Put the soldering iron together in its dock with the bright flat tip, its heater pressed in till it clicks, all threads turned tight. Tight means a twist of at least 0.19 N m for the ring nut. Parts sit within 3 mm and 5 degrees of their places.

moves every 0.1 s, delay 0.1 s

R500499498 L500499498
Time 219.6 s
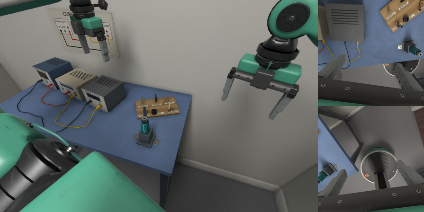C542 R561567323500600501580501439110e624526255 L443558383501600500579500439110e378517317

L504501498
L511505499
L523512499
L535519500
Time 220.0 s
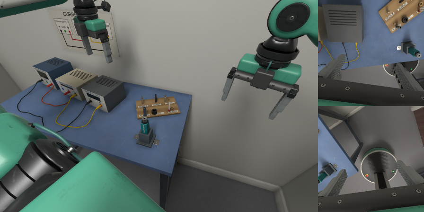C542 R561567322500600500580500439110e624526255 L446560383501600500579500439110e379516318

L543524500
L546526500500499500500
L547528500
L546530499501500499460
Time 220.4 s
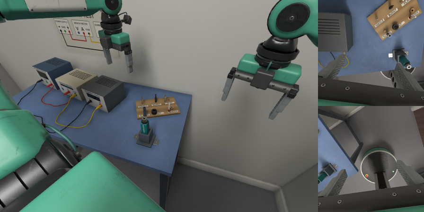C542 R561567322500600500580500439110e624526255 L465571384499600500580500440110e388511327

L546531499501500499460
L545530500500499499460
L545531500500499499460
L545533500500499499467
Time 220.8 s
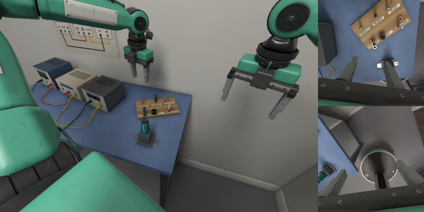C542 R561567322500600500580500439110e624526255 L484585384500600500580500441047e405506337

L543535500
L541535500501500500500e545508525
L539536501e541515526
L536536501e538519524
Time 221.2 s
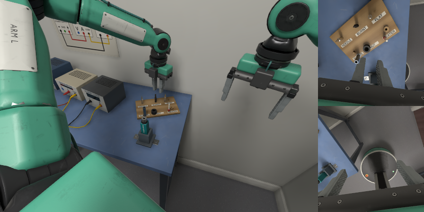C542 R561567322500600500580500439110e624526255 L503601385499600500581501441025e425505348

L528530500e527522520
L518521499e517519514
L509510499
L503503499
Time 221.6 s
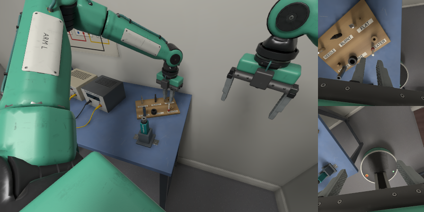C542 R561567322500600500580500439110e624525255 L513613385499600500581501441025e436513355

hold
hold
hold
L500498499500499500500
L500499498
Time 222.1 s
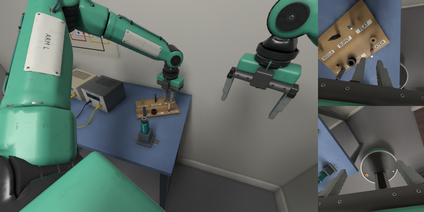C542 R561567322500600500580500439110e624525255 L514613385500600500581500441025e437514356

L501504499
L502511500500500499500
L503519501
L502525501
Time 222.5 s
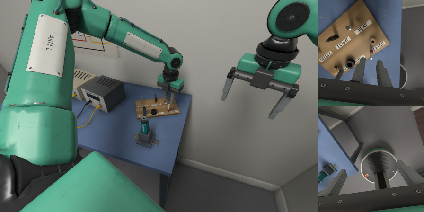C542 R561567322500600500580500439110e624526255 L514617386501600500581499442025e438515357

L501524500501500500500
L501520499
L500513498
L500507499
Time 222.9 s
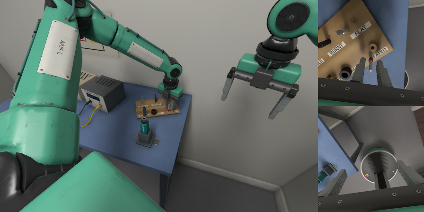C542 R561567322500600500580500439110e624526255 L515627386500600500581500442025e442519359

L500503499
hold
hold
L500498498500500500476
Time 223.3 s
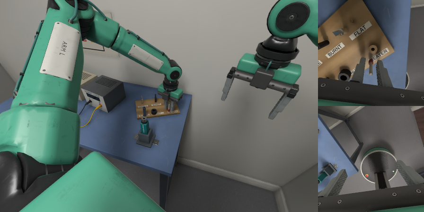C542 R561567322500600500580500439110e624526255 L515629386501600501581500442025e442520360

hold
hold
hold
hold
hold
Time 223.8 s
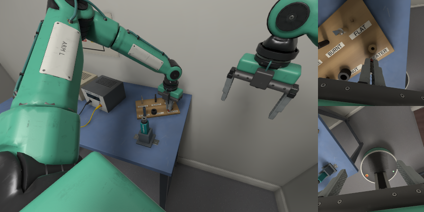C542 R561567322500600500580500439110e624526255 L515628386501600500581500442005e442520360

hold
hold
L500499498
L500498498
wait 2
L500498498
L500493498
L500486498
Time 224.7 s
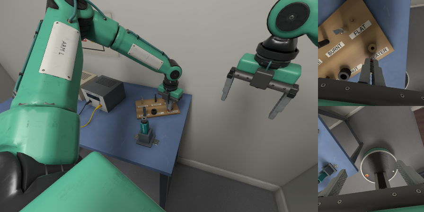C542 R561567322500600500580500439110e624526255 L515628386501600500581500442005e442520360

L498474495500499500500
L495463491500498500500
R500499498 L490459483500497500500
L484461475500496500500
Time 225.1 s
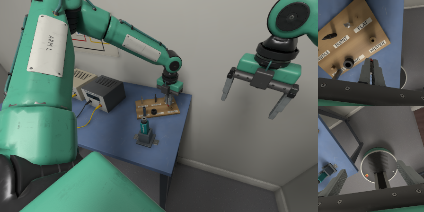C542 R561567322500600500580500439110e624526255 L513616383501600501582500443005e437515357

L480465469500495501500
L478469466500495501500
L477472464500495500500
L476475462500495500500
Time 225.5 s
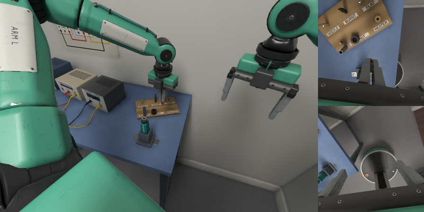C542 R561567322500600500580501439110e624526255 L504601370501600501586500449005e424507349

L474479460499495501500
L474482459499495501500
L475486461500495501500
L477490464
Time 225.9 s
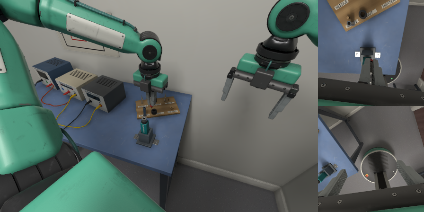C542 R561567322500600500580500439110e624526255 L493593354501600501590500456005e409505339

L484496474499498500500
L491501484
L496502492
hold
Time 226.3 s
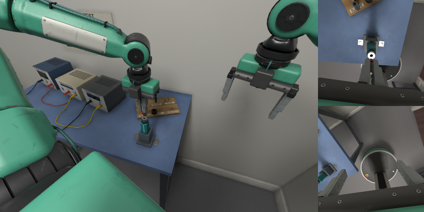C542 R561567323500600500580500439110e624526255 L487592344501600501591499458005e399507334

hold
hold
L501504500
L502509501
L502510500
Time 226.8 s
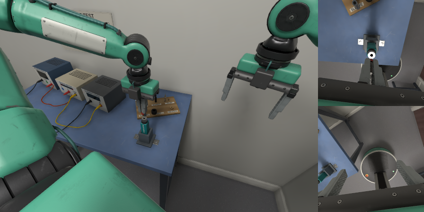C542 R561567323500600500580500439110e624526255 L487593344501600500591499458005e399508335

L501508499
L500506499501500500500
L500506498
L500508498
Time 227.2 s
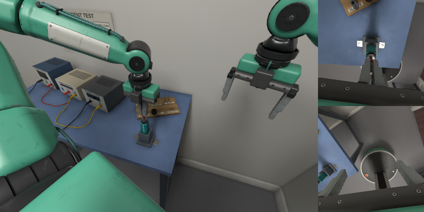C542 R561567322500600500580500439110e624526255 L488597345501600501591500458005e401508336

L500511498
L500514499
L500516499
L500516498
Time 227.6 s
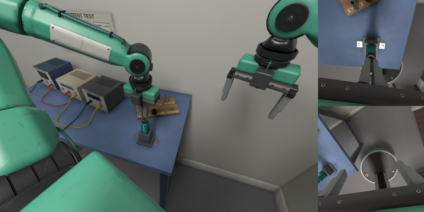C542 R561567323500600501580501439110e624526256 L488599346501600502591500458006e402508338

L499519498
hold
hold
hold
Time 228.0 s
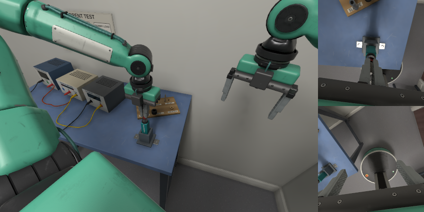C542 R561567323500600501580501439110e624526257 L488599346501600502591500458005e403508338

hold
L499513499
L499507499
L499503499
L499500498
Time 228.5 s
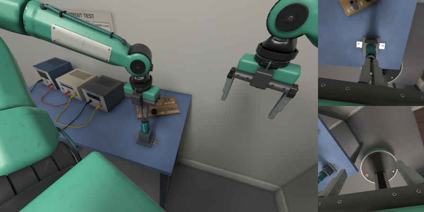C542 R561567323500600500580500439110e624526256 L488598345501600501591500458005e402508337

hold
L500500498500500500519
hold
hold
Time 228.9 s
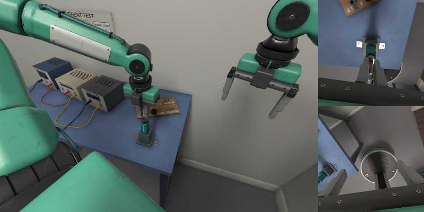C542 R561567323500600500580500439110e624526255 L488599345501600501591499458022e402508337

hold
hold
hold
L500492498
L500485498
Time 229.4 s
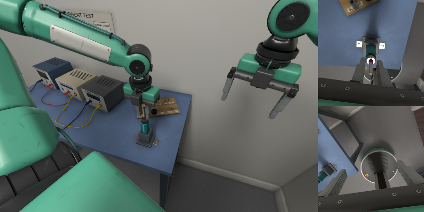C542 R561567322500600500580500439110e624526255 L488599345501600501591500458024e402508337

L500478498
L500474500500500501504
L503480508
L507489518500500500500
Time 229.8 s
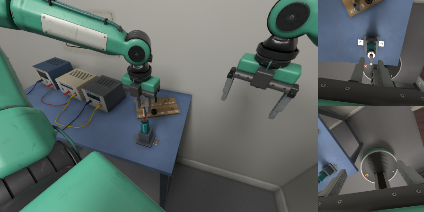C542 R561567322500600500580500439110e624526255 L488589346500600501591500459028e400506334

L512500530
L515508539
L516514544
L517516544
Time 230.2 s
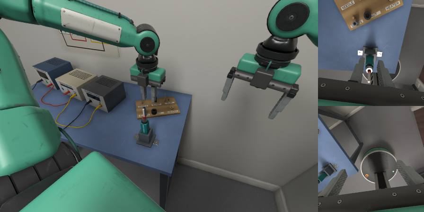C542 R561567323500600500580500439110e624526255 L493590360500600500591500458028e406505337

L516518543
L516519542
L516521542
L516523542
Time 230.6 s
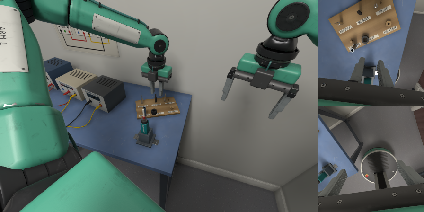C542 R561567322500600500580500439110e624526255 L500598379500600500591500458028e419507346

L515524541
L515525539
L514525536
L512524532
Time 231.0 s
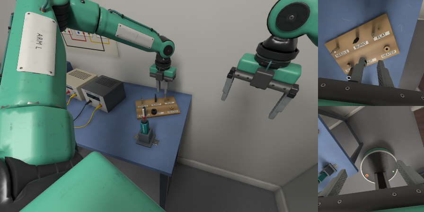C542 R561567322500600500580500439110e624526255 L507610397500600500591500458028e432513354

L508519523
L505512513
L502504504
L501500500
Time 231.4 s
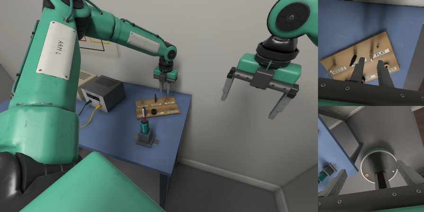C542 R561567322500600500580500439110e624525255 L510617406500600500591500458028e440520359

hold
hold
L501506499
L501515499
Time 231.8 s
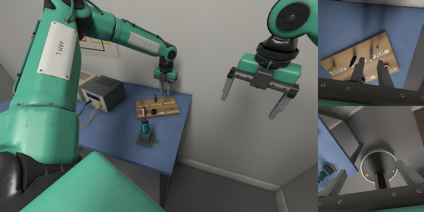C542 R561567322500600500580500439110e624526255 L510617407501600501591500458028e440520360

L500523499
L500525499
L500520499
L500511499
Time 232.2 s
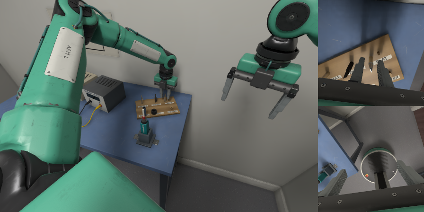C542 R561567322500600500580500439110e624526255 L511628407500600501591500458028e443524362

L500503498
L500500498
hold
L500499499500500500472
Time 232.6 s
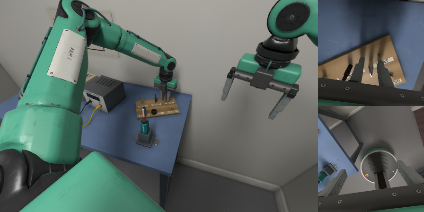C542 R561567322500600500580500439110e624526255 L511630407500600501591500458028e444526362

hold
hold
hold
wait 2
L500491498
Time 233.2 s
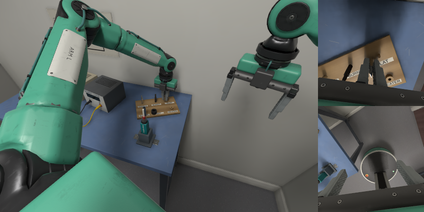C542 R561567322500600500580500439110e624526255 L511630407501600501591500458010e444526362

L500482497
L499468494
L497457489
L493453479
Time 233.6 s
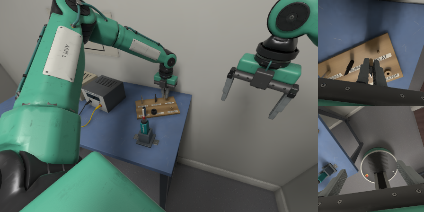C542 R561567322500600500580500439110e624525254 L510623406501600501591500459010e441522360

L489455470
L487459464
L486463460
L485467456
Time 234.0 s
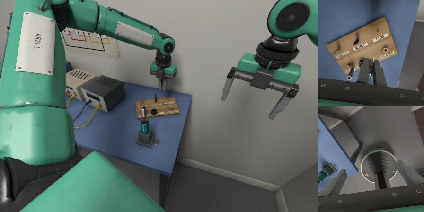C542 R561567322500600500580500439110e624526255 L506604395501600501591500458010e430512353

L484470454499500501500
L484473452
L483476451
L482479450
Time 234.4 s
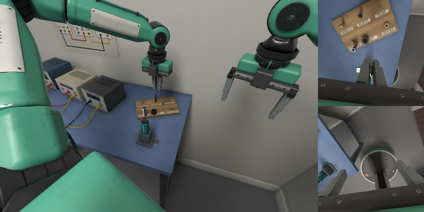C542 R561567322500600500580500439110e624526255 L499591376501600501591500458010e416506344

L482481450
L483485450
L484490454
L489496466
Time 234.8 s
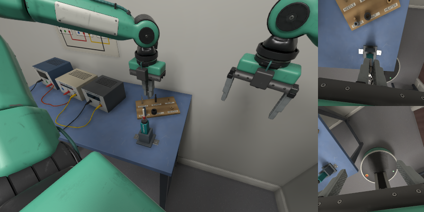C542 R561567322500600500580500439110e624526255 L491583355501600501591500458010e403505335

L493502479
L497503490
hold
hold
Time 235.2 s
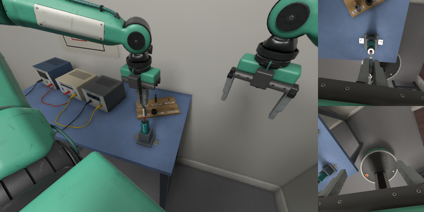C542 R561567323500600500580500439110e624526255 L488583345500600501591500458010e398506332

hold
L500499498
L500501498
L500503499
L500504499
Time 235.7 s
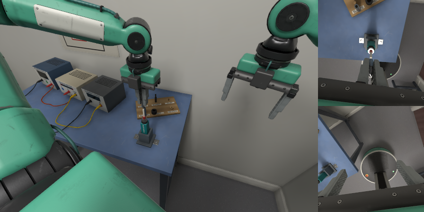C542 R561567322500600500580500439110e624526255 L488583345500600500591500458010e398506332

L501504498
L501504498
L500503498
L500503499
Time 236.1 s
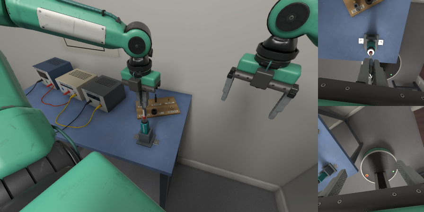C542 R561567322500600500580500439110e624526255 L488586345500600500591500458010e399506333

L500504499
L500504499
L500504498
L500504498
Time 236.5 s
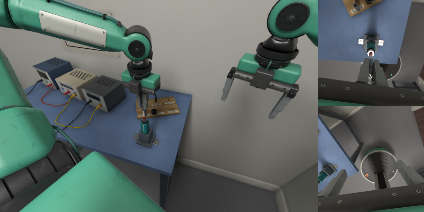C542 R561567322500600500580500439110e624526255 L488588345500600500591500458010e399507334

L500504498
L500504499
L500504499
L500504498
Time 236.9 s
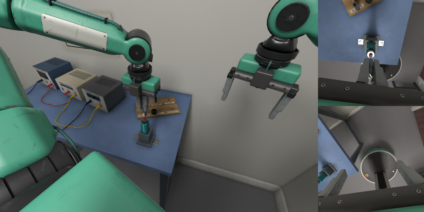C542 R561567322500600500580500439110e624526255 L488590345500600500591500458010e400507334

L500504498
L500504498
L500504498
L500504499
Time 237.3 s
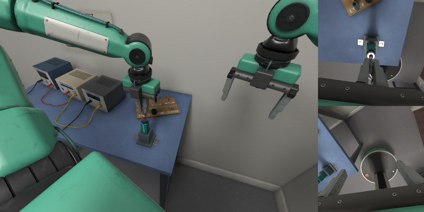C542 R561567322500600500580500439110e624526255 L488592345500600500591500458010e400507335

L500503499
hold
hold
L500499499
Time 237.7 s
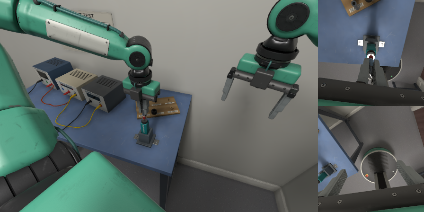C542 R561567323500600500580500439110e624526255 L488594345500600500591500458010e400508336

hold
hold
hold
L500499498500500500519
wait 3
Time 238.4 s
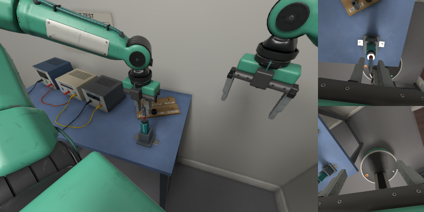C542 R561567322500600500580500439110e624526255 L488594345500600500591500458029e400508336

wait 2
L500492499
L500484499
L501474498
L500469499500500501504
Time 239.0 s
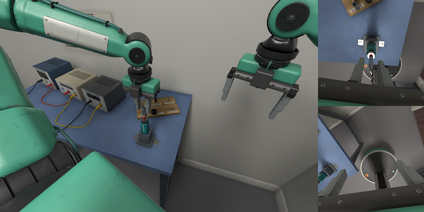C542 R561567322500600500580500439110e624526255 L488590345500600500591500458029e399507334

L499477508
L498490519
L496508532
L495521540
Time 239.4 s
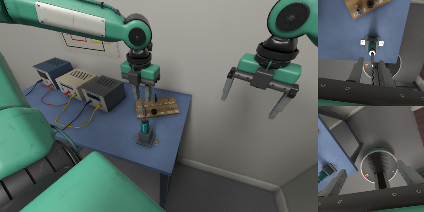C542 R561567323500600500580501439110e624526255 L487581349500600500591500458033e398506333

L495530541501500500500
L495535538
L495539534
L496541530
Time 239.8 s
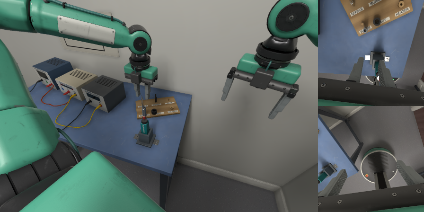C542 R561567322500600500580500439110e624526255 L485594367499600500591501458033e401511338

L497543524
L497543518
L499533509
L500519502
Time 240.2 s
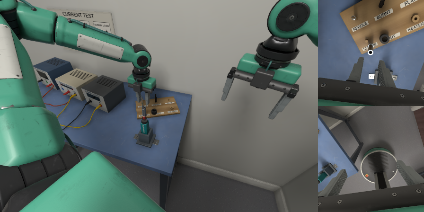C542 R561567322500600500580500439110e624526255 L484613378499600500591501458033e406517346

L500508499
hold
hold
hold
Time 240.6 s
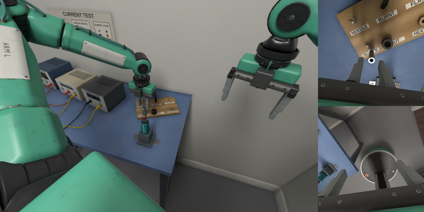C542 R561567322500600500580500439110e624526255 L484618379499600501591501458033e408519348

L501504500501500499500
L501511500
L501517499500499499500
L501519499
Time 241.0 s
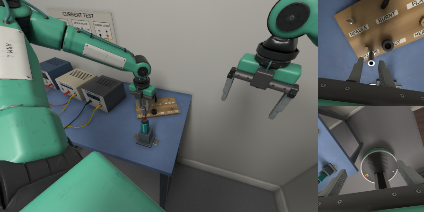C542 R561567322500600500580500439110e624526255 L484622380500600501591500458033e408520348

L500515499500500500500
L500508499
hold
hold
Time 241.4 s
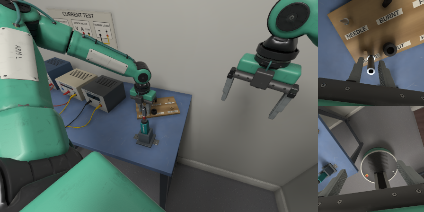C542 R561567322500600500580500439110e624526255 L484628380501600501591500459033e411522351

L500499498500500500478
hold
L500499499
hold
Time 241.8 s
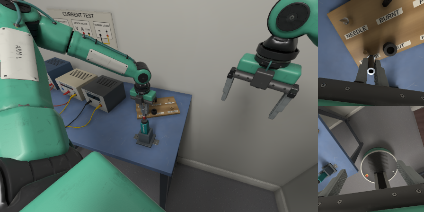C542 R561567322500600500580500439110e624526255 L484628380501600501591500459015e411522351

hold
L500499499500500500495
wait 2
L500492498
L500484498
L500472497
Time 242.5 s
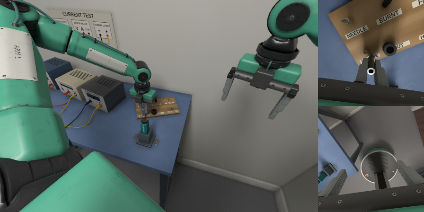C542 R561567322500600500580500439110e624526255 L484626380501600501591500459014e410522350

L501461495
L501454491
L501451486
L502452481
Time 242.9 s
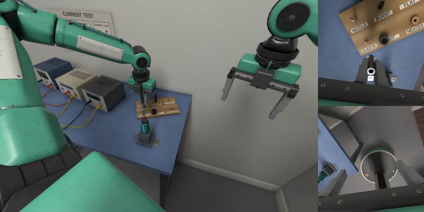C542 R561567322500600500580500439110e624526255 L484609377501600501591500459014e405518345

L503453477
L503455473
L503457470
L504460466
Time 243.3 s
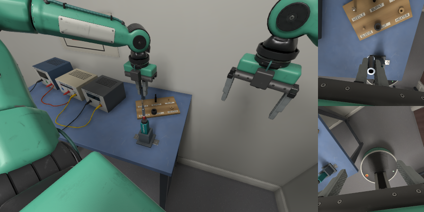C542 R561567322500600500580500439110e624526255 L485589367501600501591500459014e400512338

L504465463
L505471460
L505478461
L503488470
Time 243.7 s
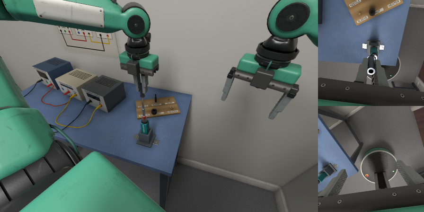C542 R561567322500600500580500439110e624526255 L487575351501600501591500459014e397506331

L502497480
L501500490
hold
hold
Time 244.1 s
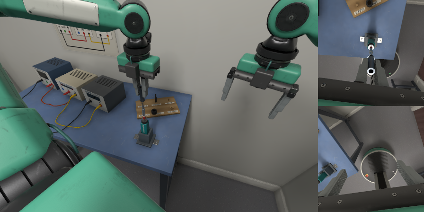C542 R561567323500600500580500439110e624526255 L488574345501600501591500459014e397503328

hold
L501505498
L501512498
L500517498
L500518498e502508509
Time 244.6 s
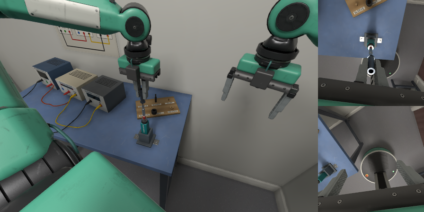C542 R561567323500600500580500439110e624526255 L488576345501600501591500459014e397504329

L500515498e502507508
L500513499e503503506
L500516498
L500522498
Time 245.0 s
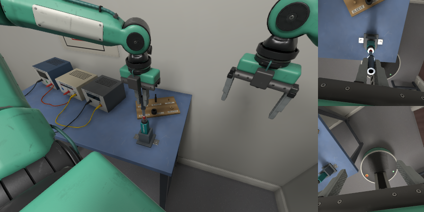C542 R561567322500600500580500439110e624526255 L488584344501600501591500459014e398506332

L500523499
L500521498
L500514498
L500507498
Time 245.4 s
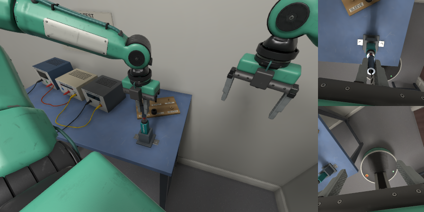C542 R561567322500600500580500439110e624526255 L488594344501600501591500459014e400508335

L500502499
L500500499
hold
hold
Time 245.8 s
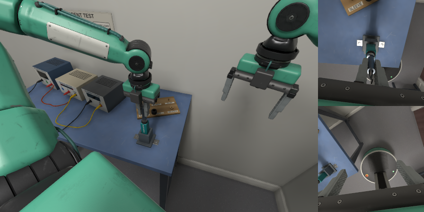C542 R561567323500600500580500439110e624526255 L488596344501600501591500459014e401508336

L500500499500500500518
hold
hold
hold
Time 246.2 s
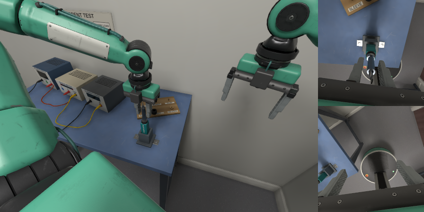C542 R561567322500600500580500439110e624526255 L488596344501600501591499459032e401508336

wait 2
L500492498
L500483498
L500472499
L500467499
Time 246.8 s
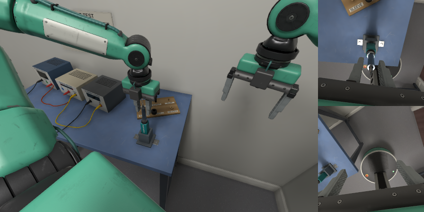C542 R561567322500600500580500439110e624526255 L488591344501600501591499459032e400508335

L501474501500499500500
L502487506500497500514
L504504517500492500500
L505517525500488500500
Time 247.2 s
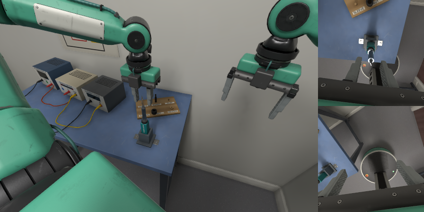C542 R561567323500600500580500439110e624526255 L488583347501600501593499462046e398505332

L506523527500484500500
L506523525501482500500
L505522523501482500500
L504521521501482500500
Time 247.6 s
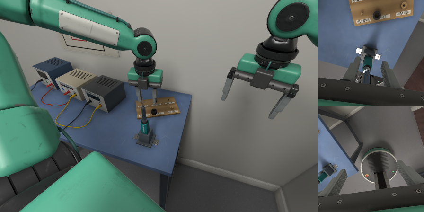C542 R561567322500600500580500439110e624526255 L491593359501600501599499486046e405504336

L504521520501482500500
L504521519500482500500
L504521519500482500500
L504522519501482500500
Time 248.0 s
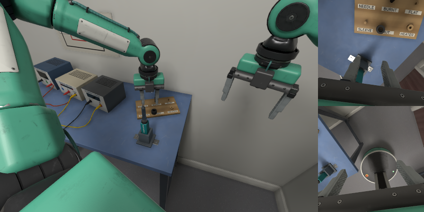C542 R561567322500600500580500439110e624526255 L492603368500600500599500514046e413505341

L504523518501482500500
L504525519501482500500
L504528521501482500500
L504530520500484499500
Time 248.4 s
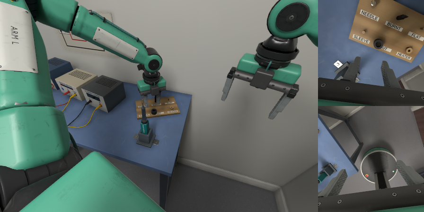C542 R561567322500600500580500439110e624526255 L494614378500600501591500541046e422506347

L503524515500488499500
L502515509501493500500
L501506504
hold
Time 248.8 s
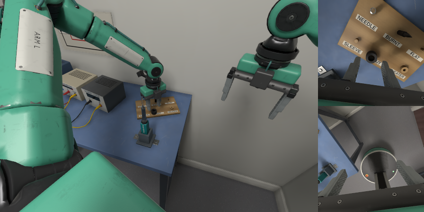C542 R561567322500600500580500439110e624526255 L496624384500600501584500554046e429511352

L500499498
hold
L500500499
L500504498
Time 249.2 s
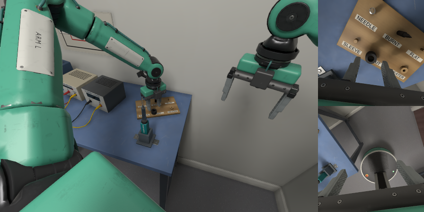C542 R561567322500600500580500439110e624526255 L496624384500600501584499554046e429511353

L500509498
L500514498500500499500
L500517499
L500514499
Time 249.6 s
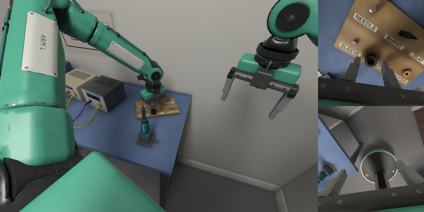C542 R561567322500600500580500439110e624526255 L496630384501600501584499554046e430513354

L501507499
L500502498
hold
hold
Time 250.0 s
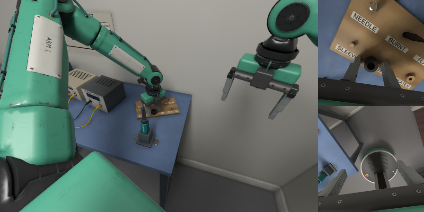C542 R561567322500600500580500439110e624526255 L495633384501600501584499554046e432515355

L500499499500500500460
L500499499500500500460
L500498499500500500460
L500498499500500500473
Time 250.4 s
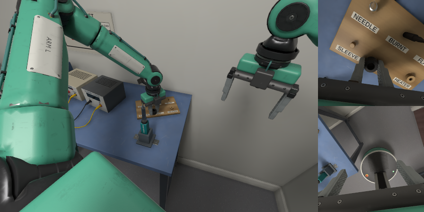C542 R561567322500600500580500439110e624526255 L495633384501600501584499554027e432515355

hold
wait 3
L500493498
L500485498501499500500
L500473497501497500500
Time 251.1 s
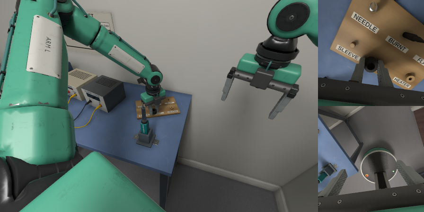C542 R561567322500600500580500439110e624526255 L495632384501600501584499554027e431515355

L500463494500494500500
L499457489499490501500e484487487
L497454484499486501500e477490485
L496456480500484500500e479487483
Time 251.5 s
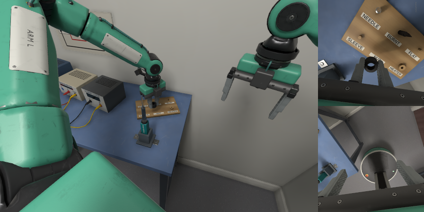C542 R561567322500600500580500439110e624526255 L495617382501600501579499562027e425509350

L496459477500484500500
L496462475500484500500
L496464473499483501500
L495466471499483501500
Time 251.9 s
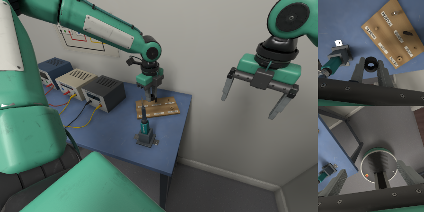C542 R561567322500600500580500439110e624526255 L493600372501600501561498579027e416501341

L494467468500484500500
L493468465500484500500
L493470462499485500500
L494476463499487500500
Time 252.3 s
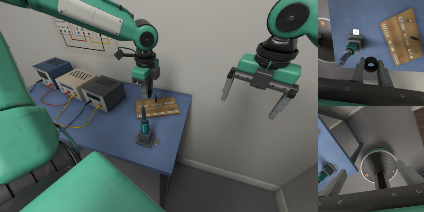C542 R561567322500600500580500439110e624526255 L491585359501600501539499592027e410493329

L495484466499490500500
L496494477499494501500
L498502488500497501500
L499504494
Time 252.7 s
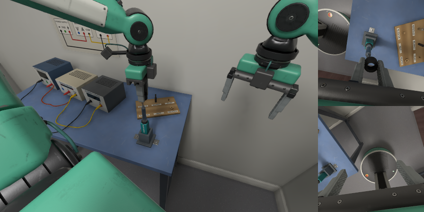C542 R561567323500600500580500439110e624526255 L488578346500600500525500597027e406489320

hold
hold
hold
L501504498
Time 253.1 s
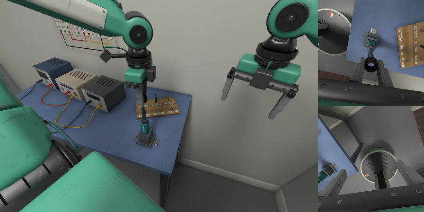C542 R561567323500600500580500439110e624526255 L488580344500600500524500597027e406488319

L501510498
L500516498
L500519499
L500515498
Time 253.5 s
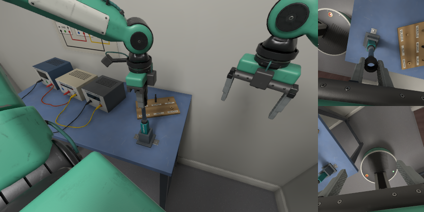C542 R561567323500600500580500439110e624526255 L488584344500600500524500597027e407488321

L500509498
L500504498
hold
hold
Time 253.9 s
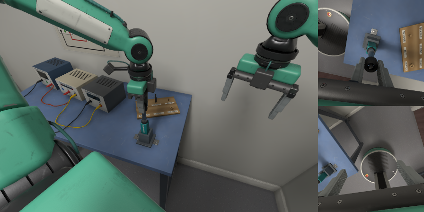C542 R561567323500600500580500439110e624526255 L488589344500600500524500597027e409489323

hold
L500500499
L500502499
L500504499
L500504498
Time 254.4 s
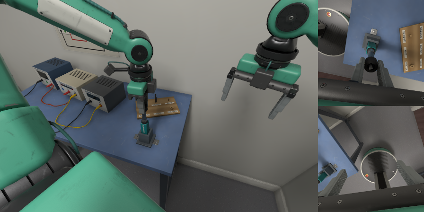C542 R561567323500600500580500439110e624526255 L488590344500600500524500597027e409489324

L500504498
L500504499
L500504499
L500505498
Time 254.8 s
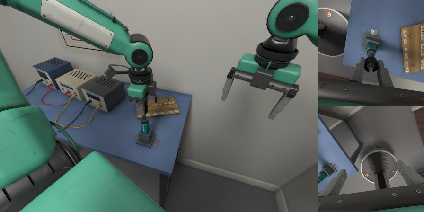C542 R561567323500600500580500439110e624526255 L488592345500600500524500597027e410489325

L500505498
L500504499
L500504499
L500504499
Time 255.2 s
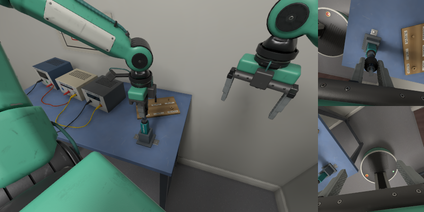C542 R561567323500600500580500439110e624526255 L488595344500600500524500597027e411490326

L500504499
L500504498
L500505498
L500504499
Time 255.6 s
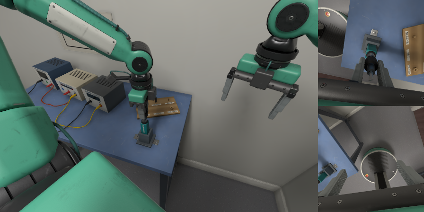C542 R561567323500600500580500439110e624526255 L488597344500600500524500597027e412490327

L500504499
L500504498
L500504498
L500504499
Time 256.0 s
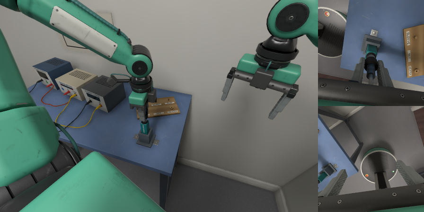C542 R561567323500600500580500439110e624526255 L488600344500600500524500597027e414490328

L500504499
L501503498
hold
L500500498
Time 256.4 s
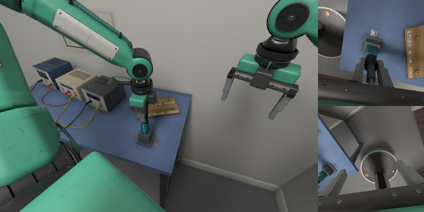C542 R561567322500600500580500439110e624526255 L488602344500600500524500597027e415490329

hold
hold
hold
L500499498499523500504
L500499498499545500500
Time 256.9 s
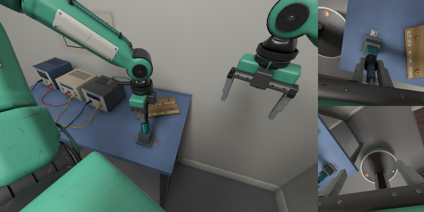C542 R561567323500600500580500439110e624526255 L488602344500600501524499597027e415490330

L500500498499553500500
L500500498499554500500
L500499498499554500500
L500499498499554500500
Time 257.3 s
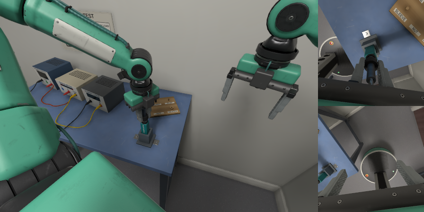C542 R561567322500600500580500439110e624526255 L488602344500600501583500556027e408500334

L500500498500554500500
L499500498500554500500
L499499498500554500500
L500499498500554501500
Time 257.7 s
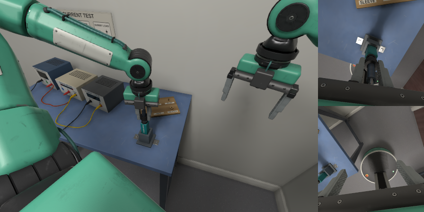C542 R561567322500600500580500439110e624526255 L488602344500600501597500477027e403509338

L500500498500554501500
L500499499500553501500
L499499499500554500500
L499500499500554500500
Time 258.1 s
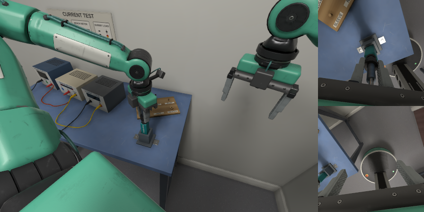C542 R561567322500600500580500439110e624526255 L488602344500600501551501414027e400515340

L499499499500554501500
L500499499500554501500
L500499499500554501500e499511505
L500499499501554500500
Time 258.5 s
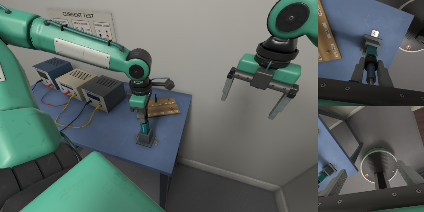C542 R561567322500600500580500439110e624526255 L487602344501600500471501404027e398520342

L500499499501554500500
L500499499501554500500
L501499499500554500500
L501499499500554500500
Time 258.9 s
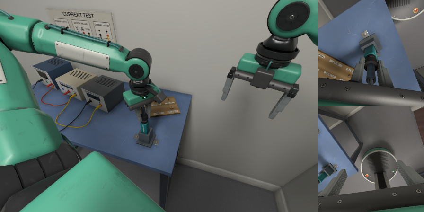C542 R561567322500600500580500439110e624526255 L487602344501600501411501455027e397524343

L501499499501554500500e500508504
L501499499501554499500
L500499499500554499500
L501499499500554500500
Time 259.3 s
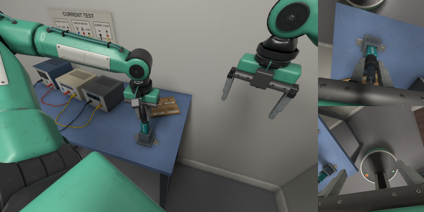C542 R561567322500600500580500439110e624526255 L488602345500600501406500534027e397527344

L501499499500553500500
L501499498500550500500e500507503
L501499498500532499500
L501499498500511499500
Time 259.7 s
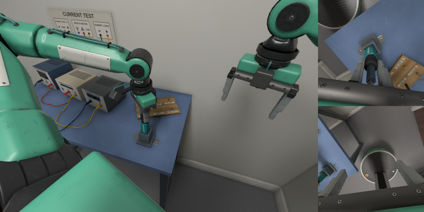C542 R561567322500600500580500439110e624526255 L488602345500600500459500591027e397529345

hold
hold
hold
L500499499500498499510
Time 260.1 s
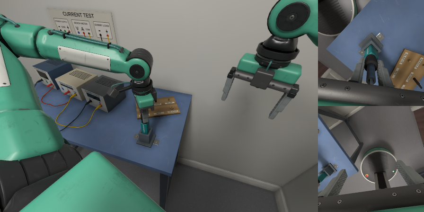C542 R561567322500600500580500439110e624526255 L488602344500600500468500595027e397529345

L500499499500489499500
L501499499500478500500
L500499498500463500500
L500499498500450500500
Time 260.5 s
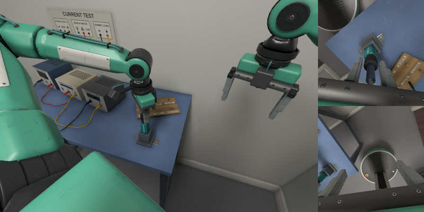C542 R561567322500600500580500439110e624526255 L488602345500600500452500588037e397529345

L500499498500446500500e502495500
L500499499501445500500
L500499499501445500500
L500499499500444500500
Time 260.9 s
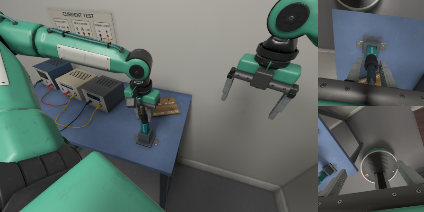C542 R561567322500600500580500439110e624526255 L488602345501600500404501529037e397527344

L500499498500445500500e503494499
L500499498500445500500
L500499498500445500500
L500499499500445500500
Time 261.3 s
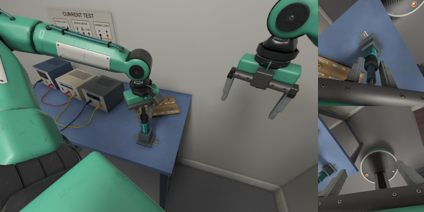C542 R561567322500600500580500439110e624526255 L488602344501600501415501448037e398523343

L500499499501445500500e505491499
L500498499501444500500
L500499498500445500500
L500499498500446500500
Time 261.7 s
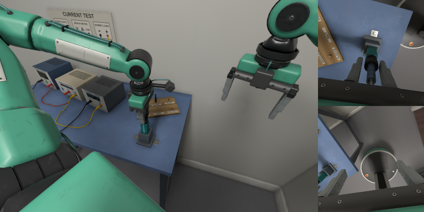C542 R561567322500600500580500439110e624526255 L488602345501600501483501402037e399519342

L500499498500445500500e506489498
L500499498500445500500
L500499499500444500500
L500498499500445500500
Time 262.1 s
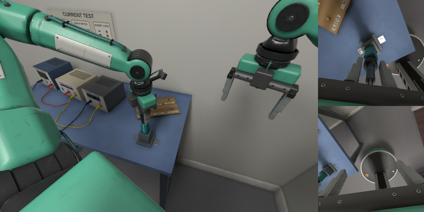C542 R561567322500600500580500439110e624526255 L488602344500600501561501421037e401514340

L500499498500445500500
L500499498500445500500
L500499498500445500500
L500499498501445500500e509485494
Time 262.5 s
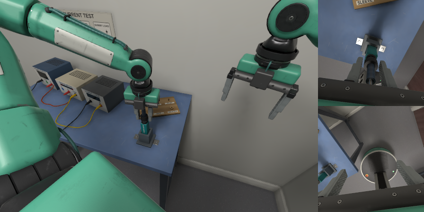C542 R561567322500600500580500439110e624526255 L488602344500600500600500492037e404506338

L500499499501445500500
L500498499500448500500
L500498499500463500500
L500499498500479500486
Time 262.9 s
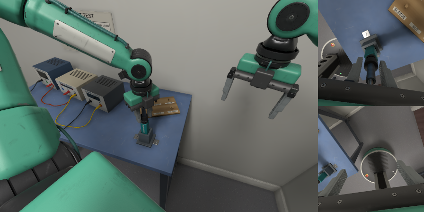C542 R561567322500600500580500439110e624526255 L488602344500600500574500567037e409499334

hold
L500499499500503500500
L500499499500523500500
L500499499500542500500
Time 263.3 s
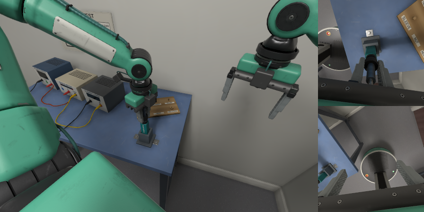C542 R561567323500600500580500439110e624526255 L488602344500600500562500578027e410497333

L500499498500551499494
L500499498500552499500
L500499498500552500500
L501499498500552500500
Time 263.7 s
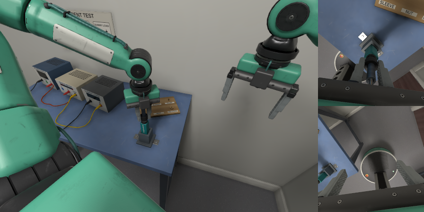C542 R561567322500600500580500439110e624526255 L488602344500600500598500520027e405505337

L501499498500551500500
L500499498499551500500
L500499499499552499500
L500499498499551500500
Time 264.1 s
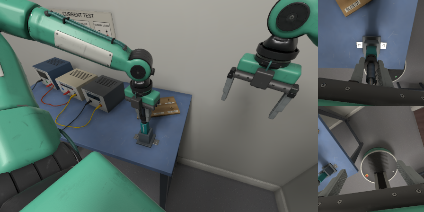C542 R561567322500600500580500439110e624526255 L488602344499600501583501445027e402512339

L501499498500552500500
L501499498500552500500
L500499498499551500500
L500499498499551500500
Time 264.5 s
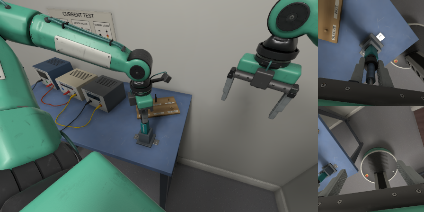C542 R561567322500600500580500439110e624526255 L488602344500600502520502402027e400517341

L500499498499552500500
L500499498499552500500
L500499498499552500500e499510504
L500499498500552501500
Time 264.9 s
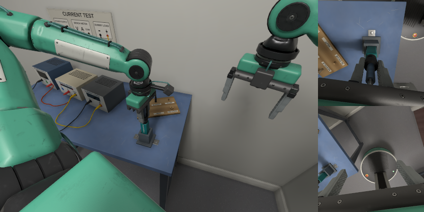C542 R561567322500600500580500439110e624526255 L488602344501600501445501417027e398521342

L500499498500551501500
L500499498500552501500e500509504
L500499498500552500500
L500499498499551500500
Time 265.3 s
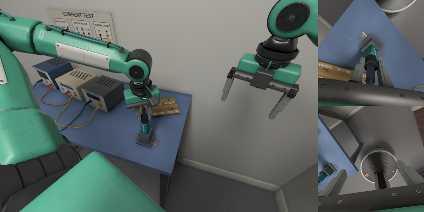C542 R561567322500600500580500439110e624526255 L488602344501600501402501481027e397525343

L500499498500552501500
L500499498500552501500
L500499499500553500500
L500500499500552500500e500507503
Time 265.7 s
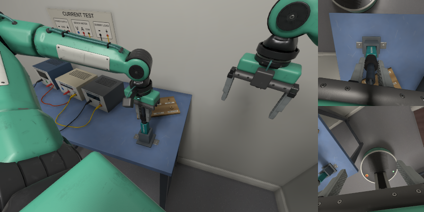C542 R561567322500600500580500439110e624526255 L488602344501600501417500555027e397527344

L500499499500552500500
L500499499500548500500
L500499499500530500500
L500499498501510500500
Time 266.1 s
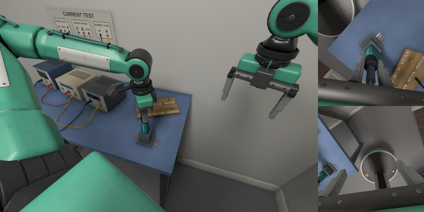C542 R561567322500600500580500439110e624526255 L488602344501600500478500598027e396529345

hold
hold
L500499499500489500510
L500499499500476500500
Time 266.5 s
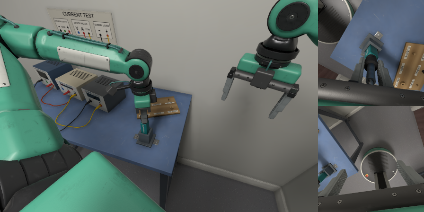C542 R561567322500600500580500439110e624526255 L488602344501600500487500599027e396530345

L500499499501462500500e502498501
L500499498501451500500
L500499498500446500500
L501499499500445500500
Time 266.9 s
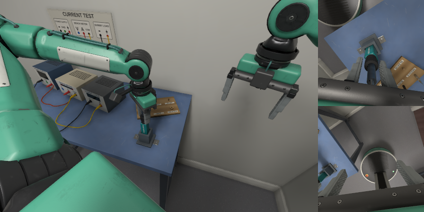C542 R561567322500600500580500439110e624526255 L488602344501600501438500578037e396529344

L501499499500445500500e503495500
L500499499500445500500
L499499499501445500500
L500499498501445500500
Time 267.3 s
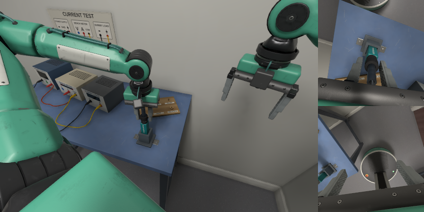C542 R561567322500600500580500439110e624526255 L488602344501600500400501507037e397526344

L500499498500445500500e504492499
L500498499500445500500
L500499499500444500500e504492499
L500499498500445500500
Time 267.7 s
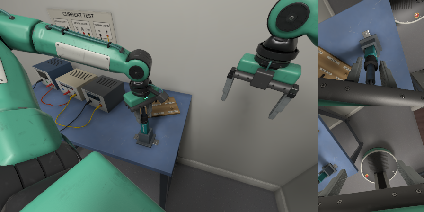C542 R561567322500600500580500439110e624526255 L488602344501600501428501430037e398522343

L500499498500445500500
L500499499500446500500
L500499499500445500500e506489498
L500499498500444500500
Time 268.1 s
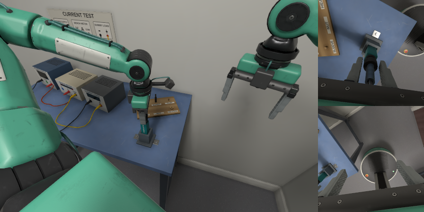C542 R561567322500600500580500439110e624526255 L488602344500600501503501400037e399518341

L500499498500445500500e506489498
L500498499500445500500
L500498499500445500500
L500499498500445500500
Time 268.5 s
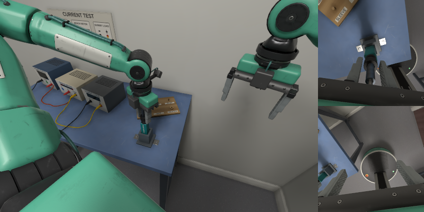C542 R561567322500600500580500439110e624526255 L488602344500600500577500436037e401513340

L501499498501445500500
L500499498500444500500e510485495
L500499499500445500500
L500499499500445500500
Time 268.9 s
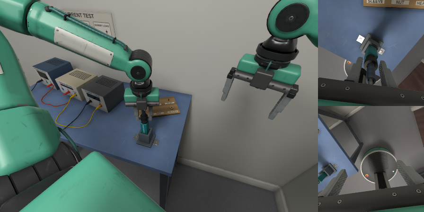C542 R561567322500600500580500439110e624526255 L488602344500600500599500515037e405506337

L500499498500445500500
L500499498500448500500
L500499499501462500500
L500499499501479500486
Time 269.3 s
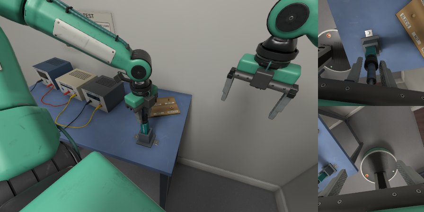C542 R561567322500600500580500439110e624526255 L488603344500600500557500582037e410497333

hold
L500499498500504500500
L500499498500524500500
L500499499500544500500
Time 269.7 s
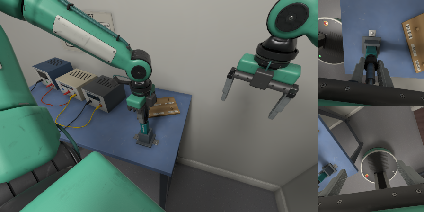C542 R561567323500600500580500439110e624526255 L488603344500600500544500590027e411495332

L500499499500552500494
L500499499500553500500
L500499498500554500500
L500499498500554500500
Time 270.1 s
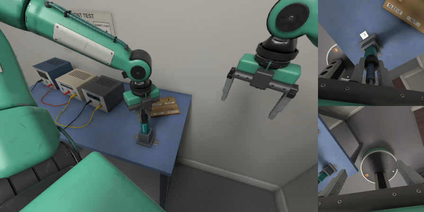C542 R561567322500600500580500439110e624526255 L488603344500600500592500538027e406504336

L501499498500554500500
L501499499500554500500
L500499499499554500500
L500499498500553500500
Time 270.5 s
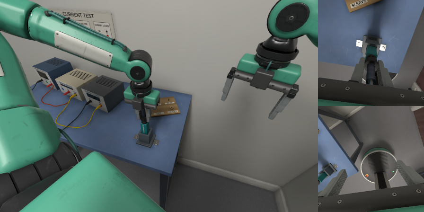C542 R561567322500600500580500439110e624526255 L488603344500600501591500458027e402511339

L501499498500554500500e496515506
L501499498500554500500
L500499498500554500500
L500499498500554500500
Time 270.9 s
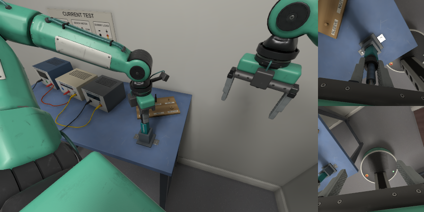C542 R561567322500600500580500439110e624526255 L488602344500600501532501405027e400517341

L500499498499554500500
L501499499499554500500
L501499498500553500500e499510505
L500499498500554500500
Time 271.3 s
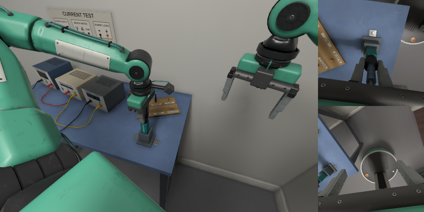C542 R561567322500600500580500439110e624526255 L488602344501600501453501412027e398521342

L500499498500554500500
L500499498500553500500
L500499498500554500500e500508503
L500499498500554500500
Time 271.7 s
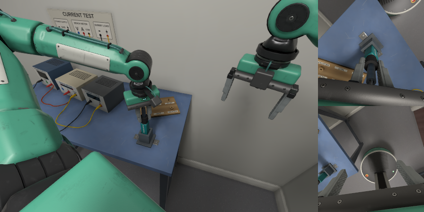C542 R561567322500600500580500439110e624526255 L488603344501600501404501474027e397525343

L500499498500554500500
L500499498500554500500e500506502
L500499499500554500500
L500499499500553500500
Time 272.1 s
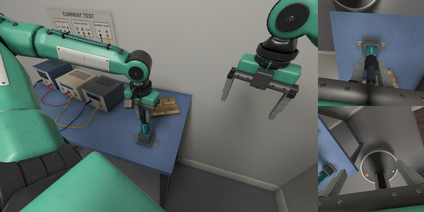C542 R561567322500600500580500439110e624526255 L488603344501600501415500553027e396528344

L500499498500553500500e503506503
L501499498500550500500
L500499498500532500500
L500499498500511500500
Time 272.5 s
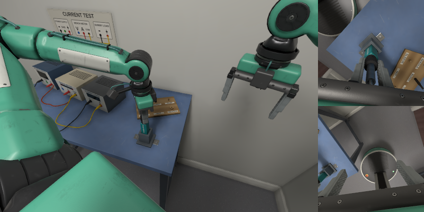C542 R561567322500600500580500439110e624526255 L488603344501600500477500597027e396530345

L500498498500502500500
hold
hold
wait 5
L500498498500489500510
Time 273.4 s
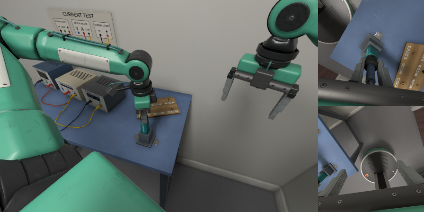C542 R561567322500600500580500439110e624526255 L488603344501600500487500599027e396530345

L500498498500476500500
L500498498500462500500
L501499499500450500500e502498501
L501499499500446500500
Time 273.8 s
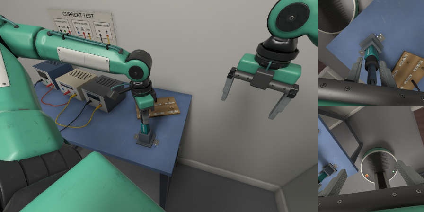C542 R561567322500600500580500439110e624526255 L488602344501600500454500589037e396529345

L500499499500445500500
L500499499500445500500
L500499498501445500500
L500499498501445500500e502493499
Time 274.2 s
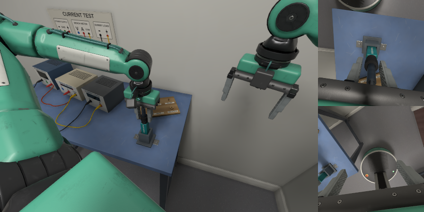C542 R561567322500600500580500439110e624526255 L488602344501600500404501527037e397527344

L500499499500445500500
L500499499500444500500
L500498499500445500500e505492499
L500499498500445500500
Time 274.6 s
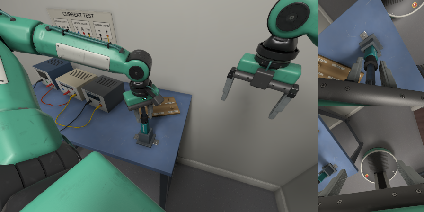C542 R561567322500600500580500439110e624526255 L488602344501600501416501446037e398523343

L500499499500445500500
L500499499500445500500e505490499
L500499498500445500500
L500499498500444500500
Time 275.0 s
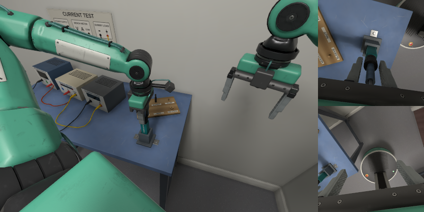C542 R561567322500600500580500439110e624526255 L488602344500600501483501401037e399520342

L500499499500445500500e506489497
L500499499500445500500
L500499498500445500500
L500498498500446500500e507487497
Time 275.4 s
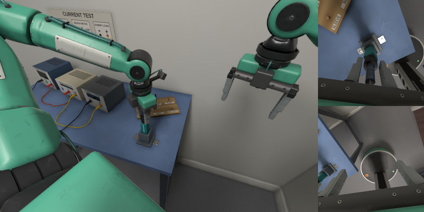C542 R561567322500600500580500439110e624526255 L488602344500600500562500422037e401515340

L500499498500445500500
L500499499500445500500
L500499499500445500500
L500499498501445500500
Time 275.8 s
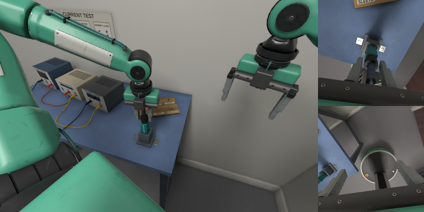C542 R561567322500600500580500439110e624526255 L488603344500600500600500494037e403508338

L500498498500445500500
L500498498500445500500e512484494
L500499499500448500500
L500499499500463500500
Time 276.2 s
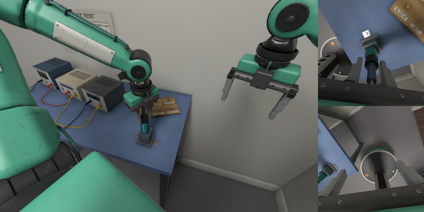C542 R561567322500600500580500439110e624526255 L488602344500600500572500570037e408500335

L500499499500480500486
hold
L500499498501503500500
L500499498501524500500
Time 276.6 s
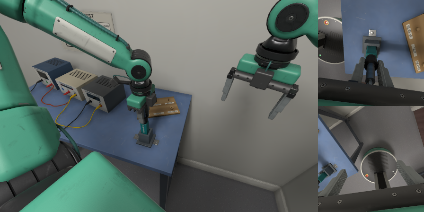C542 R561567323500600500580500439110e624526255 L488603344500600500541500591027e410496333

L500499499500544500494
L500500499500552500500
L500500499500554500500
L501499498500554500500
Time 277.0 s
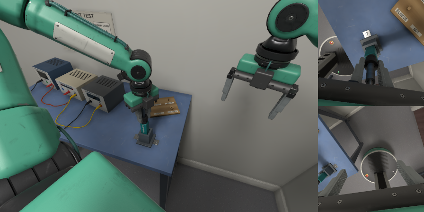C542 R561567323500600500580500439110e624526255 L488603344500600500583500557027e406503336

L501499498500554500500
L501499499500554500500
L500499499499553499500
L500499498499554499500
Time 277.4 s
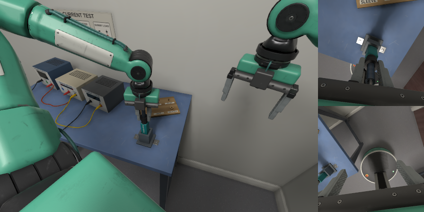C542 R561567322500600500580500439110e624526255 L488603344499600501598501478027e403510339

L501499498500554499500
L501499498500554500500
L501499498499554500500
L501499498499554500500e495515505
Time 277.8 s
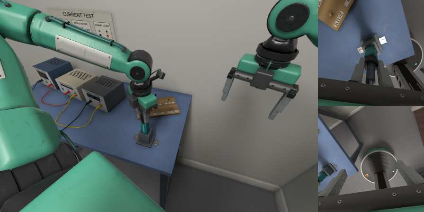C542 R561567322500600500580500439110e624526255 L488603344500600501551501414027e401515341

L501499498499554500500
L500499498499554500500
L500499498499554500500
L500499497499554500500
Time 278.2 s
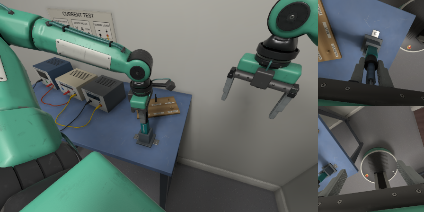C542 R561567322500600500580500439110e624526255 L488602344500600502472501404027e399520342

L500499497499554500500
L500499498499554500500e498510504
L500500498499554500500
L500500498499554500500
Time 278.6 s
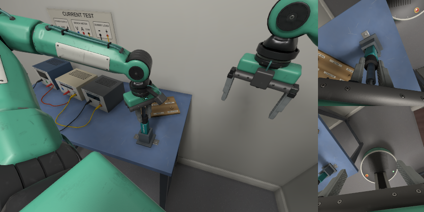C542 R561567322500600500580500439110e624526255 L488603344501600501411501454027e397524343

L500499498500554501500
L500499498500554501500e500507503
L500499498500554500500
L499500498499554500500
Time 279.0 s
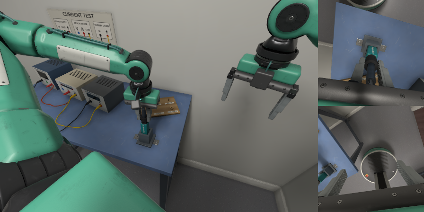C542 R561567322500600500580500439110e624526255 L488603344501600501406500534027e397527344

L500499498500554500500
L500499498500554501500
L500499498500550501500e502504504
L500499499500531500500
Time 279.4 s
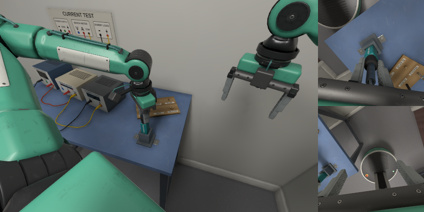C542 R561567322500600500580500439110e624526255 L488602344501600500461500592027e396529345

L500499499500512500500
L500499499500502500500
hold
hold
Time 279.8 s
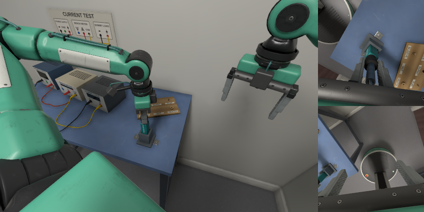C542 R561567322500600500580500439110e624526255 L488603344501600500488500599027e396531345

L500499498
L500500498
hold
hold
L500500498500489500510
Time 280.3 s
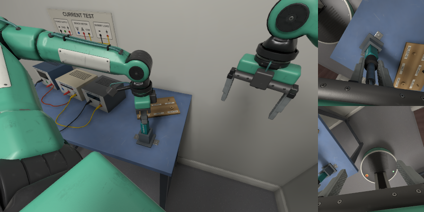C542 R561567322500600500580500439110e624526255 L488603344501600500487500599027e396531345

L500500498500476500500
L500499499500461500500
L500499499500450500500
L500499499501446500500e503496500
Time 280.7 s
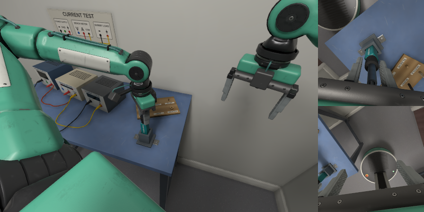C542 R561567322500600500580500439110e624526255 L488603344501600500446500584037e396530345

L500499498501445500500
L500499498500445500500
L500499499500444500500
L500499499500444500500e504493499
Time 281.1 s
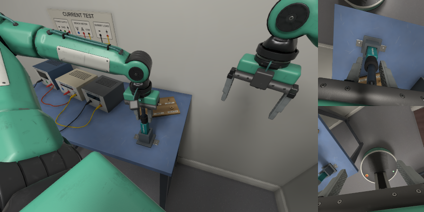C542 R561567322500600500580500439110e624526255 L488603344501600500401501517037e397527344

L501498499500445500500
L500499499500445500500e504494500
L500499499501445500500
L500499498500445500500
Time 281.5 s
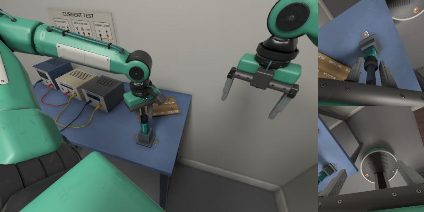C542 R561567322500600500580500439110e624526255 L488603344501600501421501438037e397525343

L500499498500445500500
L500499499500444500500e505492499
L500499499500445500500
L500499498500444500500
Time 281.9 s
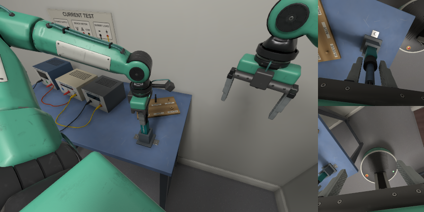C542 R561567322500600500580500439110e624526255 L488603344500600501494501400037e399521343

L500499498500445500500
L500498498500445500500e506489497
L500498499500444500500
L500499499500445500500
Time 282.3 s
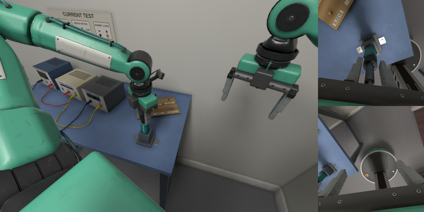C542 R561567322500600500580500439110e624526255 L488603344500600500570500428037e400515341

L500499499500446500500e508488497
L500499498500445500500
L500499498500445500500
L500499498500445500500
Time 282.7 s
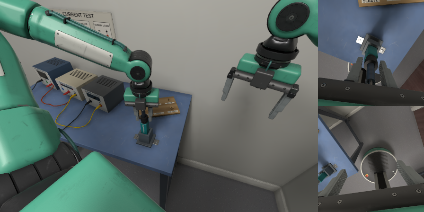C542 R561567322500600500580500439110e624526255 L488603344500600500600500504037e403510339

L500499498501445500500
L500499499501444500500e512483494
L500499499500447500500
L500499499500462500500
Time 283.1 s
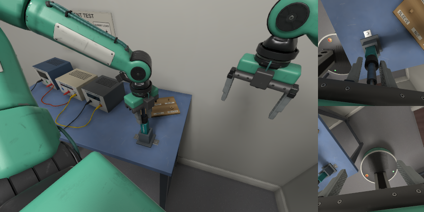C542 R561567322500600500580500439110e624526255 L488603344500600500564500577037e407502336

L500499498500480500486
L500499498500493500500
L500499498500503500500
L500499498500524500500
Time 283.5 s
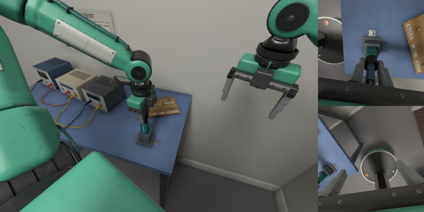C542 R561567323500600500580500439110e624526255 L488603344500600500542500591027e410498334

L500499498500544500494
L500499499500553500500
L500499499500554500500
L500499499500554500500
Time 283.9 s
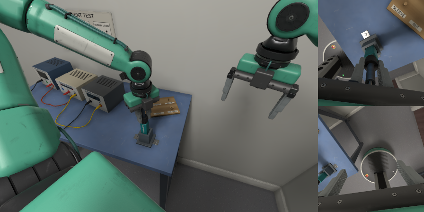C542 R561567322500600500580500439110e624526255 L488603344500600500588500547027e406504337

L501499498500551500500
L501499498500539500500
L501499498499525500500
L501499498499518499500
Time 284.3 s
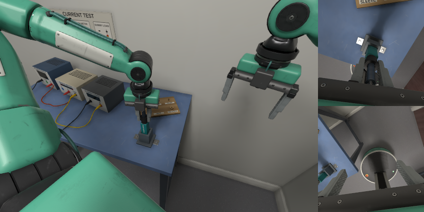C542 R561567322500600500580500439110e624526255 L488603344499600501599501483027e403510339

L500499498500517499500
L500498498500518499500
L501499498499520500500
L501499498499533500500
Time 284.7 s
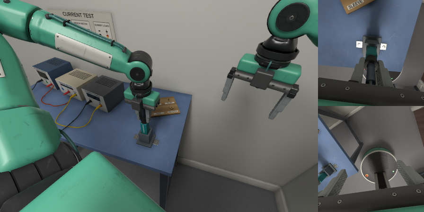C542 R561567322500600500580500439110e624526255 L488603344500600501590501457027e402512340

L501499498499547500500
L500499498499553499500
L500499498499554499500e494516505
L500499498499554500500
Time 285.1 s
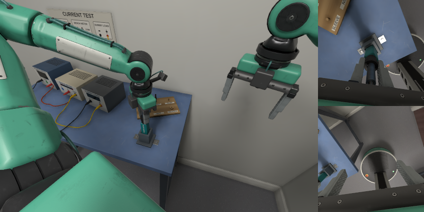C542 R561567322500600500580500439110e624526255 L488603344500600501541501409027e401516341

L501499498499553500500
L501499498499554500500
L500499498499554500500e498513504
L500499497499555500500
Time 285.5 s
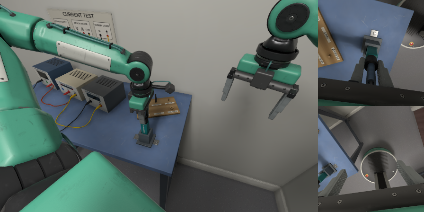C542 R561567322500600500580500439110e624526255 L488603344500600501463501407027e399521343

L500499497499551500500
L500499497499539500500
L500499498499526500500
L500499498499519500500
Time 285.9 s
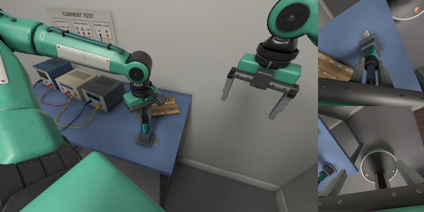C542 R561567322500600500580500439110e624526255 L488603344501600501413501450027e397524343

L500499498500517500500
L500499497500518500500
L500499498499520501500
L500499498499533501500e500505503
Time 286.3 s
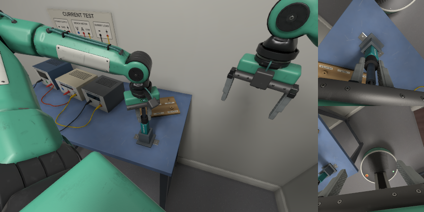C542 R561567322500600500580500439110e624526255 L488603344501600502403501476027e397525344

L500499498500546500500
L500499497500552500500
L500499498500554501500
L500499498500500500500
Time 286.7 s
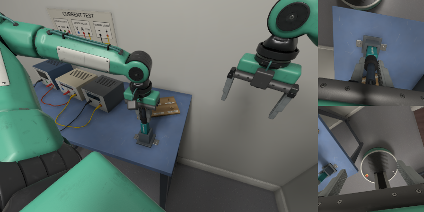C542 R561567322500600500580500439110e624526255 L488603344501600501410501543027e397527344

hold
hold
hold
hold
L501499498500500500490
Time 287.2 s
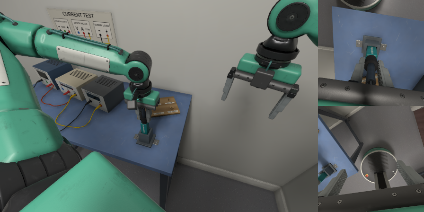C542 R561567322500600500580500439110e624526255 L488603344501600501406501535027e397527344

L501499498500508500500
L501499498500517500500
L500499498500522500500e500506502
L500499498500523500500
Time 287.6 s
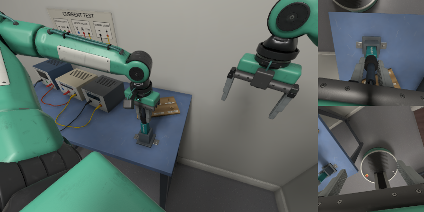C542 R561567322500600500580500439110e624526255 L488603344501600501413500549027e397527344

L500499498500515500500
L500499498501507500500
hold
L500499498500499500500
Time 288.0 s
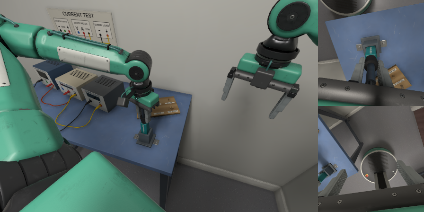C542 R561567322500600500580500439110e624526255 L488603344501600500422501562027e396529344

hold
hold
hold
hold
L500499498500489500510
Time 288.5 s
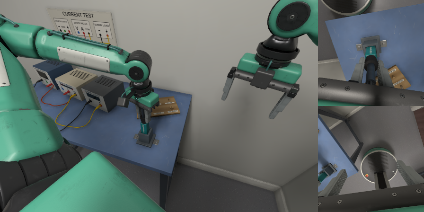C542 R561567322500600500580500439110e624526255 L488603344501600500421501561027e396529344

L500499498500476500500
L500499499500462500500
L500499499500451500500
L501499499500446500500e504494500
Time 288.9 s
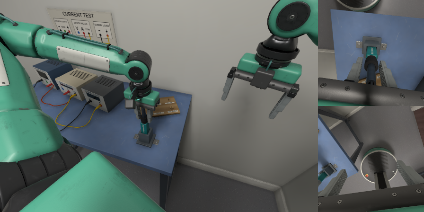C542 R561567322500600500580500439110e624526255 L488603344501600500405501531037e396527344

L500499499500446500500
L500499499500446500500
L500498499501445500500
L500498499501445500500e505490499
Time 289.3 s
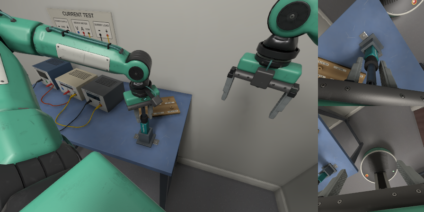C542 R561567322500600500580500439110e624525255 L488603344501600501413501452037e397524343

L500499498500445500500
L500499498500444500500e506492500
L500499499500447500500
L500499499500463500500
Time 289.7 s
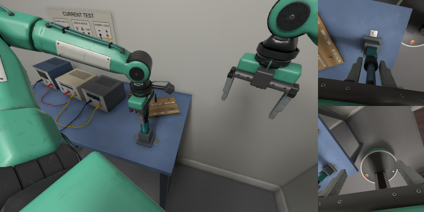C542 R561567322500600500580500439110e624526255 L488603344500600502478502402037e399520342

L500499499500480500486
L500499498500492500500
L500499498500503500500
L500499498500525500500
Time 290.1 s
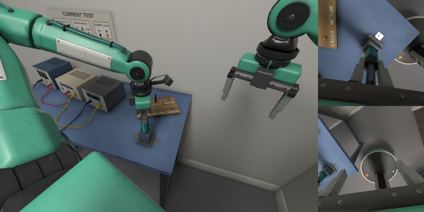C542 R561567322500600500580500439110e624526255 L488603345500600501515501401027e400518342

L500499499500545500494
L500499499500494500500
hold
hold
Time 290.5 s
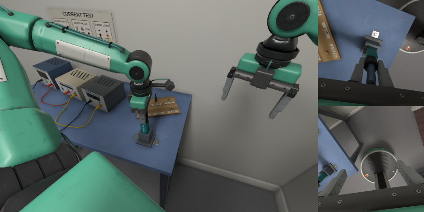C542 R561567322500600500580500439110e624526255 L488603344501600501495501400028e399519342

hold
hold
L500499499501508500490
L500499499501518500500
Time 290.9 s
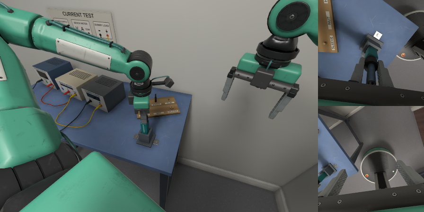C542 R561567322500600500580500439110e624526255 L488603345500600501503501400027e399518342

L500499498501523500500
L500499499501523500500
L500499499501515500500
L500499498500500500500
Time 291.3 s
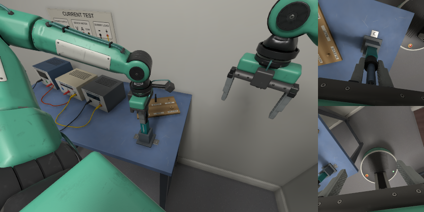C542 R561567322500600500580500439110e624526255 L488603344501600501474501403027e399520342

hold
hold
hold
hold
L500499499500504500504
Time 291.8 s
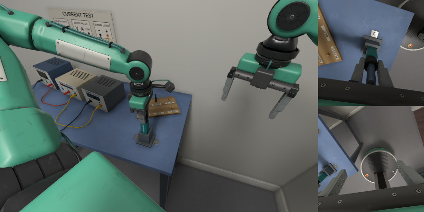C542 R561567322500600500580500439110e624526255 L488603344501600501476501403027e399520342

L500499499500523500500
L500499498500544500500
L500499499500488500500
hold
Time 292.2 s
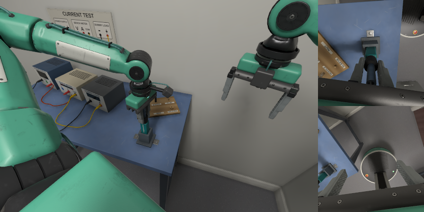C542 R561567322500600500580500439110e624526255 L488603344501600500448501415028e398521342

hold
hold
hold
L500499498500507500490
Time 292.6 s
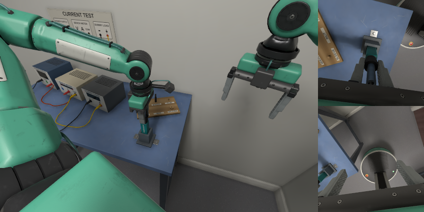C542 R561567322500600500580500439110e624526255 L488603345501600501472501404027e399519342

L500499498500517500500
L500499499500522500500
L500499499500522500500
L500499499500499500500
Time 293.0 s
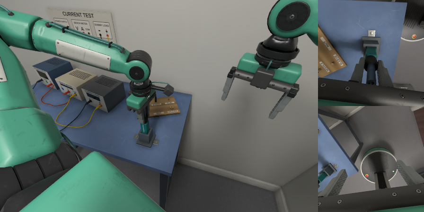C542 R561567322500600500580500439110e624526255 L488603345501600500452501412027e399520342

hold
L500499498
hold
hold
L500499498500523500504
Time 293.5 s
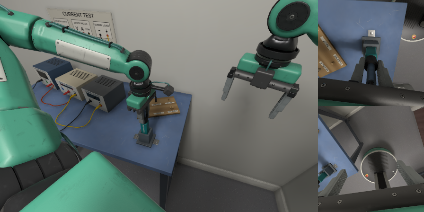C542 R561567322500600500580500439110e624526255 L488603344501600500456501410027e399520342

L500499498500546500500
L500499499500500500504
hold
hold
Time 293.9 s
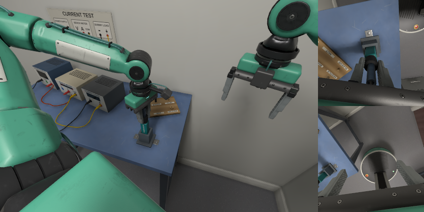C542 R561567322500600500580500439110e624526255 L488603344501600500442501418028e398521342

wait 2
L500499498500500500490
L500499498500508500500
L500499498500517500500
L500499499500522500500
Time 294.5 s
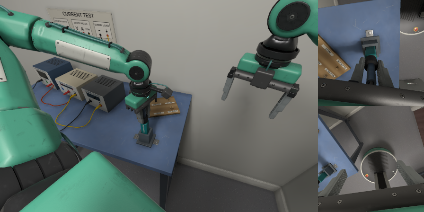C542 R561567322500600500580500439110e624526255 L488603344501600500439501421027e398520342

L500499498500523500500
L500499498500496500500
hold
hold
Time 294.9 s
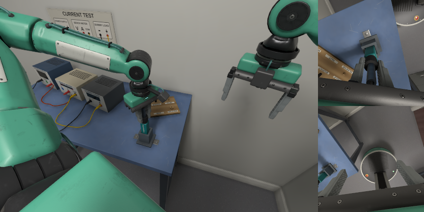C542 R561567322500600500580500439110e624526255 L488603344501600500429501430027e398521342

hold
hold
L500499498500519500504
L500499498500540500500
L500499498500548500500
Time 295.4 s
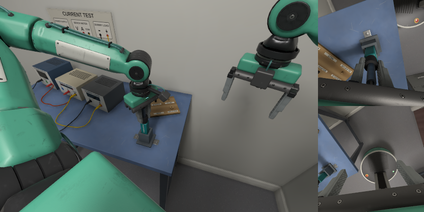C542 R561567322500600500580500439110e624526255 L487603344501600500423501436027e398521342

L500499498500486500500
hold
L500499499
hold
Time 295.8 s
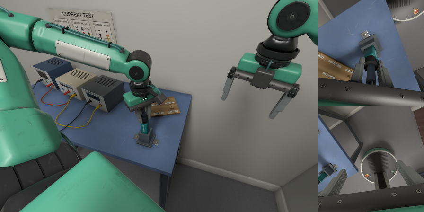C542 R561567322500600500580500439110e624526255 L488603344501600500418501443027e398521342

hold
L500499499500508500490
L500499499500517500500
L500499499501522500500
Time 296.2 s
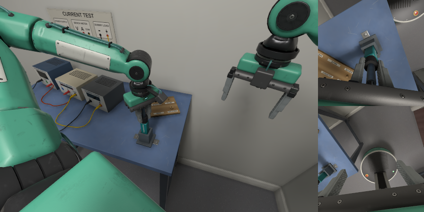C542 R561567322500600500580500439110e624526255 L488603345501600500416501445027e398521342

L500499499501523500500
L500499499500500500500
hold
hold
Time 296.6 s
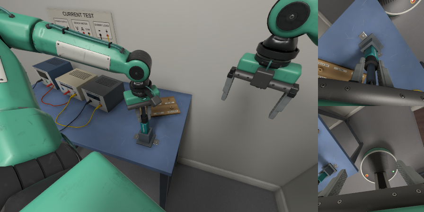C542 R561567323500600500580500439110e624526255 L488603345501600500408501460027e398521342

hold
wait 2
L500499498500503500500
L500499498500507500500
L500499498500508500500
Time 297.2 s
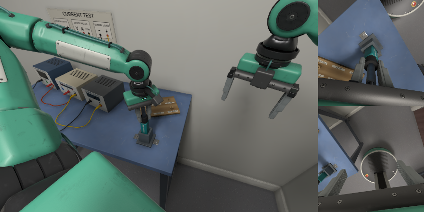C542 R561567322500600500580500439110e624526255 L488603345501600500409501459027e398521342

L500499499500507500500
L500499499500505500500
hold
hold
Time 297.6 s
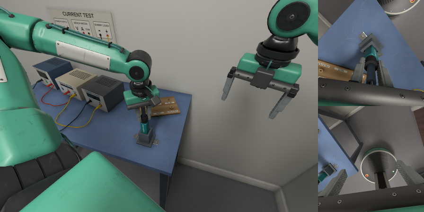C542 R561567322500600500580500439110e624526255 L488603345501600500406501465027e398522343

L500499498500503500510
hold
hold
hold
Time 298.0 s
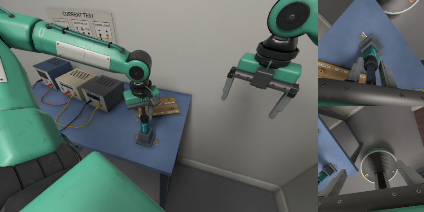C542 R561567322500600500580500439110e624526255 L488603344501600500406501467037e398522342

L500498499500501500514
L500493499
L500487499
L500477498
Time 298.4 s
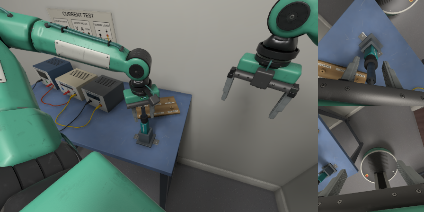C542 R561567322500600500580500439110e624526255 L488601344501600500405501468051e398521342

L500467498
L500460498
L500458499
L500459499
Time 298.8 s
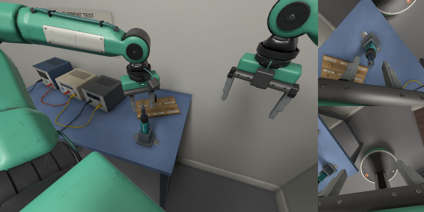C542 R561567322500600500580500439110e624526255 L487587344501600500405501468051e395519339

L501463499
L500473498e501494497
L500484498
L500493499
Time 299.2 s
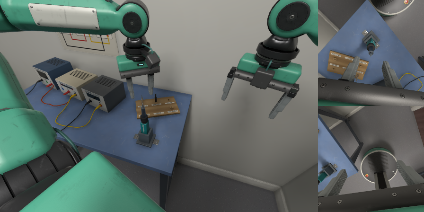C542 R561567323500600500580501439110e624526255 L487573344501600500405501468051e394514336

L500497499
hold
hold
hold
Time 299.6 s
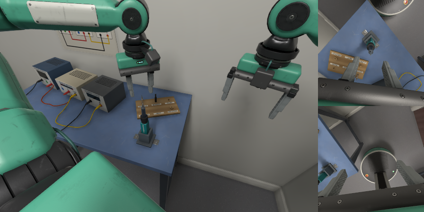C542 R561567322500600500580500439110e624526255 L487572344501600500405501468051e394514335

hold
hold
hold
hold
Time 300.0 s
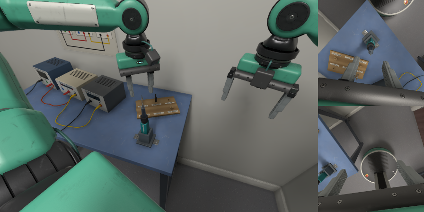C542 R561567322500600500580500439110e624526255 L487572344501600500405501468051e394514335

hold
hold
hold
hold
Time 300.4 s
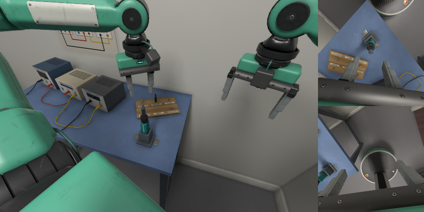C542 R561567322500600500580500439110e624526255 L487572344501600500405501468051e394514335

done
